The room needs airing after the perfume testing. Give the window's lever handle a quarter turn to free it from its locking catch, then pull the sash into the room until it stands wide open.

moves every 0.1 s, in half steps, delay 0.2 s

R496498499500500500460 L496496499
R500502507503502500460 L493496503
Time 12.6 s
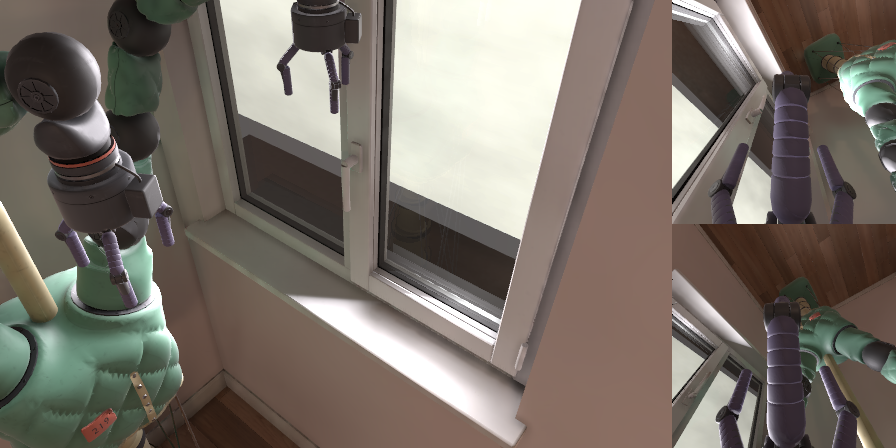C540 R433613365500600500435500424102e350581367 L489606456500600500435500424102e412581478

R503510520507506500460 L488496506
R514524542516510502500 L479498512
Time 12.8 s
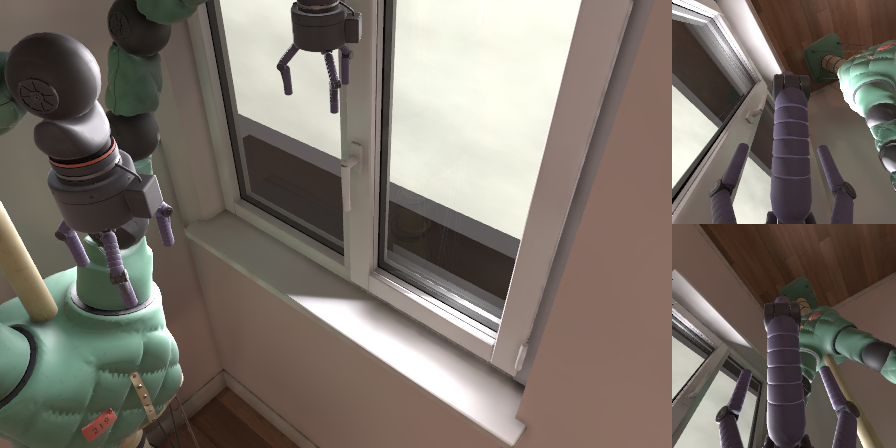C540 R433613365500600500435500424102e350581367 L489606457500600500435500424102e412581478

R525538569527518504460 L471498521
R536554591535524505471 L458496532
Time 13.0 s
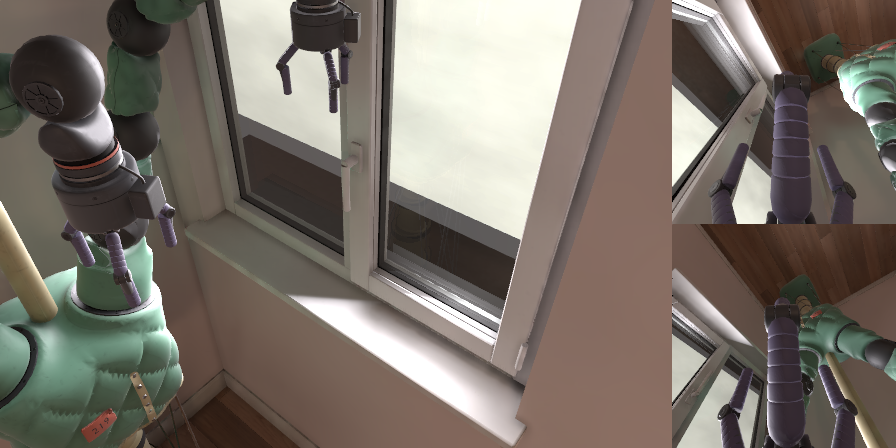C540 R434614367500600502434502425093e351581367 L488606457500600500435500424102e412581478

R545564613544530507500 L450496540
R550572623549532507500 L439496548
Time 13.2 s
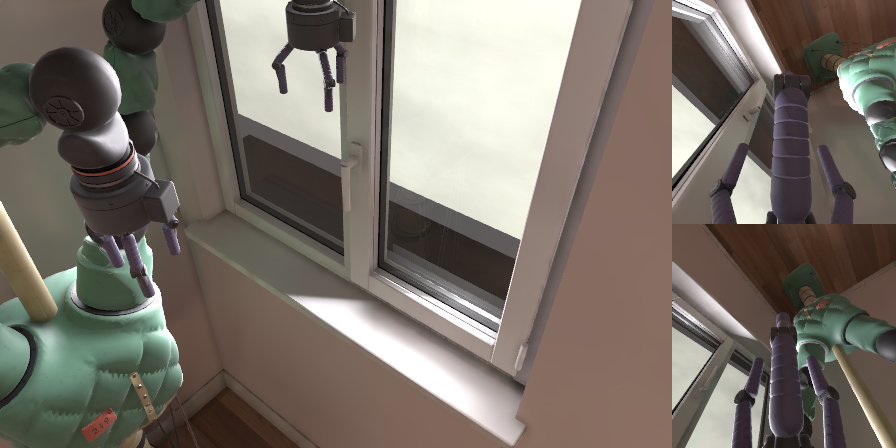C540 R437618373499599510430506429062e353581367 L486606459500600500435500424102e410581479

R554576628551534507500 L430496554
R554574628551536507500 L425494557
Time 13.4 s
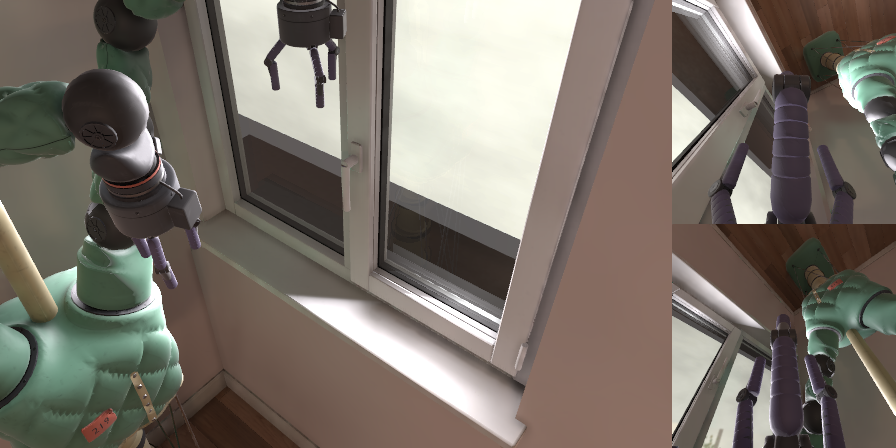C540 R441624382498597522424513436057e356582367 L482606462500600500435500424102e405580481

R555572630553536508500 L421494560
R555572630553536508500 L421496560
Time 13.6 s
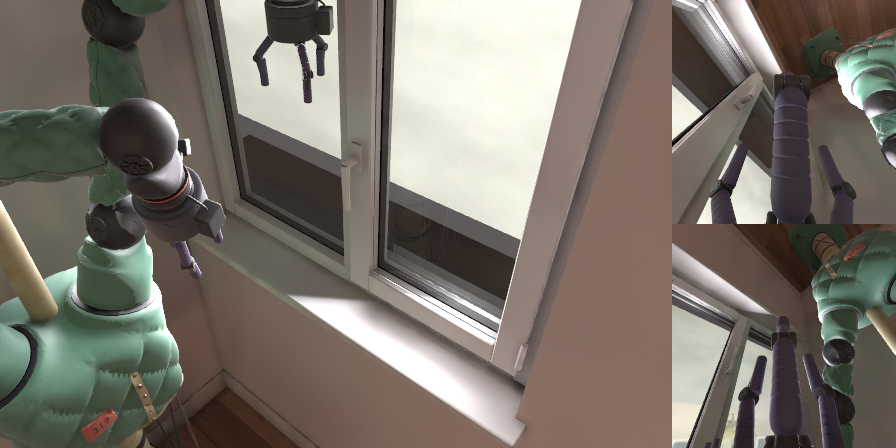C540 R446631393498593536418520446056e359584368 L477606467500600500435500424102e400580484

R558572629553536508500 L423496561
R558572629553536505500 L428496557
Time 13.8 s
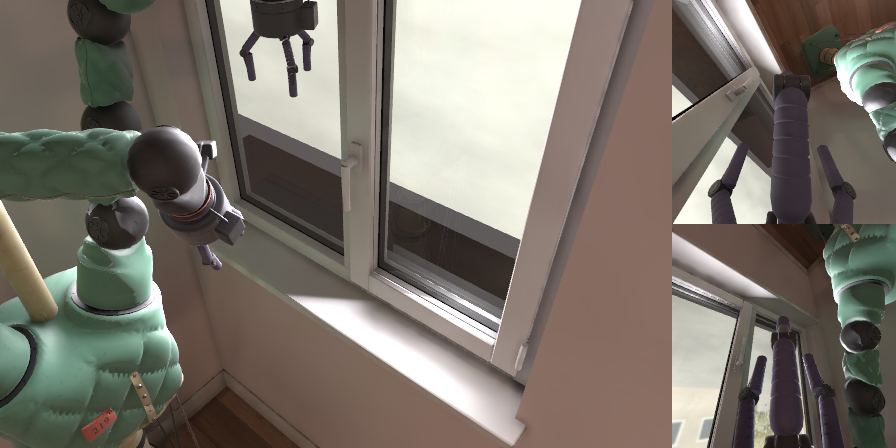C540 R451637404500587550413524458056e362585368 L470606472500600500435500424102e393580486

R561570629553536505500 L432496555
R561570629551536507500 L439496548
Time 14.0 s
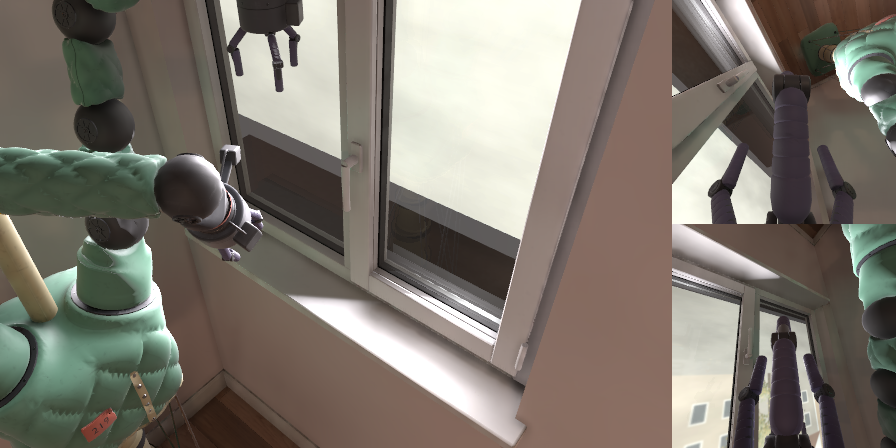C540 R456643415504579562408527471056e366587369 L464606477500600500435500424102e386580488

R562568627551536507500 L448496539
R562566627551536507500 L459496530
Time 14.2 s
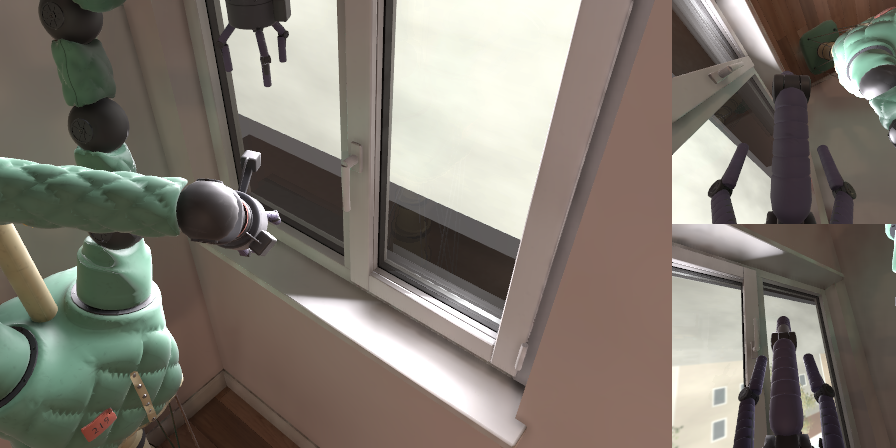C540 R461649426509569572405529484056e369590371 L459606482500600500435500424102e380580488

R565566627551538507500 L471498521
R565564627551538507500 L479498512
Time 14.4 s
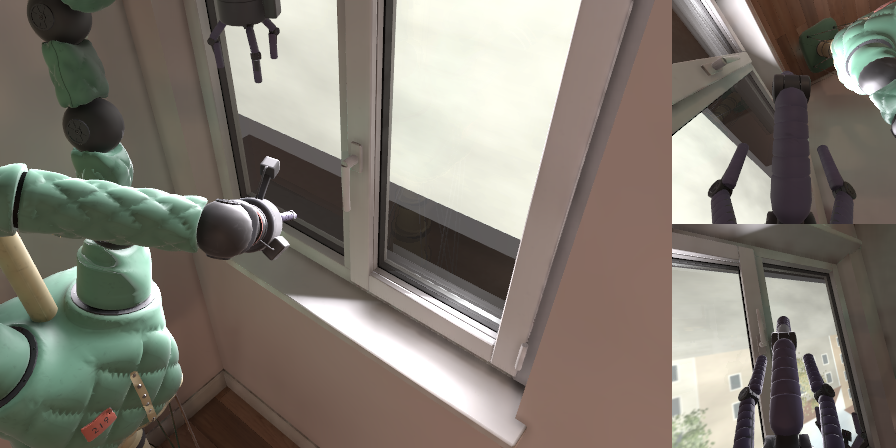C540 R467655437515558580404527498056e374593373 L455606485500600500435500424102e376580487

R568562626551538507500
R566558622550536506500
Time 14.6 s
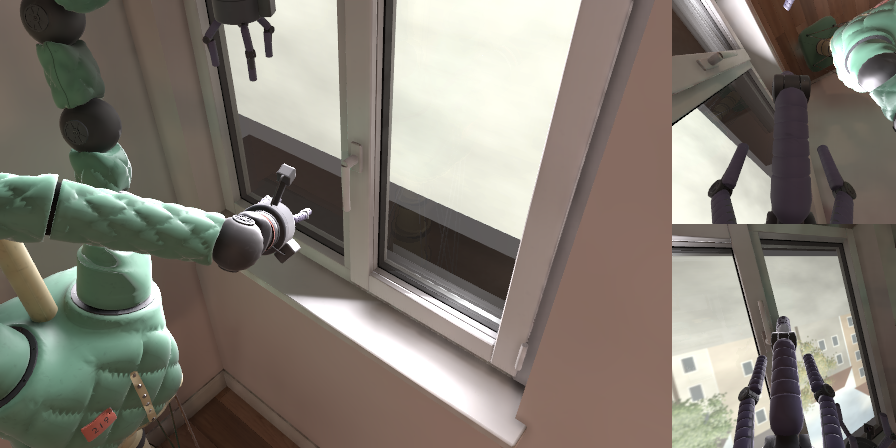C540 R472661448522546586404524512056e379597376 L453606487500600500435500424102e373580486

R565554619548536505500
R559548610545534505500 L496496499
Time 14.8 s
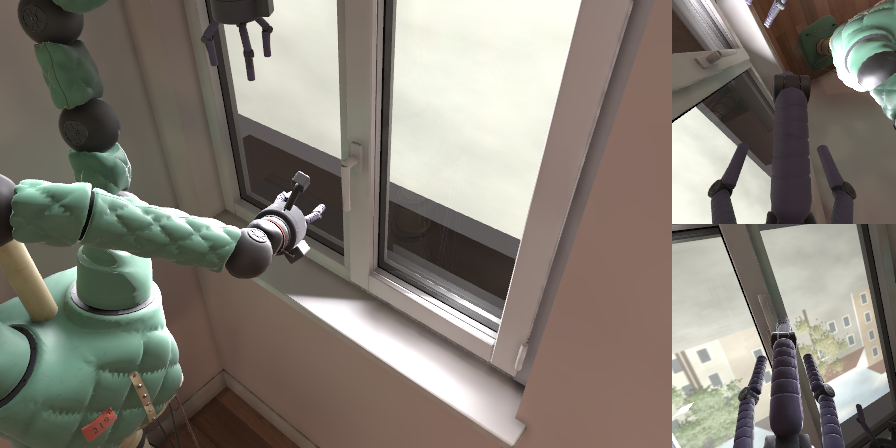C540 R478666459530534589405519525056e385602381 L452606487500600500435500424102e372580485

R556542601541530504500
R549532586534526504500
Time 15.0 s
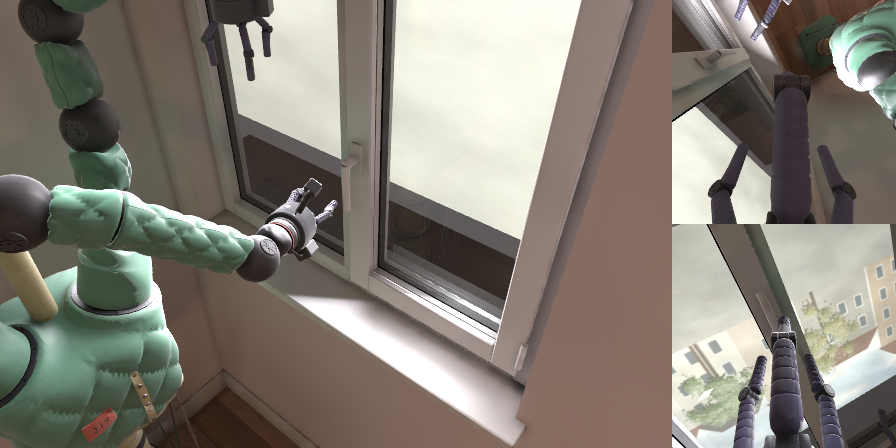C540 R484671469538522590408513536056e390608387 L452606487500600500435500424102e372580486

R545526576528520502500
R535518564519514501500
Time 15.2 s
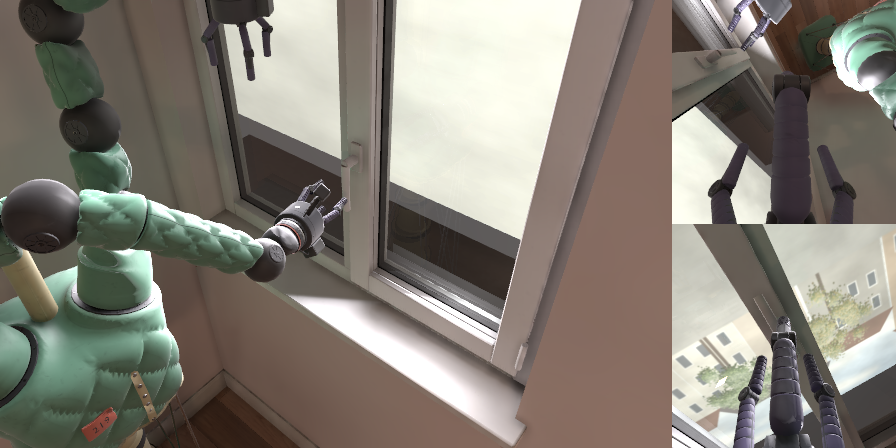C540 R489674478545513589411506544056e394615394 L452606488500600500435500424102e372580486

R529514552512508501500
R520508541
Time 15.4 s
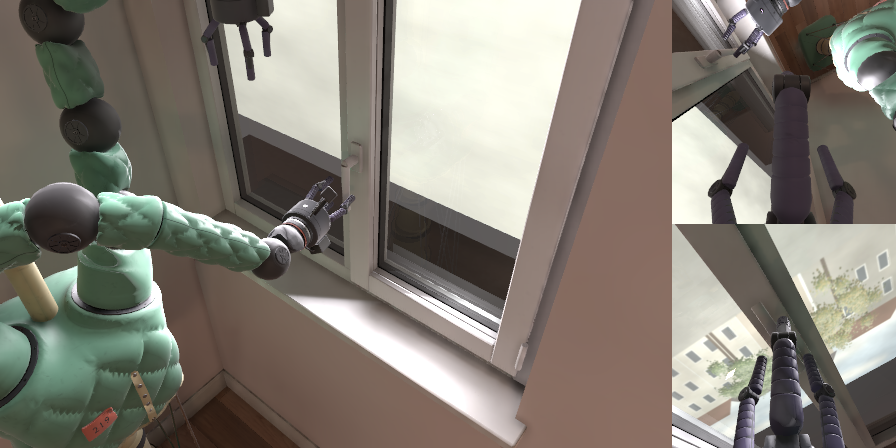C540 R493677484549507587413502549056e397621399 L452606488500600500435500424102e372580486

R514504529
R506500519501502498500
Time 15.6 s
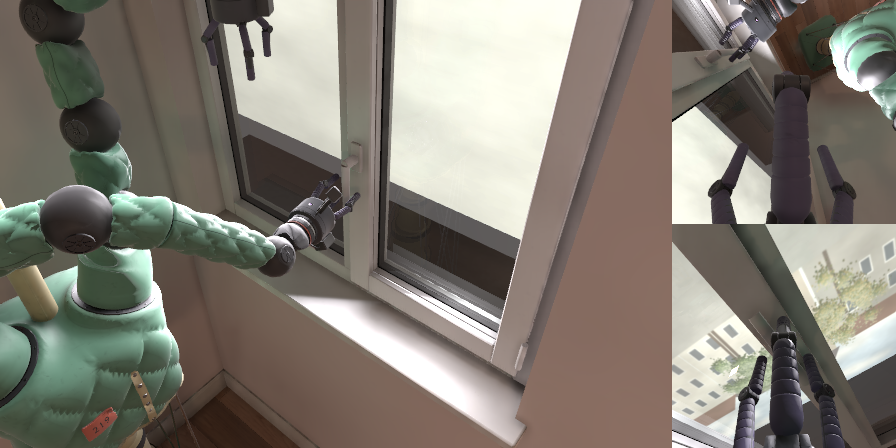C540 R495678488551504586414500551056e399625403 L452606488500600500435500424102e372580486

R501498508
hold
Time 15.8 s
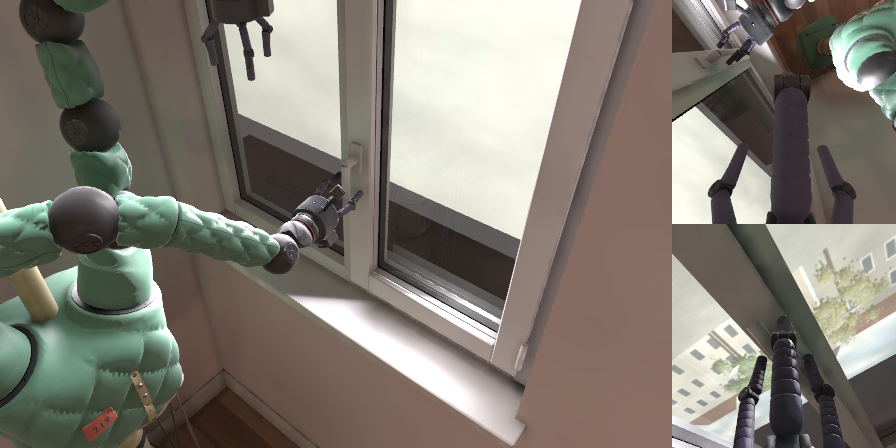C540 R497679491551504586414500551056e400627406 L452606488500600500435500424102e372580486

hold
hold
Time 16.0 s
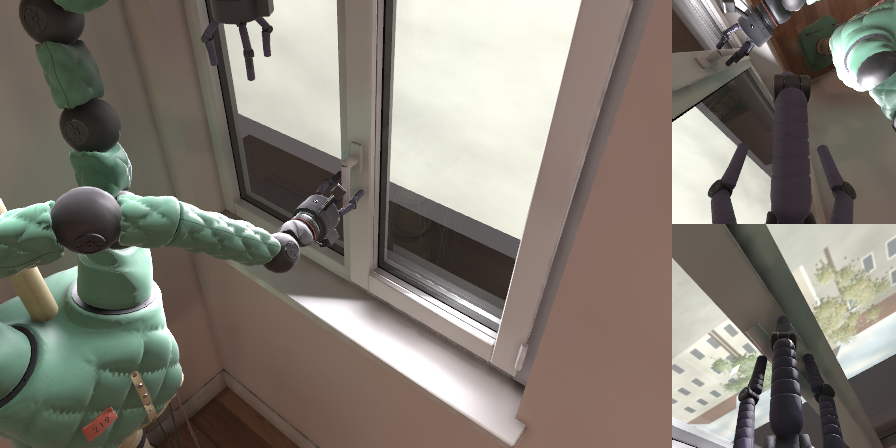C540 R497679491552504585414500552056e400628406 L452606488500600500435500424102e372580486

hold
R496496499
R494494498 L491494499
R493492500
hold
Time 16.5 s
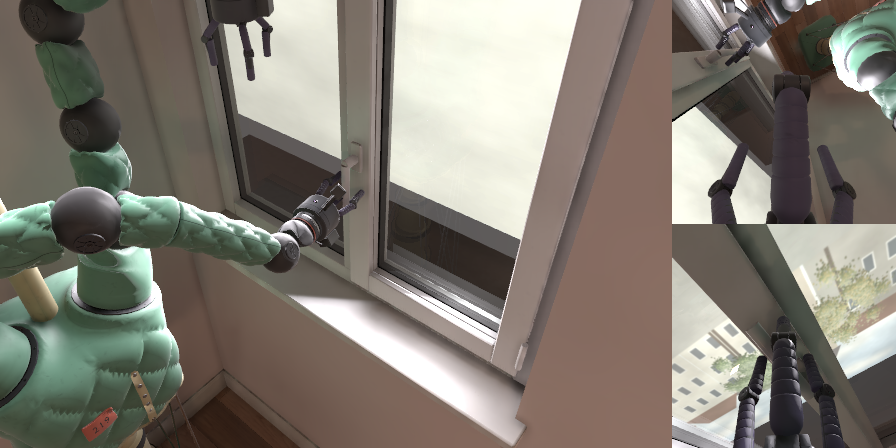C540 R497679491552504585415500552056e400628407 L452606487500600500435500424102e372580486

hold
R496496499
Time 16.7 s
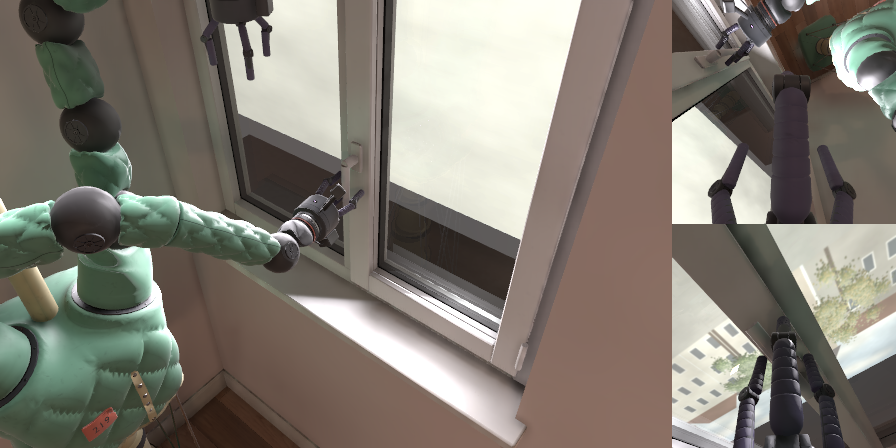C540 R497679491552504585415500552056e400628406 L452605487500600500435500424102e372580486

hold
hold
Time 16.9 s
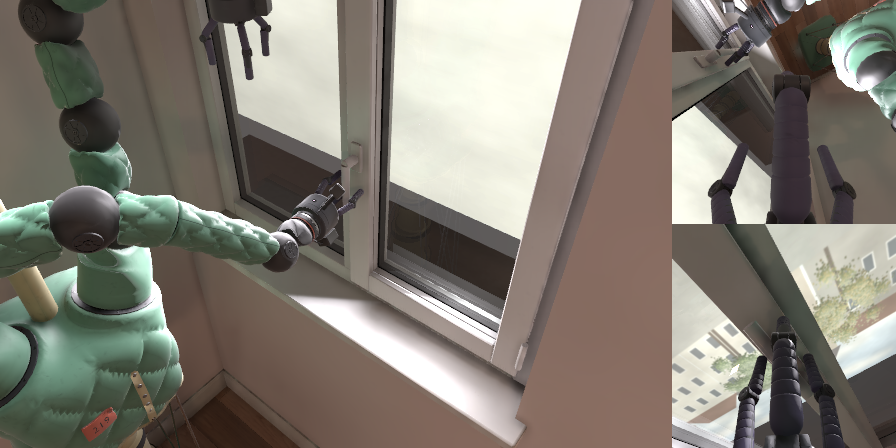C540 R497679491552504585415500552056e400627406 L452605487500600500435500424102e372580486

R502496501500500500460
R506498502500500500460
R506498502500500500460
R502498501498500499500
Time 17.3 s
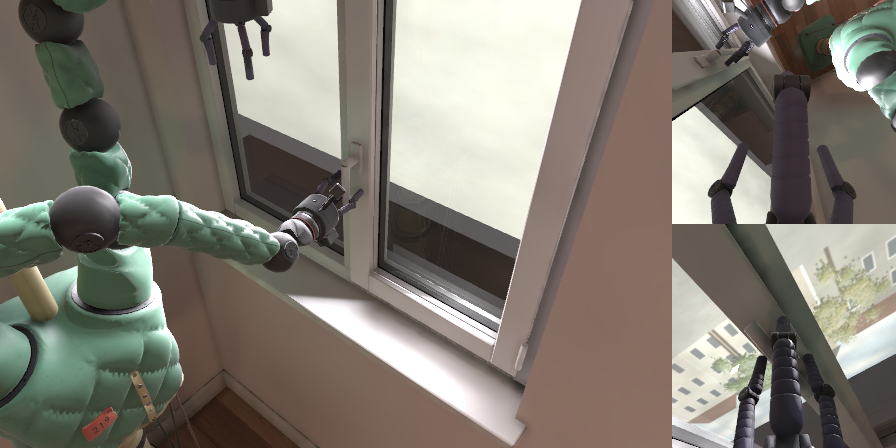C540 R497679491552504585415500552056e400627406 L452605487500600500435500424102e372580486

R502498497495500494460
R505498493489500485464
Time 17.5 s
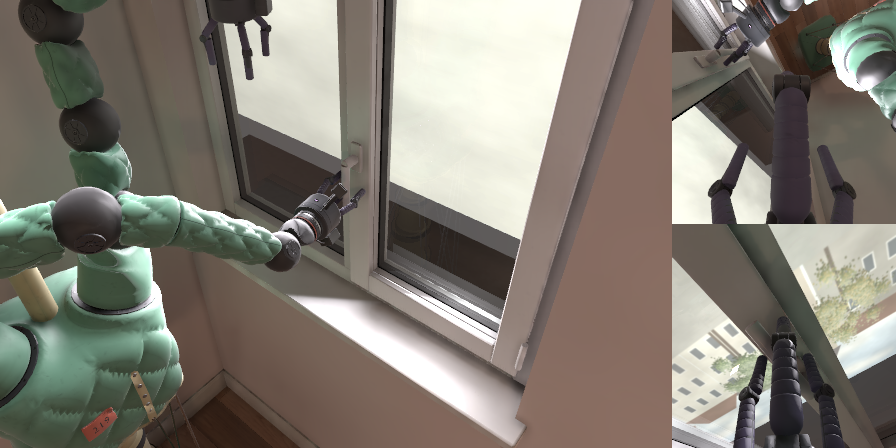C540 R498679492552504585415500552051e401628407 L452605487500600500435500424102e372580486

R514496483480500476500
R521494478471500465500
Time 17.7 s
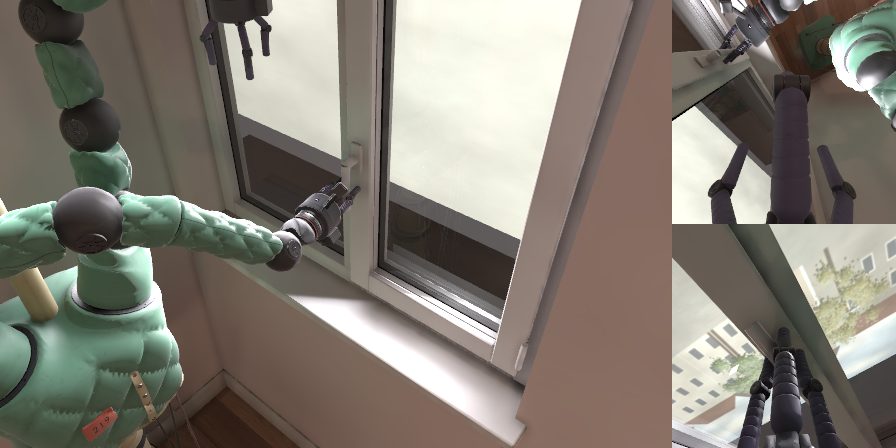C540 R498679492552504586414501552026e401628407 L452605488500600500435500424102e372580486

R530494472466502459500
R532490469462502453500
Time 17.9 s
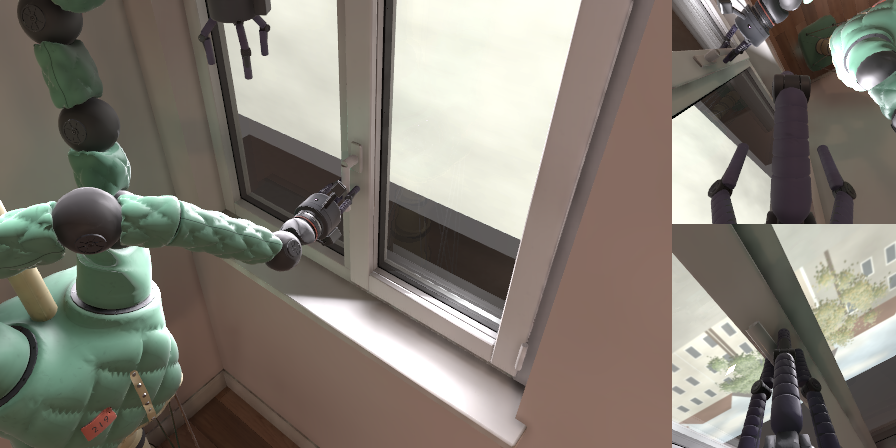C540 R498679492551505586414505551026e401629407 L451605488500600500435500424102e372580486

R533488467460502452500
R533484467461502451500
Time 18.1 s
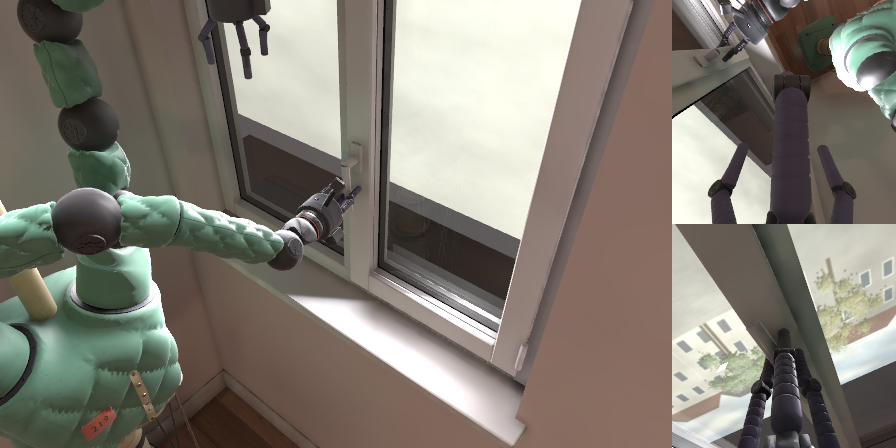C540 R499679491552506585415516550026e401629406 L451605488500600500435500424102e372580486

R532480469461502451500
R532478469460502450500
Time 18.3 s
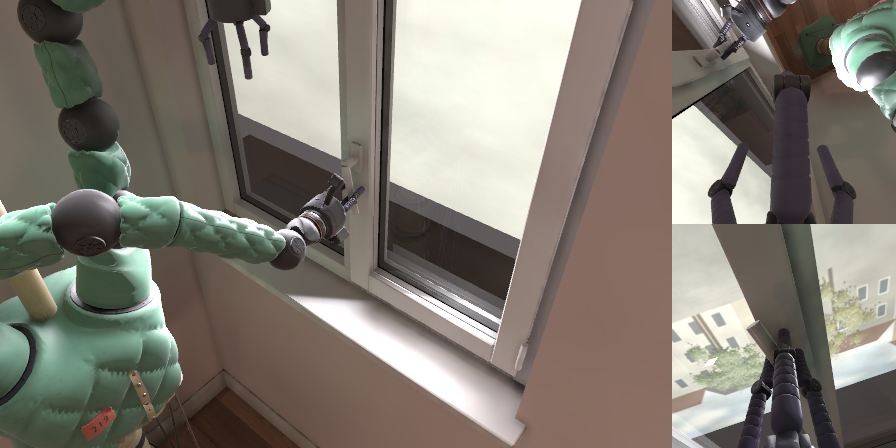C540 R501679489552509585417529548026e401629405 L451605488500600500435500424102e372580486

R532474469460502450500
R531470470460502450500
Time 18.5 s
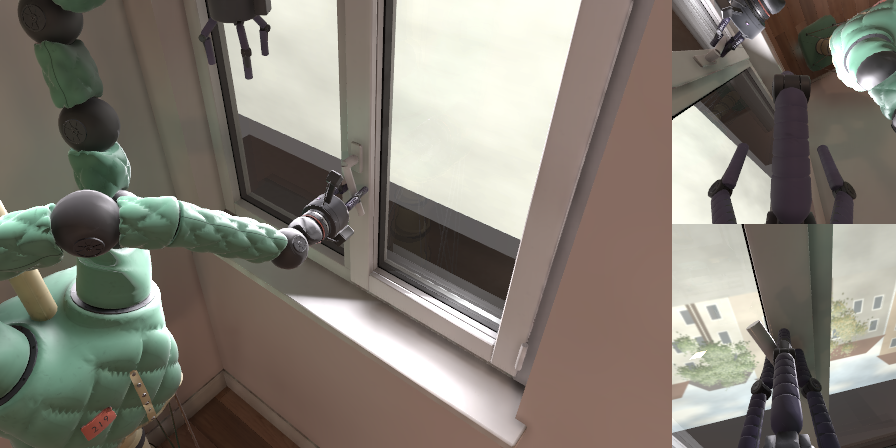C540 R503678488553511584421542545026e401629405 L451605488500600500435500424102e372580486

R528468471460502450500
R527464472460500450500
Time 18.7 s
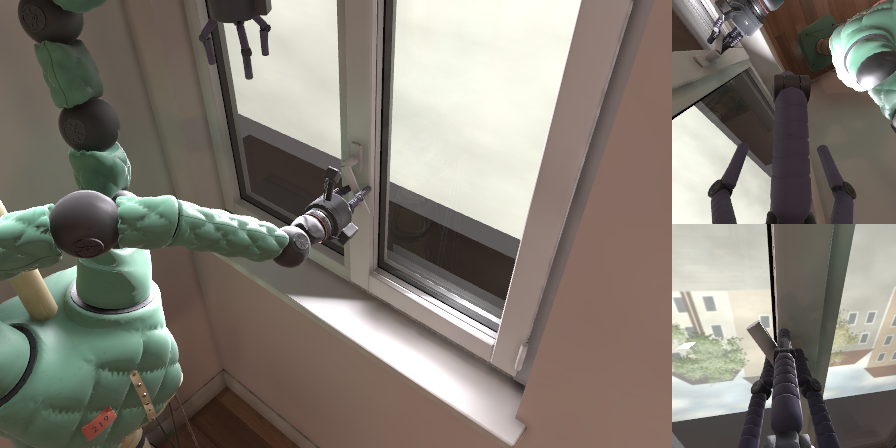C540 R505677486555513583427555540026e401628404 L452605488500600500435500424102e372580486

R526462474460500450500
R525460476460500450500
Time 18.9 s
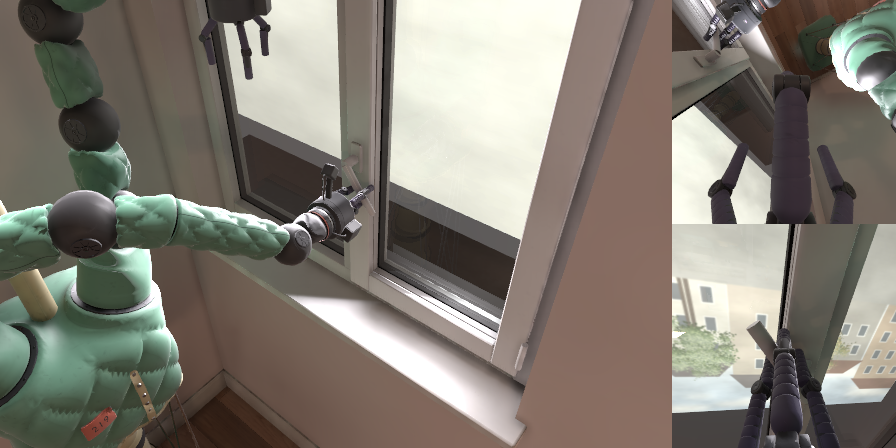C540 R506676485556514581433566535026e401628404 L452605488500600500435500424102e372580486

R522456476461500448500
R521454478461500448500 L498496496
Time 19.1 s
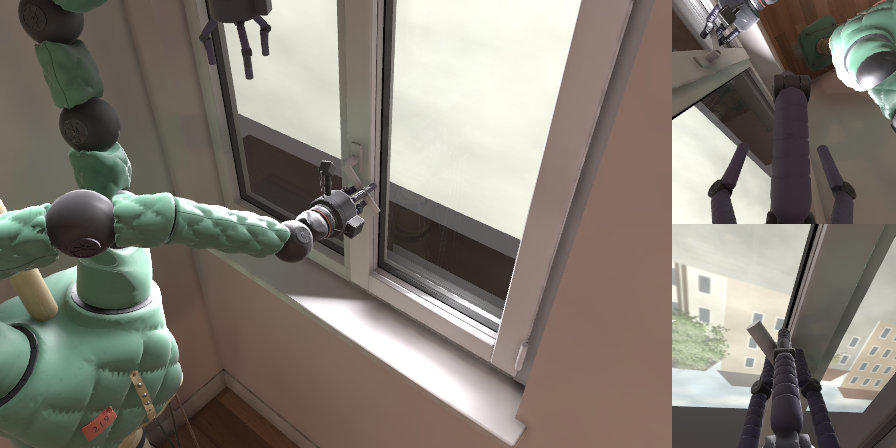C540 R508675484558515580441576528026e400627403 L452605488500600500435500424102e372580486

R518452481461500448500
R515450482461500448500
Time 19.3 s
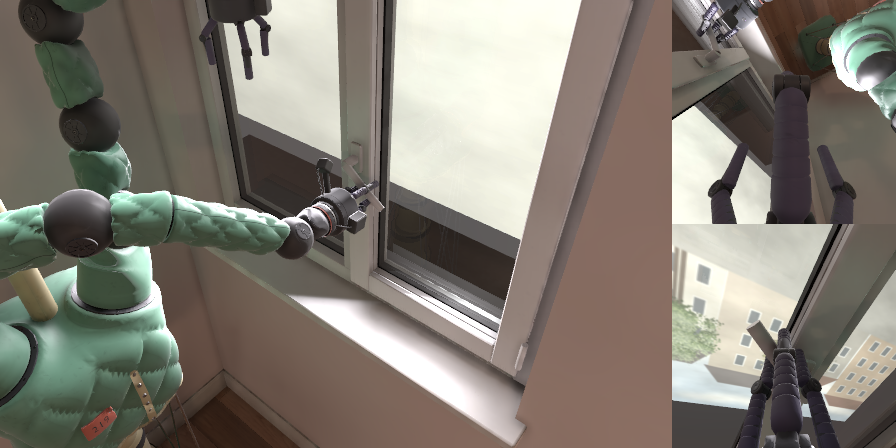C540 R509673482559516579449584521026e400627403 L452605488500600500435500424102e372580486

R513448485459500447500
R512446486459500447500
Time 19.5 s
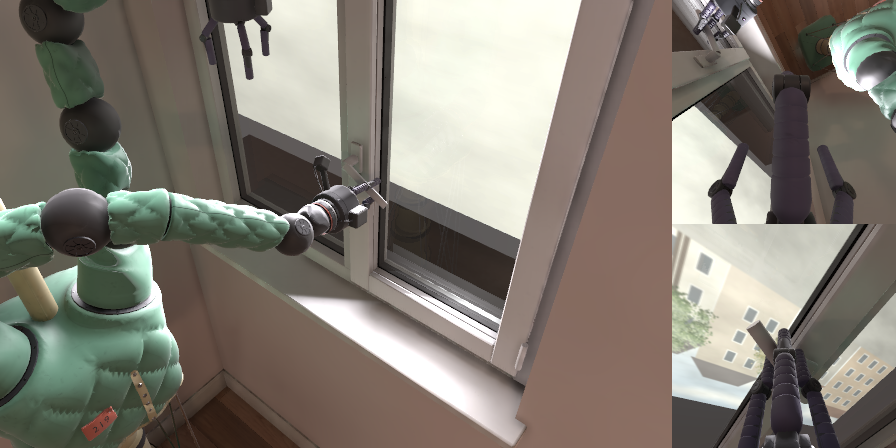C540 R510671481561517577459590513026e399626403 L452605488500600500435500424102e372580486

R508444489459500447500
R506444492459498447500e486490502
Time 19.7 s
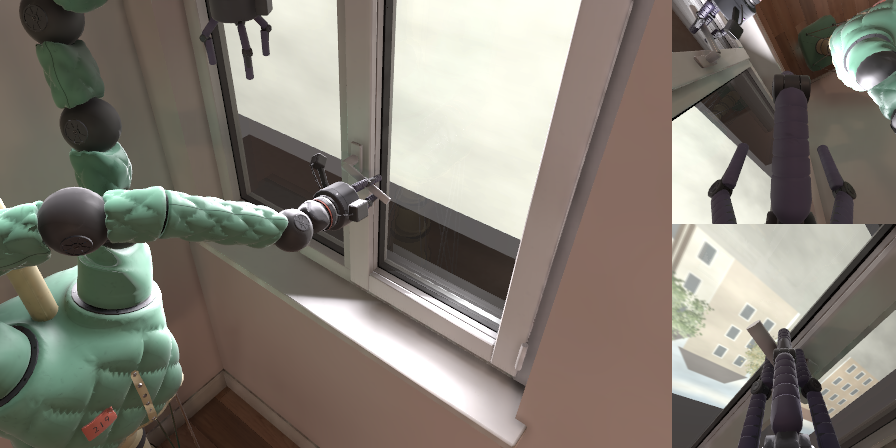C540 R511669481563517576469595504026e398625403 L452605488500600500435500424102e372580486

R502444494459498447500
R501444496460498450500
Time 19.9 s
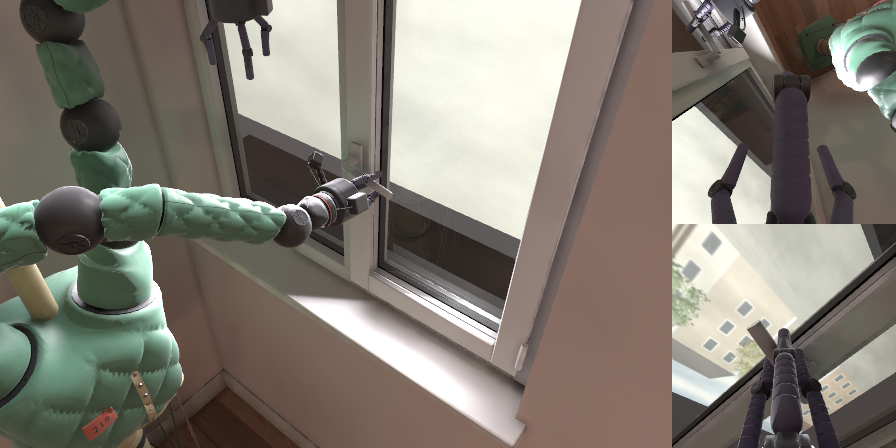C540 R512667480565517574480598495026e396625403 L452605487500600500435500424102e372580486

R500452497468498458500
R497456498
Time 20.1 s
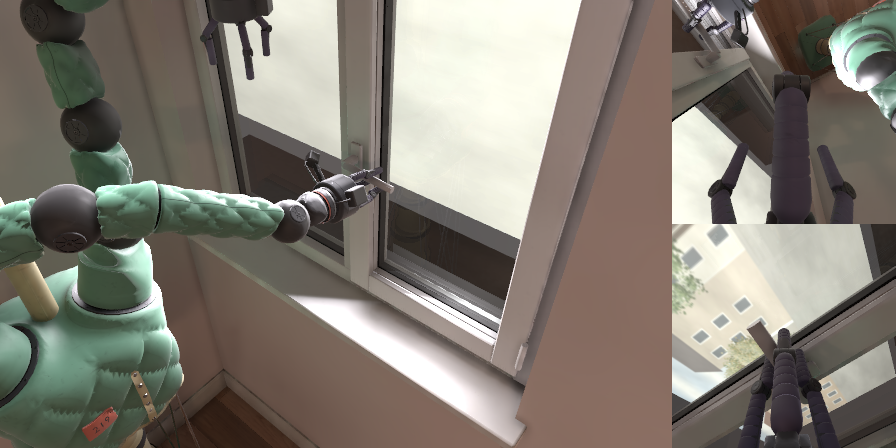C540 R513664480567517572490599486026e395624403 L452605487500600500435500424102e372580486

R498454496
hold
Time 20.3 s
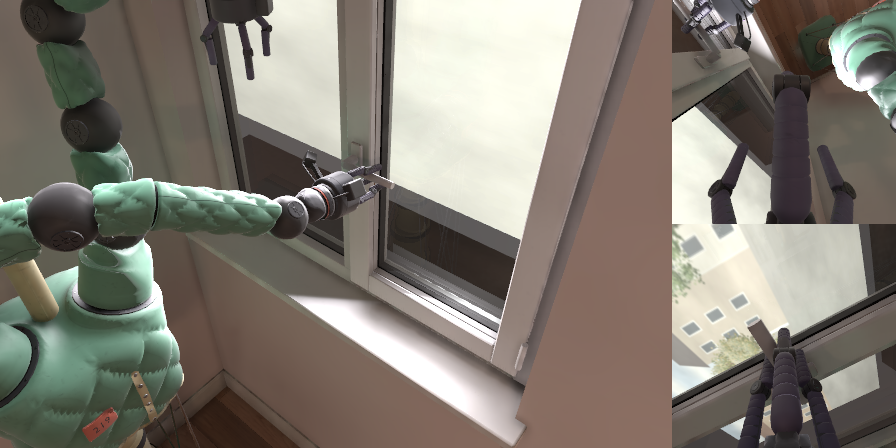C540 R513663480568517571498598478028e394624403 L452605487500600500435500424102e372580486

hold
R492456487493494483500
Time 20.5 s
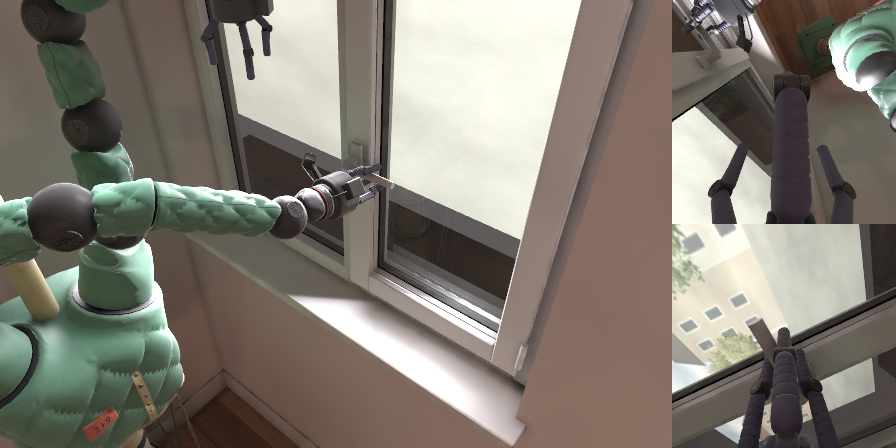C540 R513664480568517571500597477028e394624403 L452605488500600500435500424102e372580486

R485458477495490487500
R474464457499484492500
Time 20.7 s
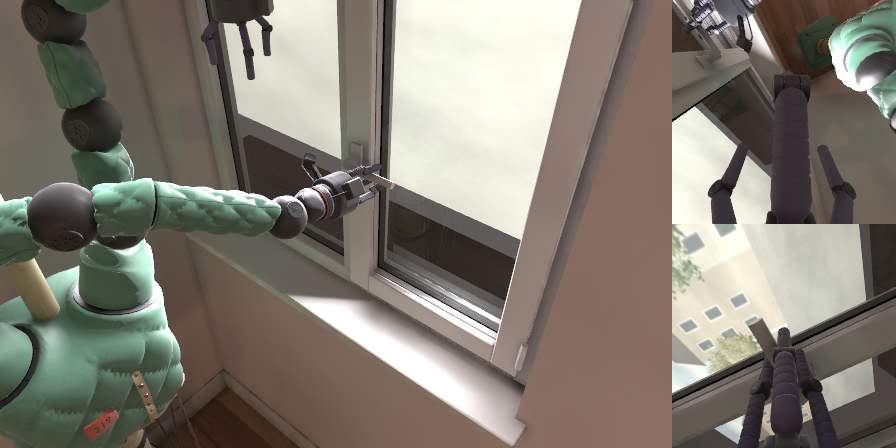C540 R513664480568517571500597477028e394624403 L452605488500600500435500424102e371580486

R465470441504478498500
R458478424511472505500
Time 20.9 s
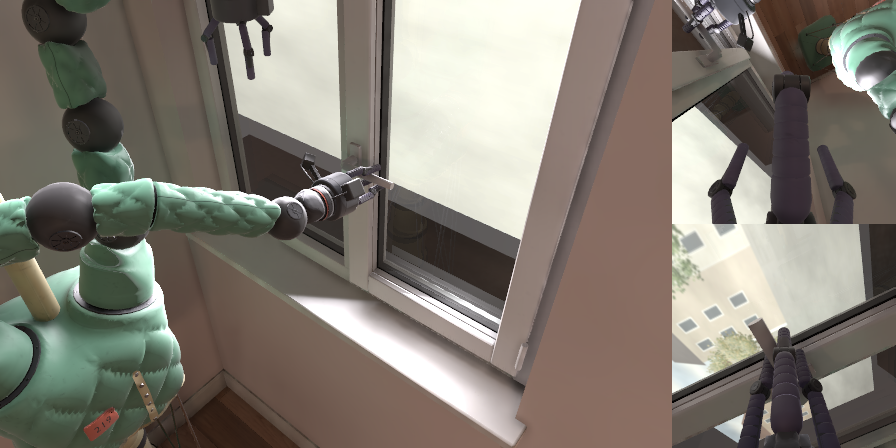C540 R512664479567517572500597477028e393623402 L452605488500600500435500424102e371580486

R454484406515470513500
R452488391514470512500
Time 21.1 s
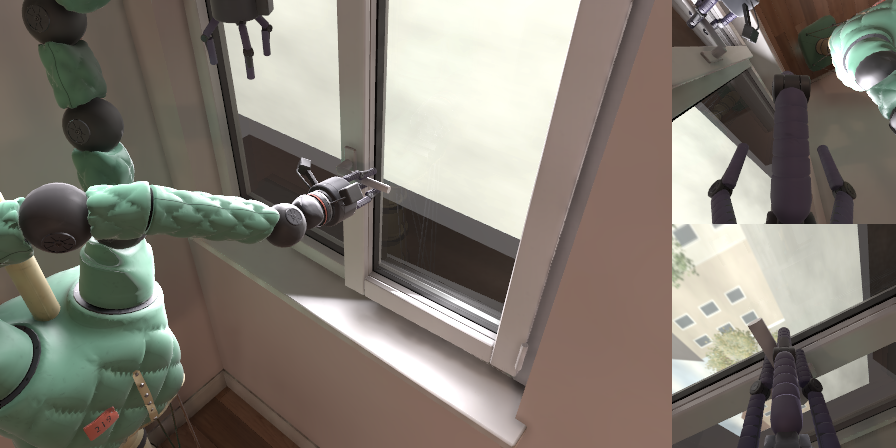C540 R509663475563517575500597478028e393621398 L452605488500600500435500424102e371580487

R453492376509472509500
R460494366503478502500
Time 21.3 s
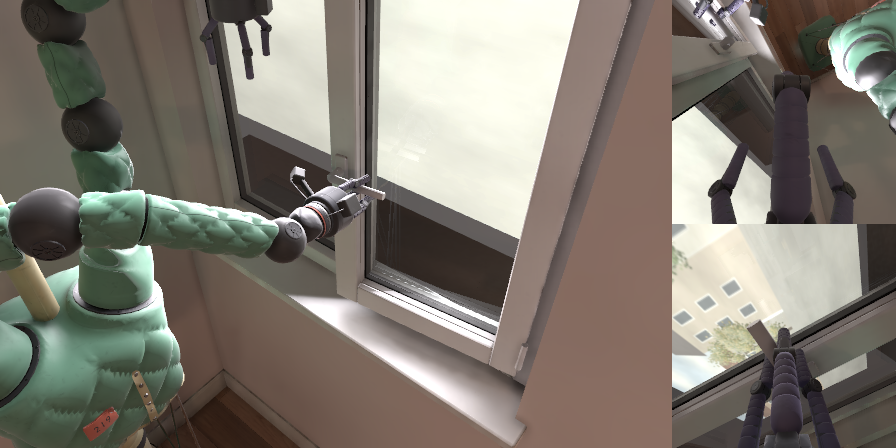C540 R505663468556517581497598482027e394619392 L452605488500600500435500424102e371580486

R466494361501486498500
R477494356500492497500
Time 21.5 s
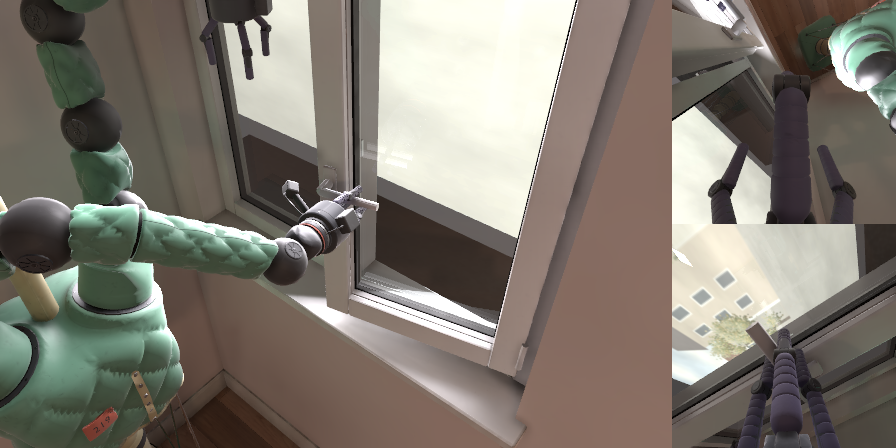C540 R501663458547516587495599485025e394618385 L452605487500600500435500424102e372580486

R485494355501496496500
R496494353499496494500
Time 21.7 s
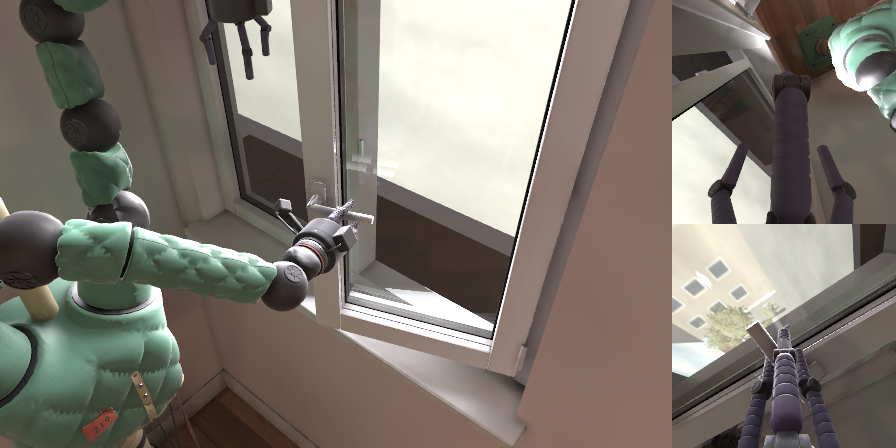C540 R498663447541515590496599485025e394618378 L452605487500600500435500424102e372580486

R504494351499496494500
R515494354499496494500
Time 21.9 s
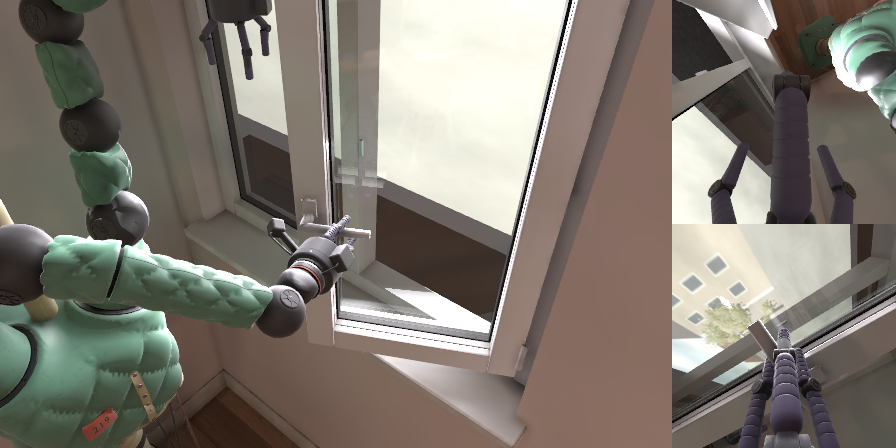C540 R496663435539515591497599485025e393618372 L452605487500600500435500424102e372580486

R524494355502496494500
R531494363502498494500
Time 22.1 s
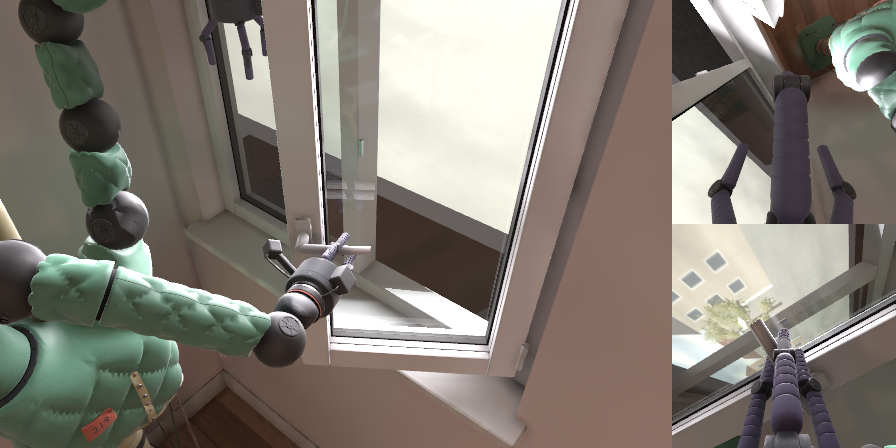C540 R496663423536515592499599484025e393620365 L452605487500600500435500424102e372580486

R537494372502498494500
R540494388502500494500
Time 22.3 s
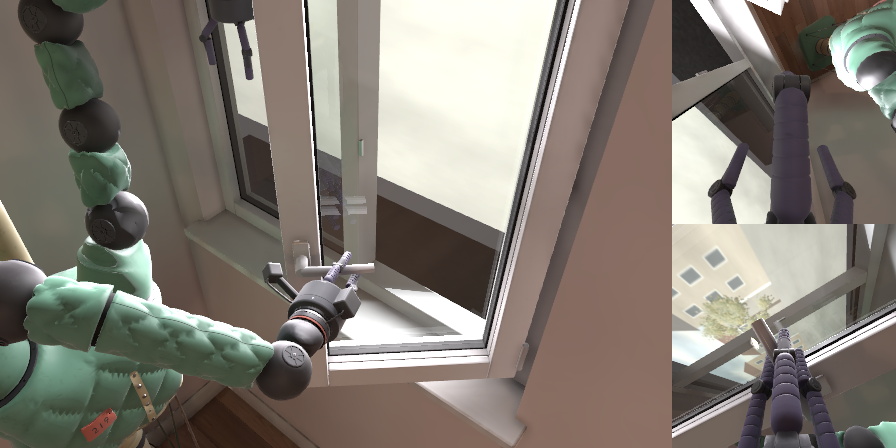C540 R498663411534514593501599484025e395623360 L452605487500600500435500424102e372580486

R540492406502500494500
R536492425
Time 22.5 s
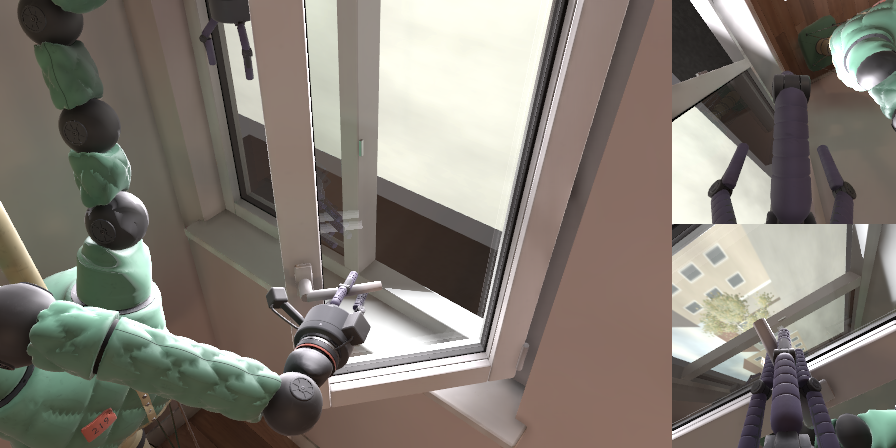C540 R500663400532514594503599485025e398628355 L452605487500600500435500424102e372580486

R532492441502502497500
R524494458
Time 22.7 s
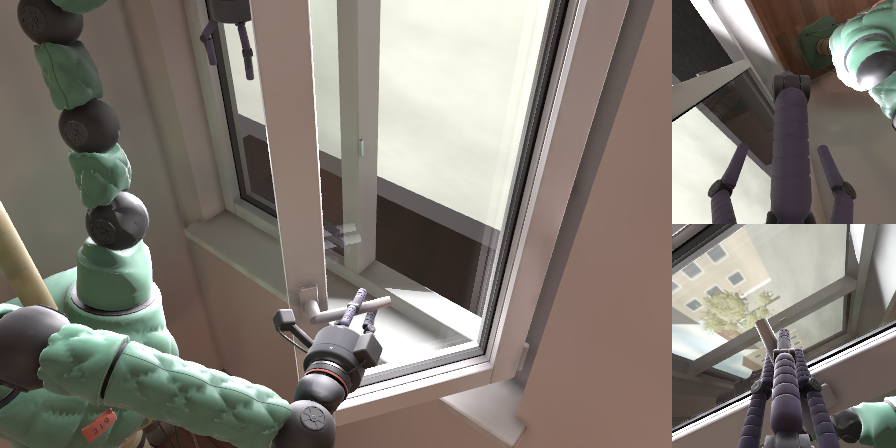C540 R504663391530513594504599485025e401635353 L452605487500600500435500424102e372580486

R517494473502504497500
R510494485
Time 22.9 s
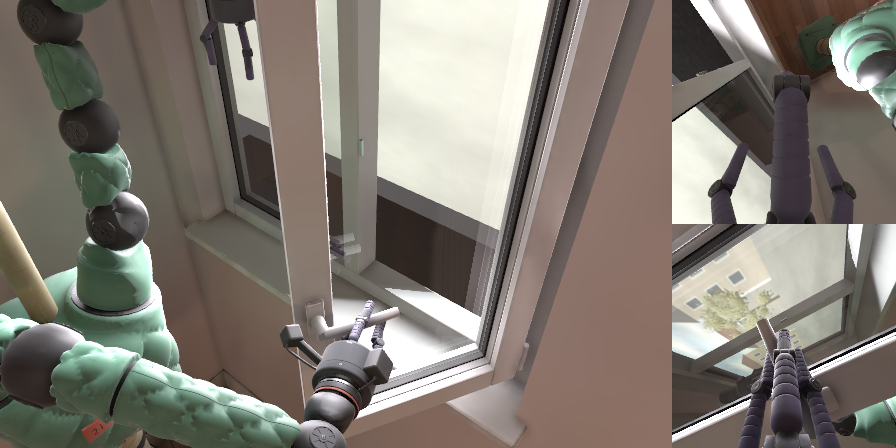C540 R506663386529513595505599485025e405641351 L452605487500600500435500424102e372580485

hold
hold
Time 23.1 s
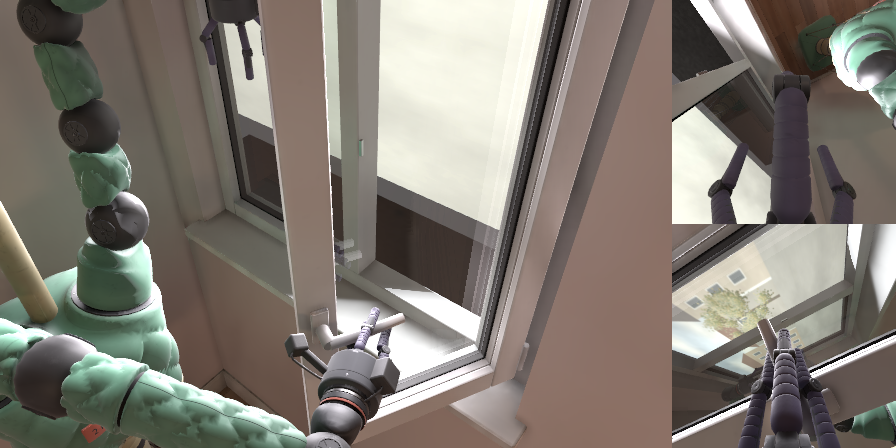C540 R508663383529512595506599485025e407645351 L452605487500600500435500424102e372580485

hold
hold
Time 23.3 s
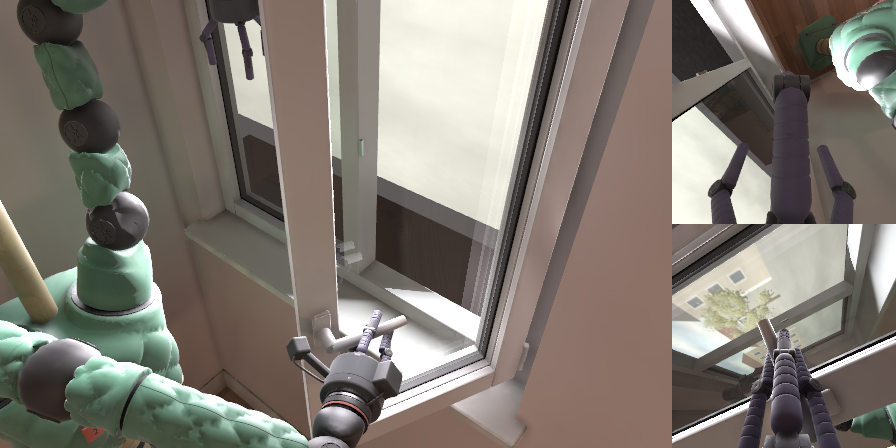C540 R508663382529512595506599485025e407646351 L452605487500600500435500424102e372580485

R496490499500500500500
hold
hold
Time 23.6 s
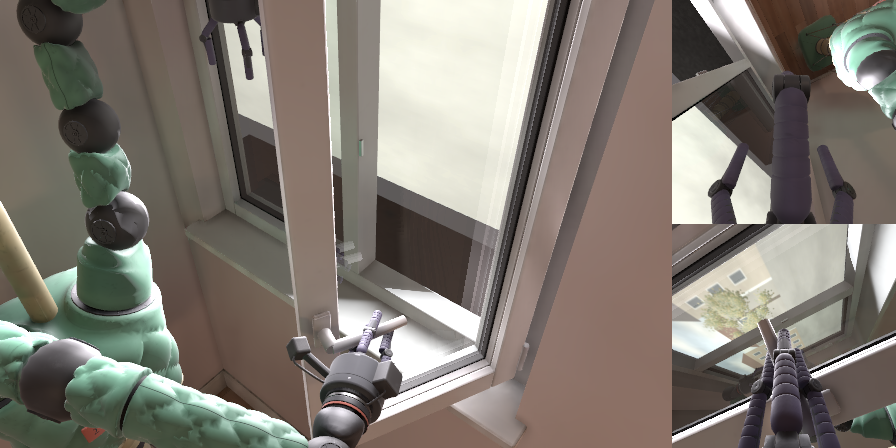C540 R508663382529512595506599485025e407646351 L452605487500600500435500424102e372580485

R494490501
hold
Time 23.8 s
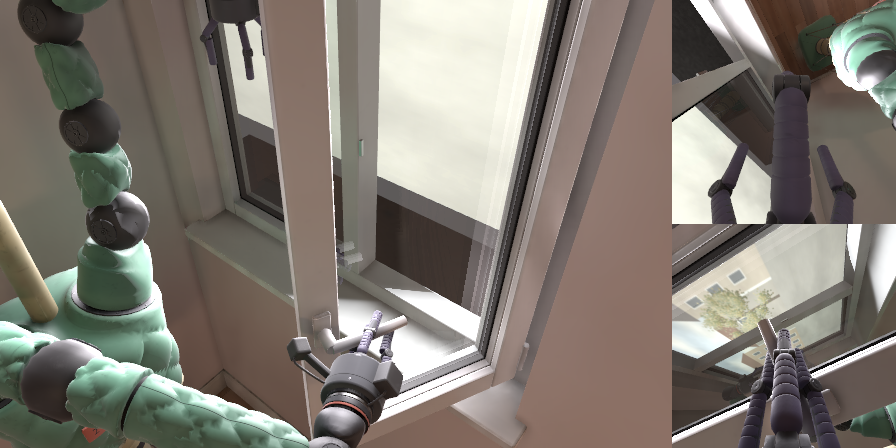C540 R508663382529513595506599485025e407646351 L452605487500600500435500424102e372580486

hold
R493488500500500500500
hold
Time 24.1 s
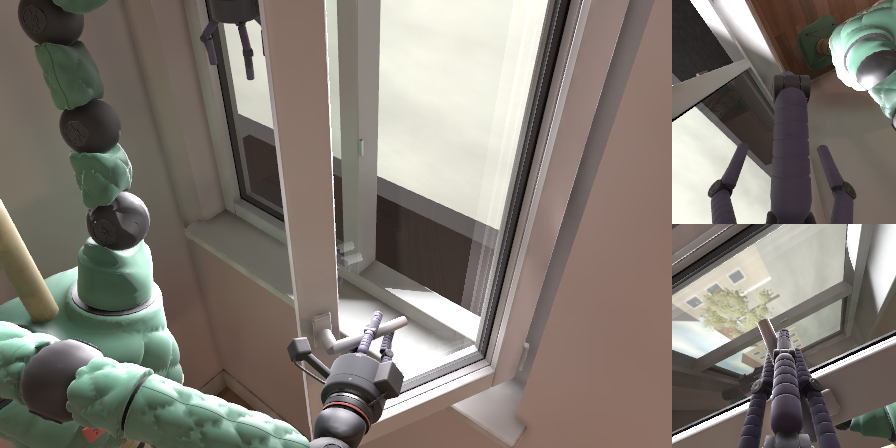C540 R509663382528513595506599485025e407646351 L452605487500600500435500424102e372580486

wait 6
R493496500500500500530
hold
hold
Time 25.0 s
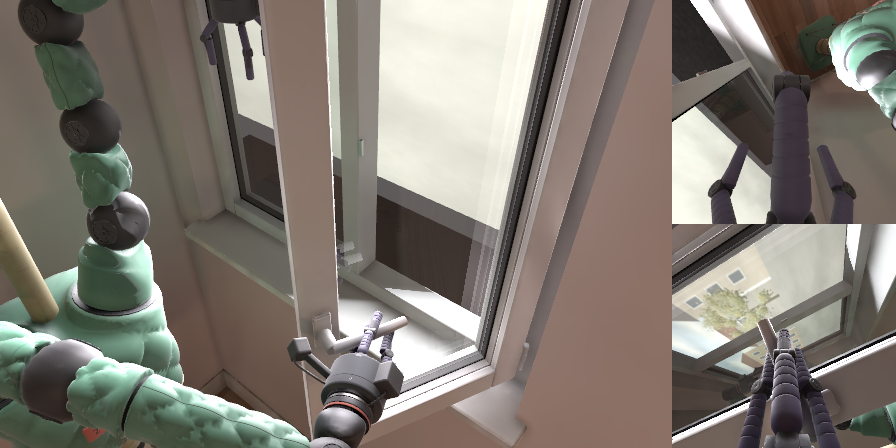C540 R509663382528513595506599485025e407646350 L452605487500600500435500424102e371580486

hold
hold
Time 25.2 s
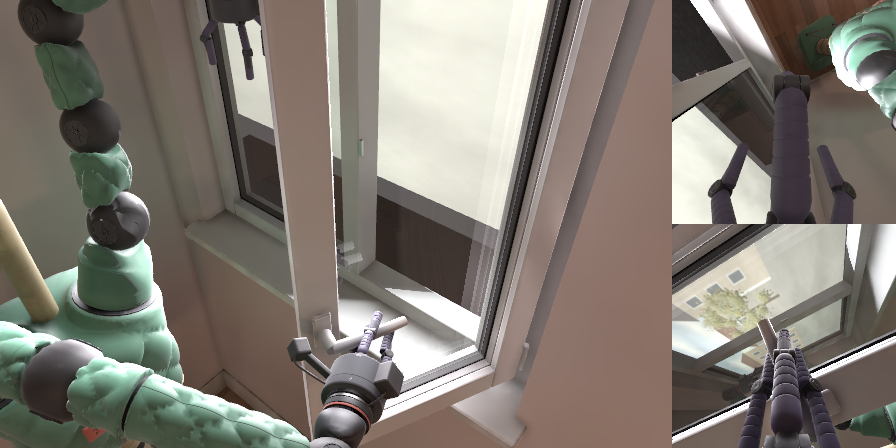C540 R508663382528513595506599485028e407646350 L452605487500600500435500424102e371580486

R496506502
R497508500502502501500
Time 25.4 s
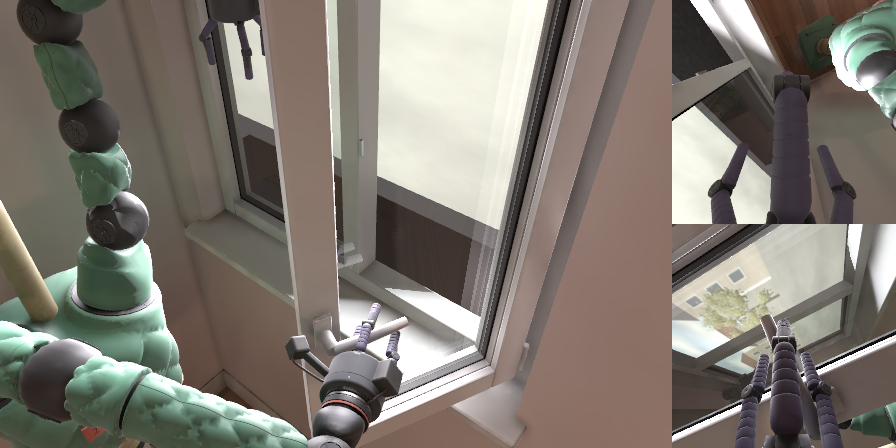C540 R508661382529513595507599485056e407646350 L452605487500600500435500424102e371580486

R494506491503508500500
R485504480503514500500
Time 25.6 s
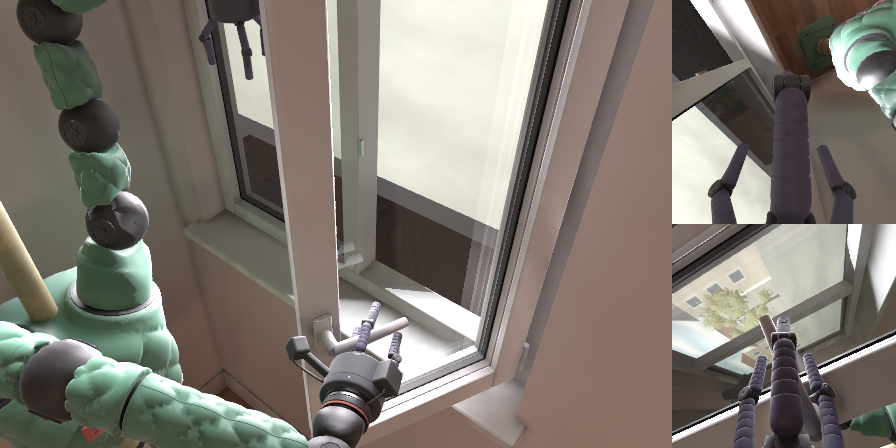C540 R508662382529513595506599485056e407647351 L452605487500600500435500424102e372580486

R467500460501520498500
R450498445500524500500
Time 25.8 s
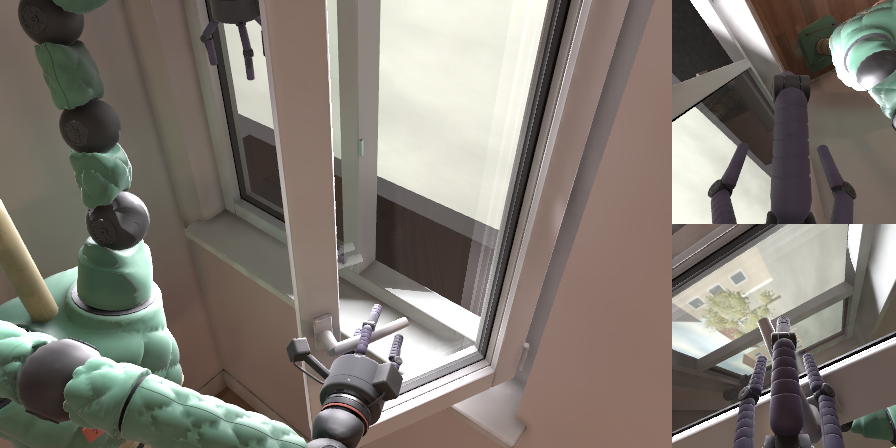C540 R508663381531512594506599486056e407646350 L452605487500600500435500424102e372580486

R433496443500528500500
R420496451500530500500
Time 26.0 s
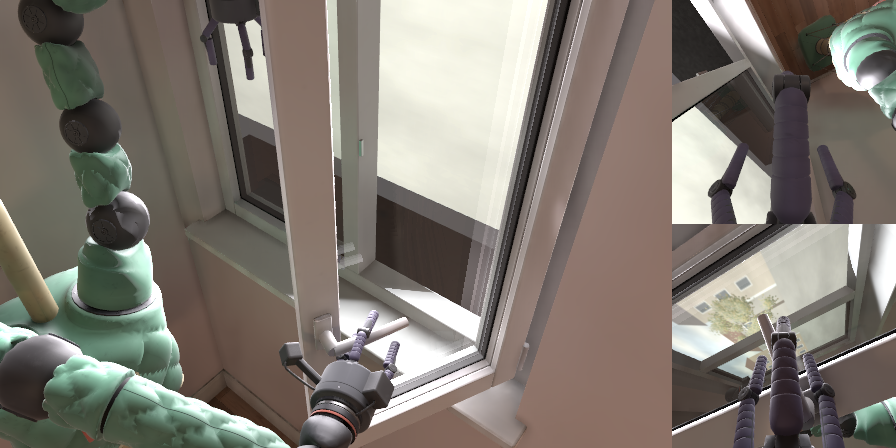C540 R506663378536511592505599486056e403641348 L452605487500600500435500424102e372580486

R411496457500534500500
R402496458497536500500
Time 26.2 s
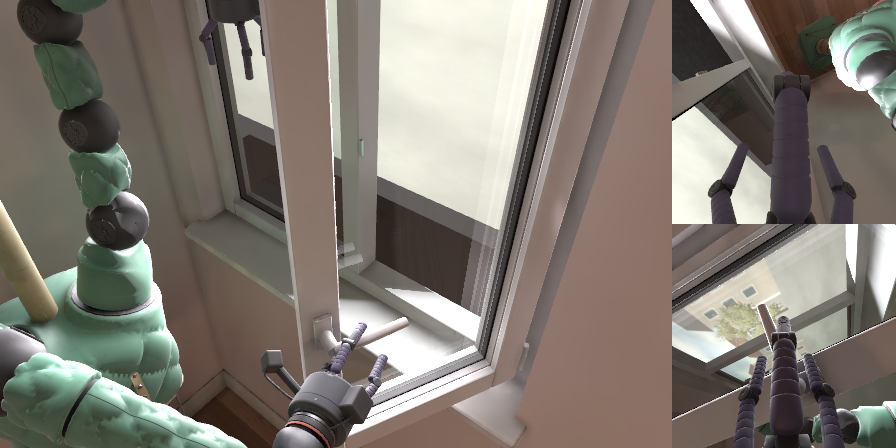C540 R501663372544511589504599486056e396633344 L452605487500600500435500424102e372580486

R398496457497538500500
R396494463498540503500e376414498
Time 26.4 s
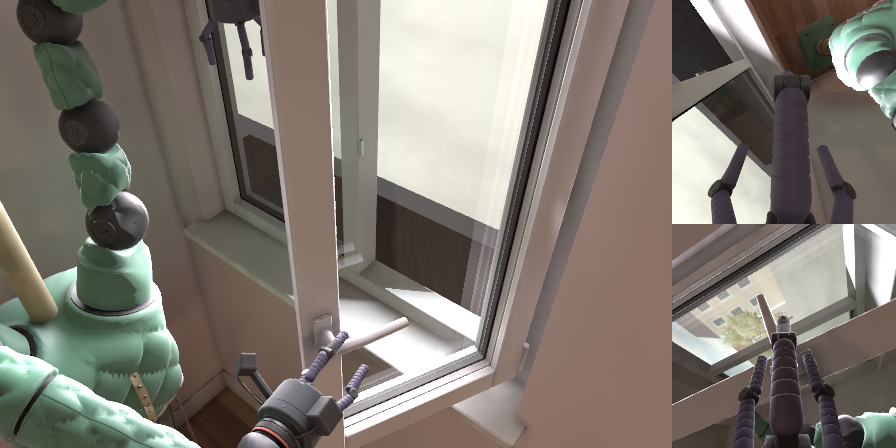C540 R494663369553510584503599486056e386625342 L452605487500600500435500424102e372580485

R402496482497540505500
R421498522495540511500
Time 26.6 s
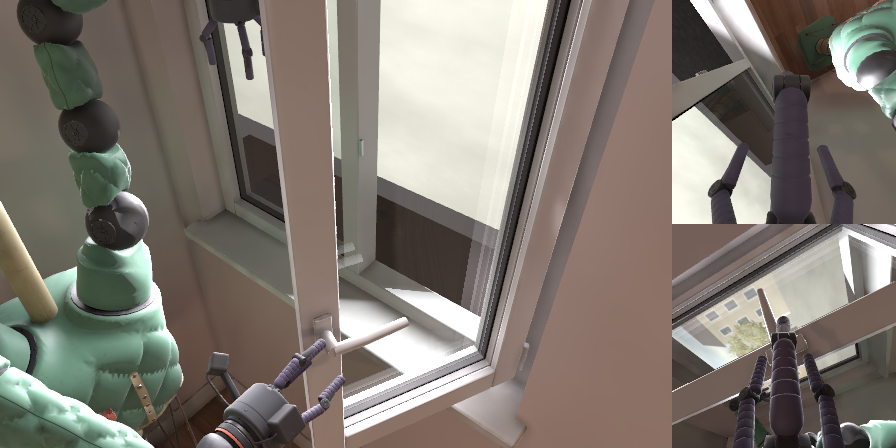C540 R485663365562511577501599485056e375617341 L452605487500600500435500424102e372580485

R438502567491540516500
R451502597488540521500
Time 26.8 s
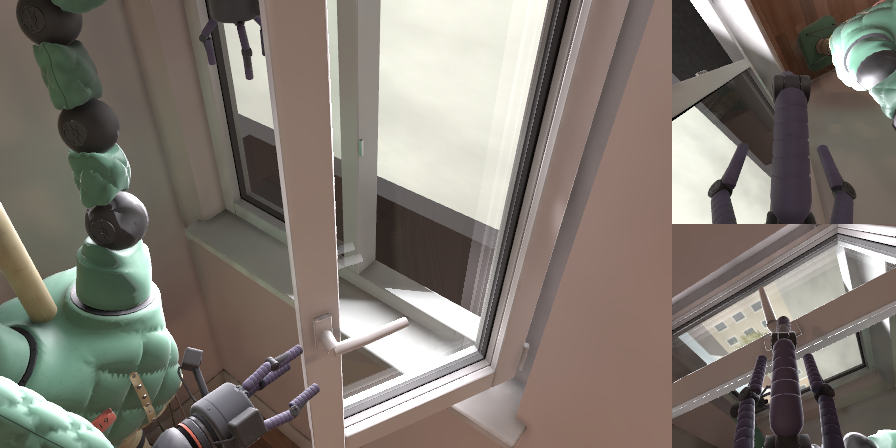C540 R477663364571512569498599484056e365610342 L452605487500600500435500424102e372580485

R456502608488540524500
R456502611488540524500
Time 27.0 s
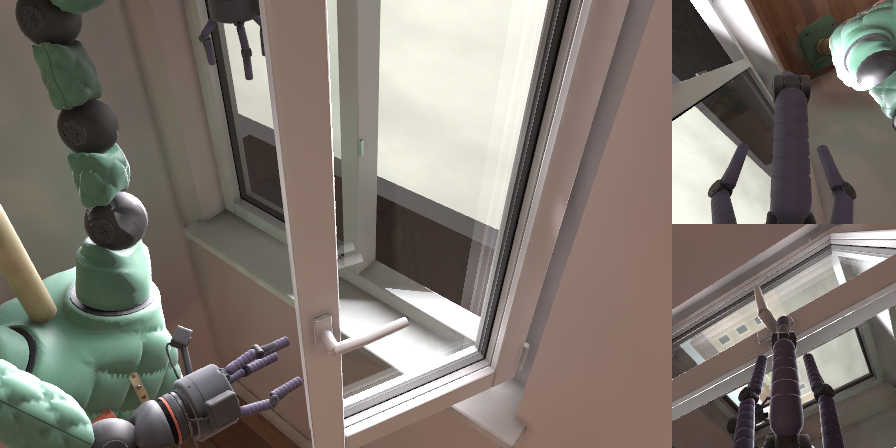C540 R473663370578517560492598483056e356604346 L452605487500600500435500424102e372580485

R455504605489540522500
R459506589491534520500
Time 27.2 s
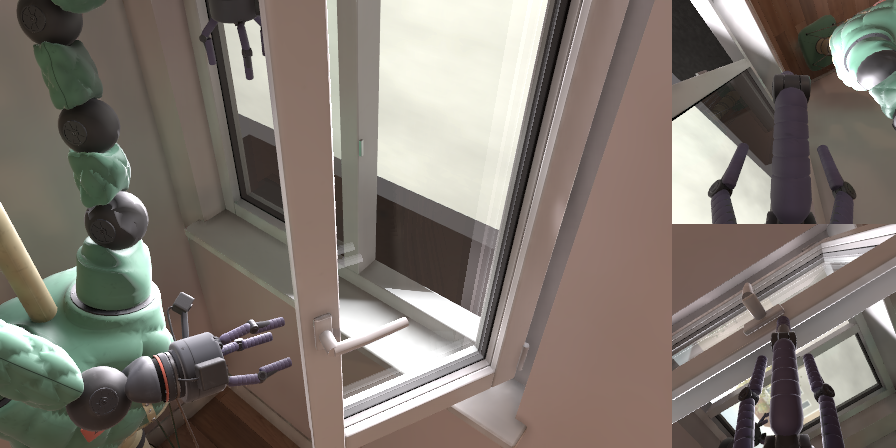C540 R470663379583525549483597481056e349599353 L452605487500600500435500424102e372580486

R465504573493528517500
R471502562492524514500
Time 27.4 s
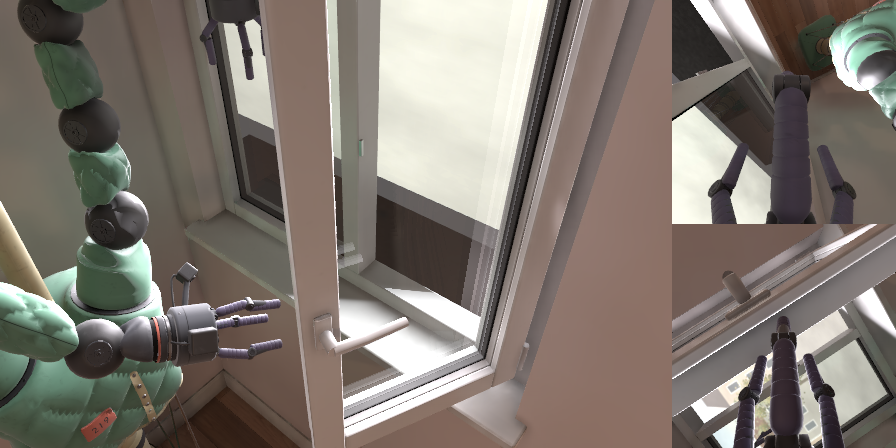C540 R467663388587531538475595480056e342597361 L452605487500600500435500424102e372580486

R478500555494522513500
R485500548496516509500
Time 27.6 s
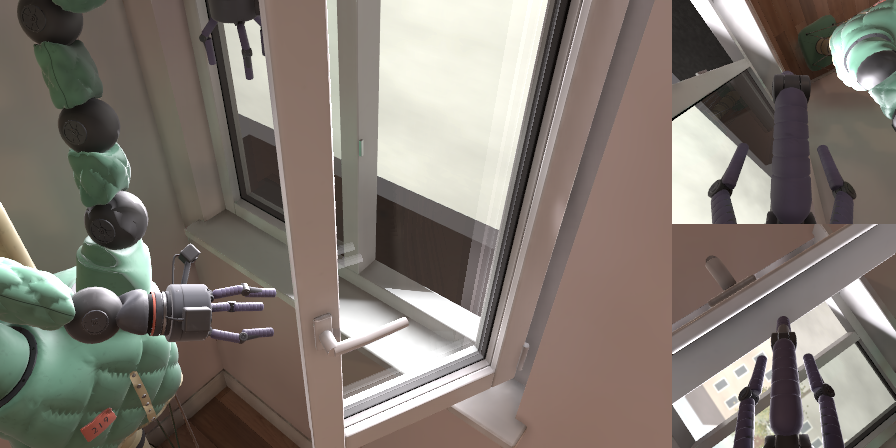C540 R464664394588536530469593480056e336598366 L452605487500600500435500424102e372580486

R492502543499512509500
R495504538500508507500e484558523
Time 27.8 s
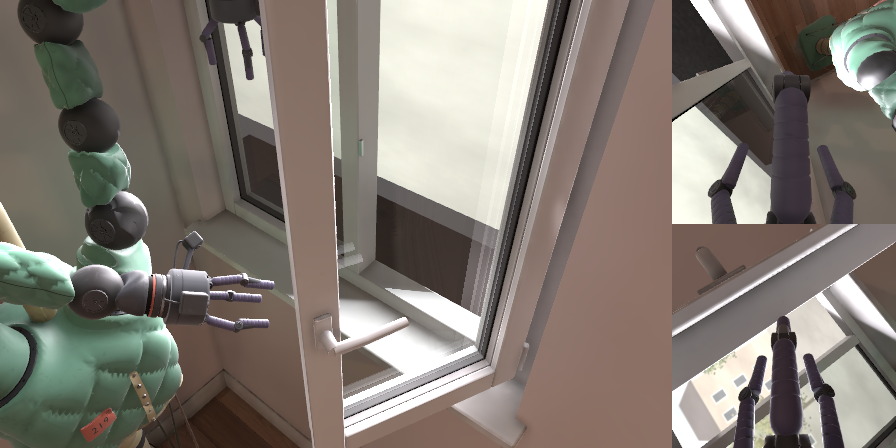C540 R463664398589540524464591480056e331602370 L452605487500600500435500424102e372580486

R499502533498510506500e495538518
R501500530497510505500e505514513
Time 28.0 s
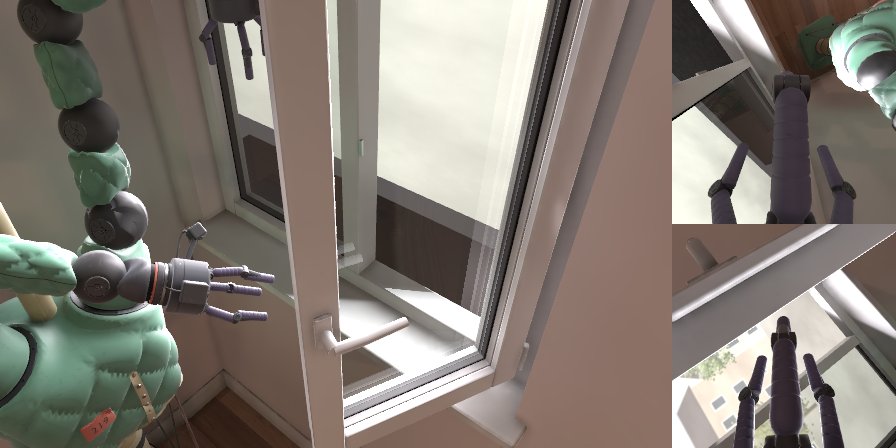C540 R462664402588542521461590481056e328609372 L452605487500600500435500424102e372580486

R508494527498512503500e515504513
R531494532499512502500e542496517
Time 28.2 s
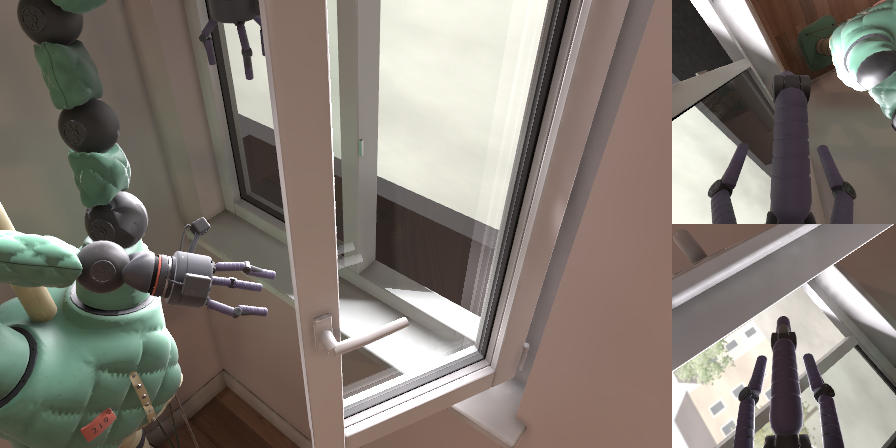C540 R462665405588544518459589482056e327613374 L452605487500600500435500424102e372580486

R557494538500512500500e570494525
R574496537500510500500e585494528
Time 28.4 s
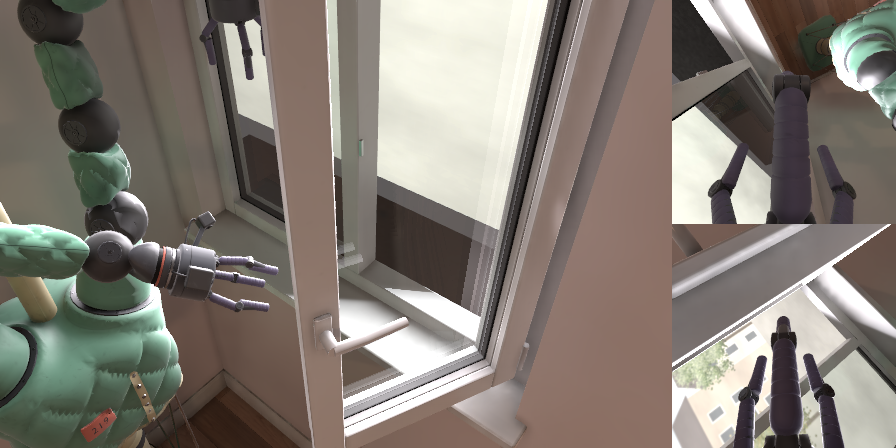C540 R463665407588545515457589482056e328613375 L452605487500600500435500424102e372580486

R576496531501508498500e584494527
R562498509501506498500e569490517
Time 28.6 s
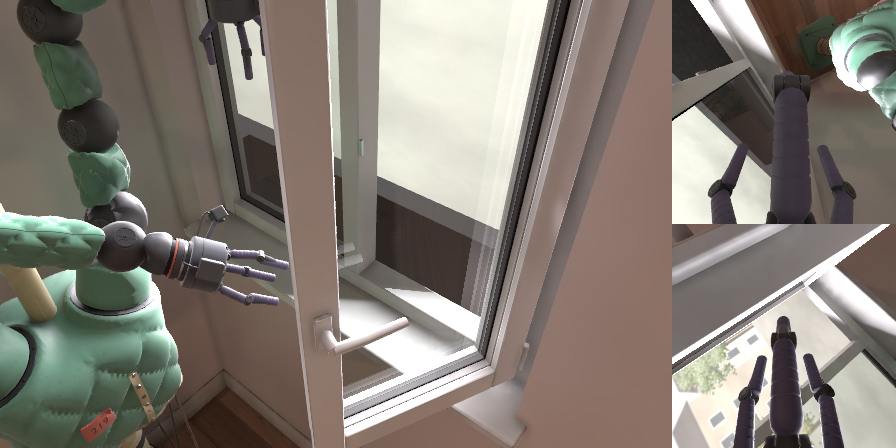C540 R469665410588545512457589484056e333612377 L452605487500600500435500424102e372580486

R546496486e548494505
R531494463501500498500
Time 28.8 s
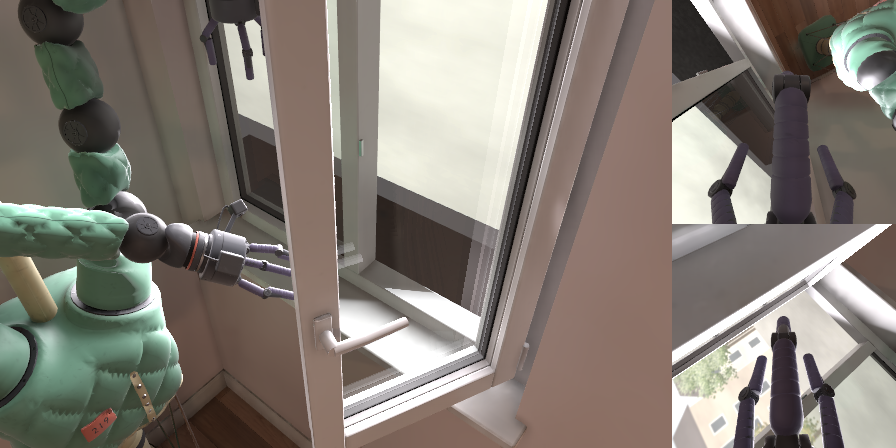C540 R476665413588546510456589485056e341612379 L452605487500600500435500424102e372580486

R519496449501496498500
R515494437500494500500
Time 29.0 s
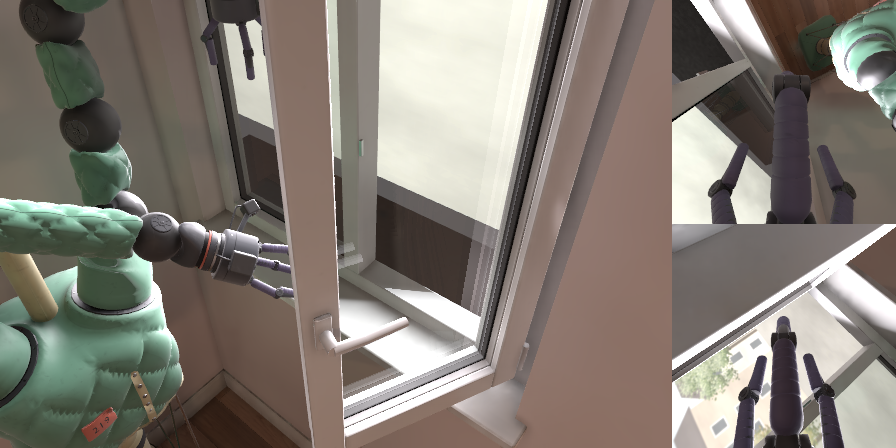C540 R480665412589545509456589485056e345611380 L452605487500600500435500424102e372580486

R516496428498492499500
R522494420498490499500
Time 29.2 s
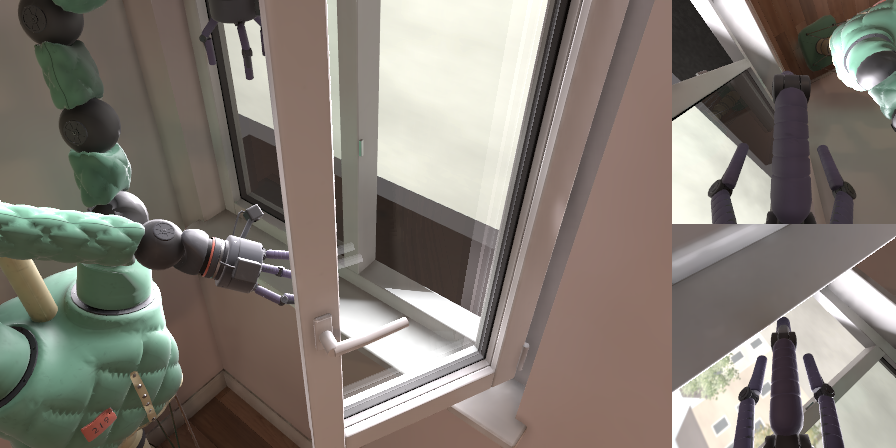C540 R481665408589545511457589485055e347610379 L452605487500600500435500424102e372580486

R523494418498490499500
R522496427500490500500
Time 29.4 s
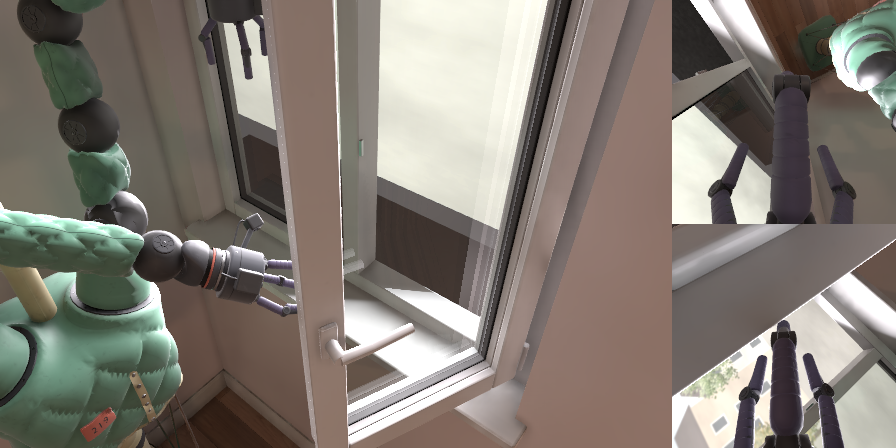C540 R483665402588545513457589484055e348609377 L452605488500600500435500424102e372580486

R517496441500492500500
R511498456
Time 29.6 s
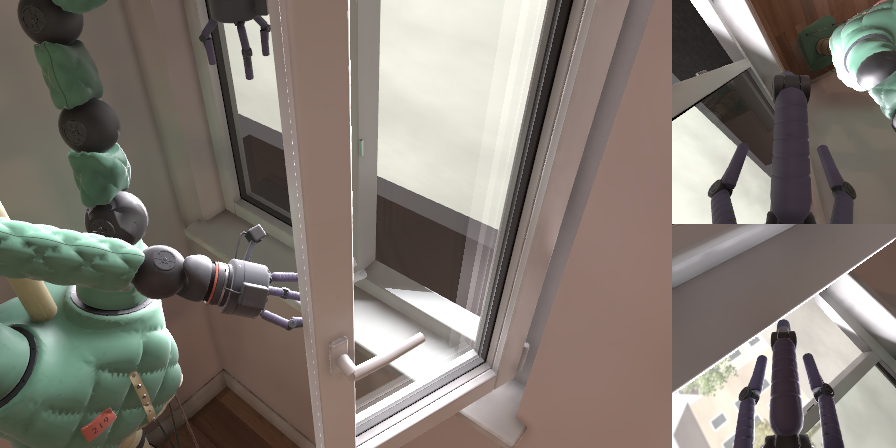C540 R485665395588545515457589482055e350607374 L452605487500600500435500424102e372580486

R506496470498496499500
hold
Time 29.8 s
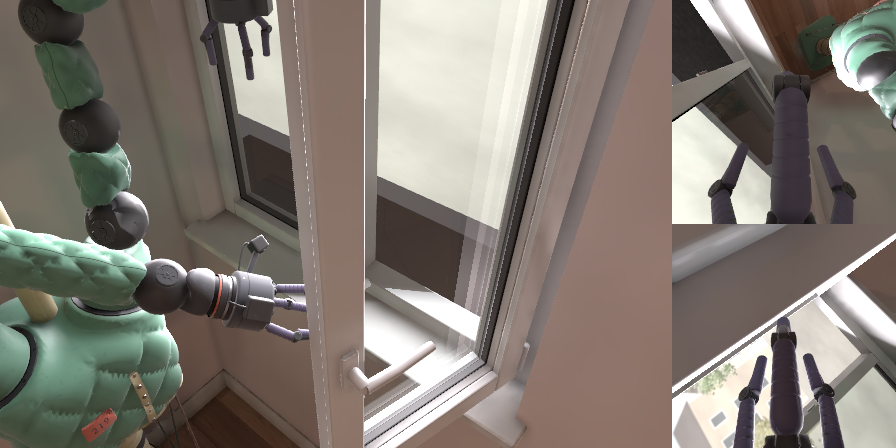C540 R487665390587545517458589481056e352605371 L452605487500600500435500424102e372580486

R497496493
hold
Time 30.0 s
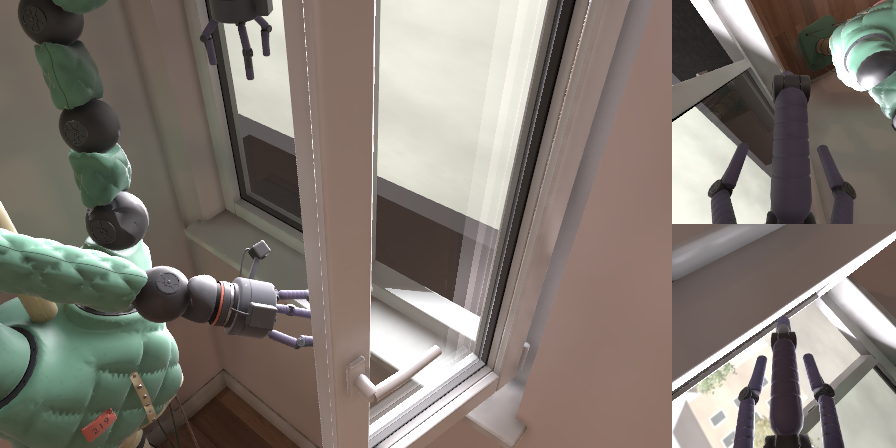C540 R488665388587545518458589481056e354604369 L452605487500600500435500424102e372580486

hold
R484496498
R466496500
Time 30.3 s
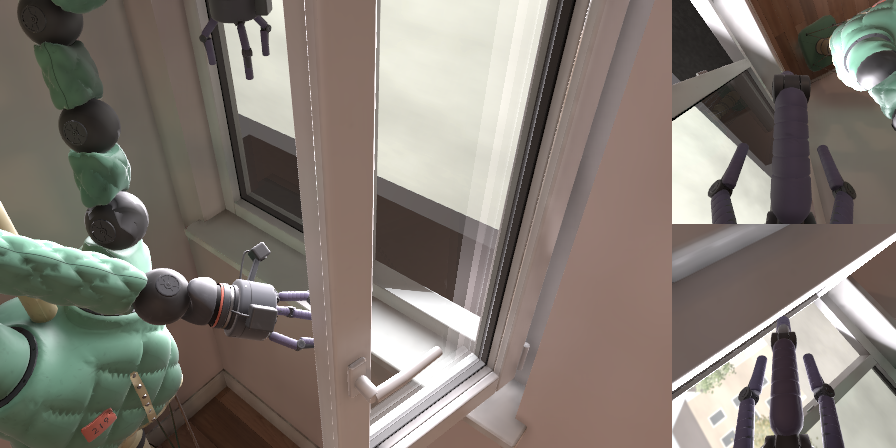C540 R488665387587545518458589480056e354604369 L452605487500600500435500424102e372580486

R436496501
R410496503
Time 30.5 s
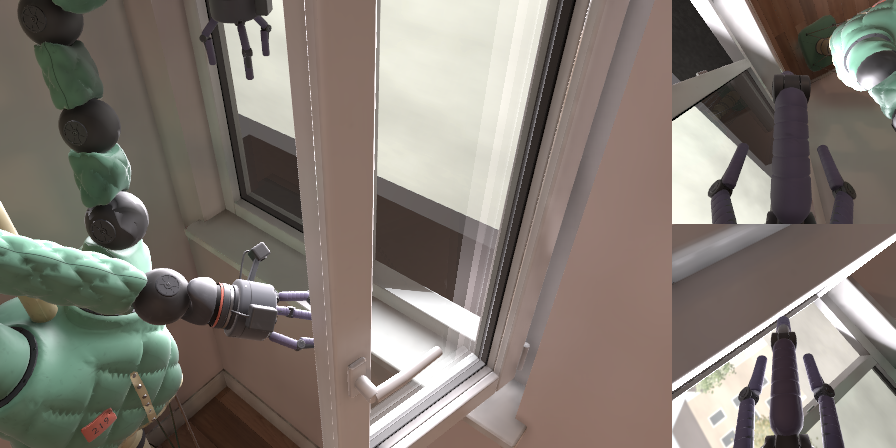C540 R488665387587545518458589480056e353604369 L452605487500600500435500424102e372580486

R397498503
R402498504
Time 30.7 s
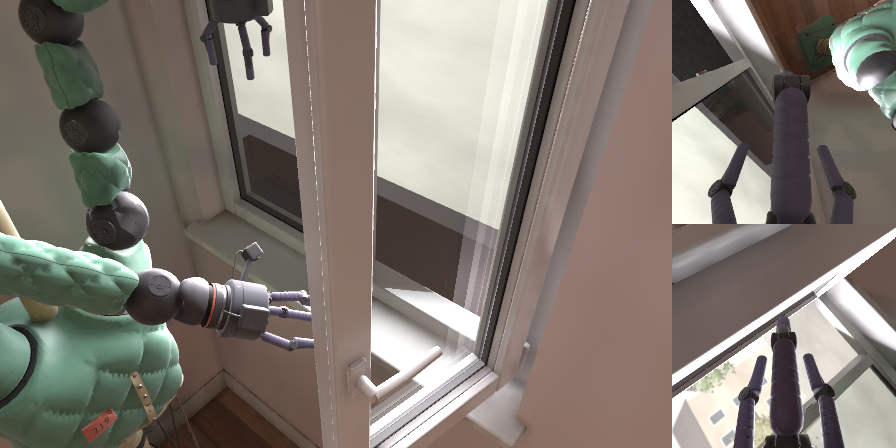C540 R484665387587545518458589480056e349604369 L452605487500600500435500424102e372580486

R422500503502500501500
R444500502
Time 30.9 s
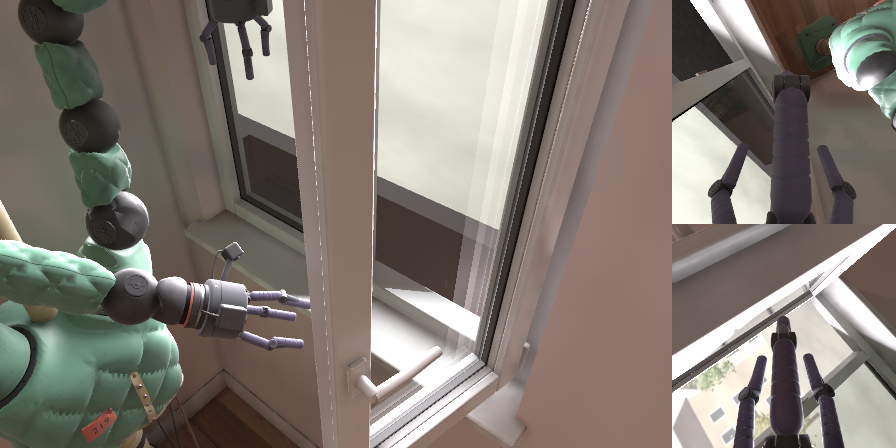C540 R475664388588545518459589480056e341604369 L452605487500600500435500424102e372580486

R467500501
hold
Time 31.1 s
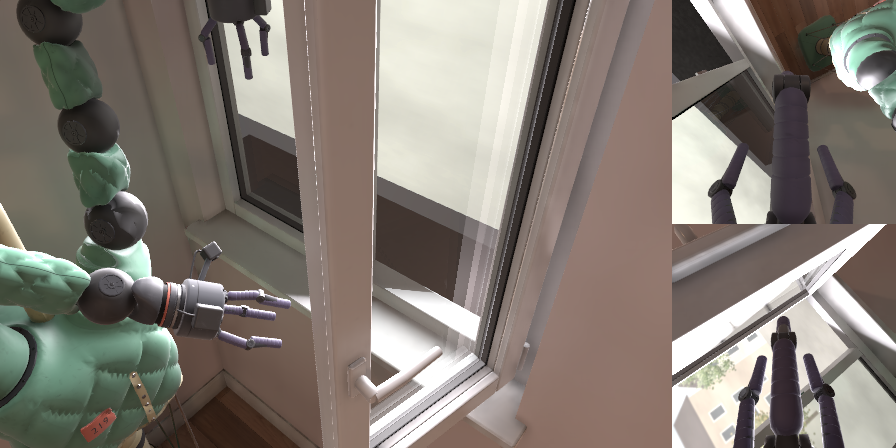C540 R468664388588545518459589480056e334605369 L451605487500600500435500424102e372580486

hold
hold
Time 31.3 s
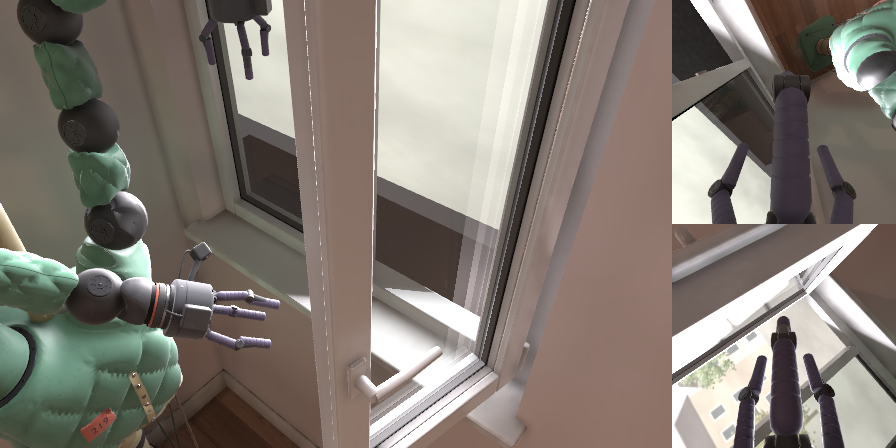C540 R465665388587545518458589481056e331604369 L452605487500600500435500424102e372580486

hold
hold
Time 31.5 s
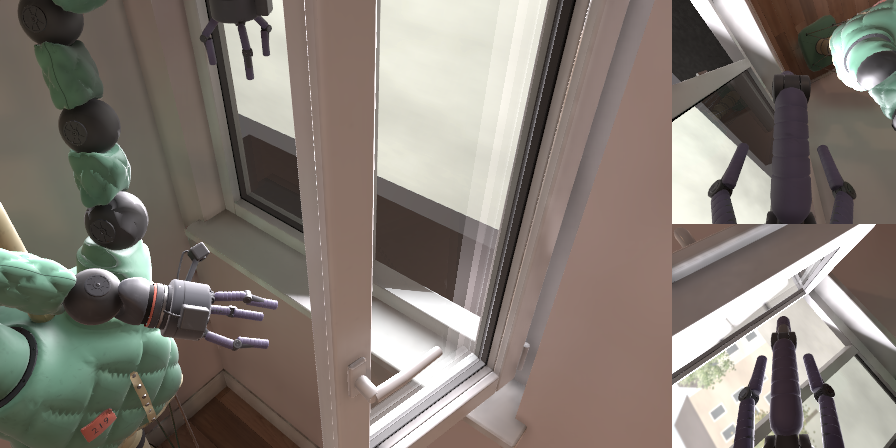C540 R464665388587545518458589481056e330604369 L452605487500600500435500424102e372580486

hold
hold
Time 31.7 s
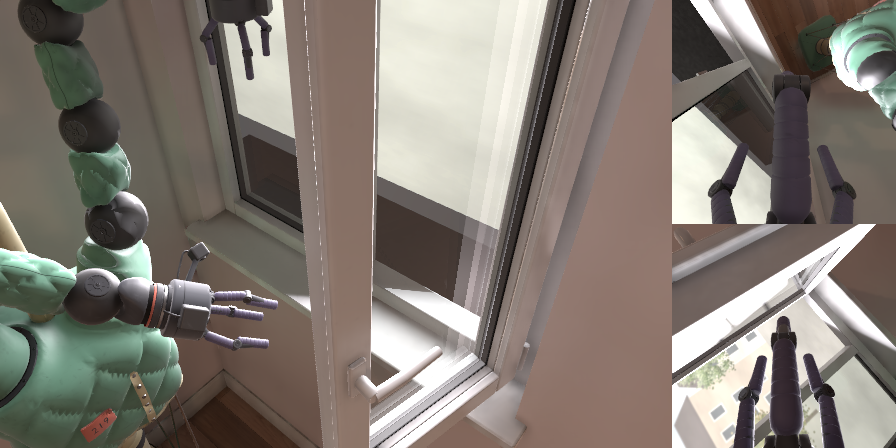C540 R464665388587545518458589481056e331604369 L452605487500600500435500424102e372580486

hold
hold
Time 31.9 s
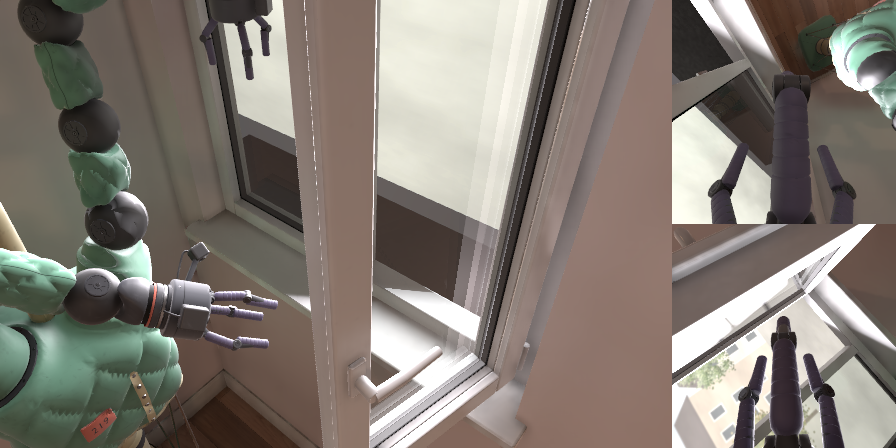C540 R464665388587545518458589481056e331604369 L452605487500600500435500424102e372580486

hold
hold
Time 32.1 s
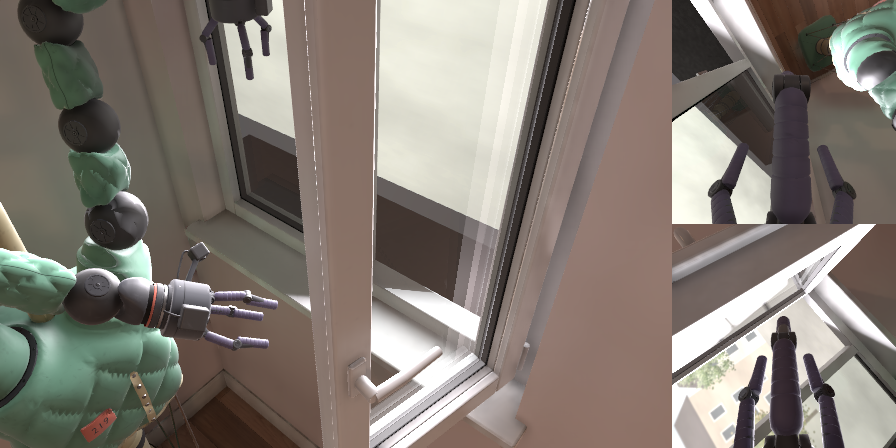C540 R464665388587545518458589481056e331604369 L452605487500600500435500424102e372580486

hold
hold
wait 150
done
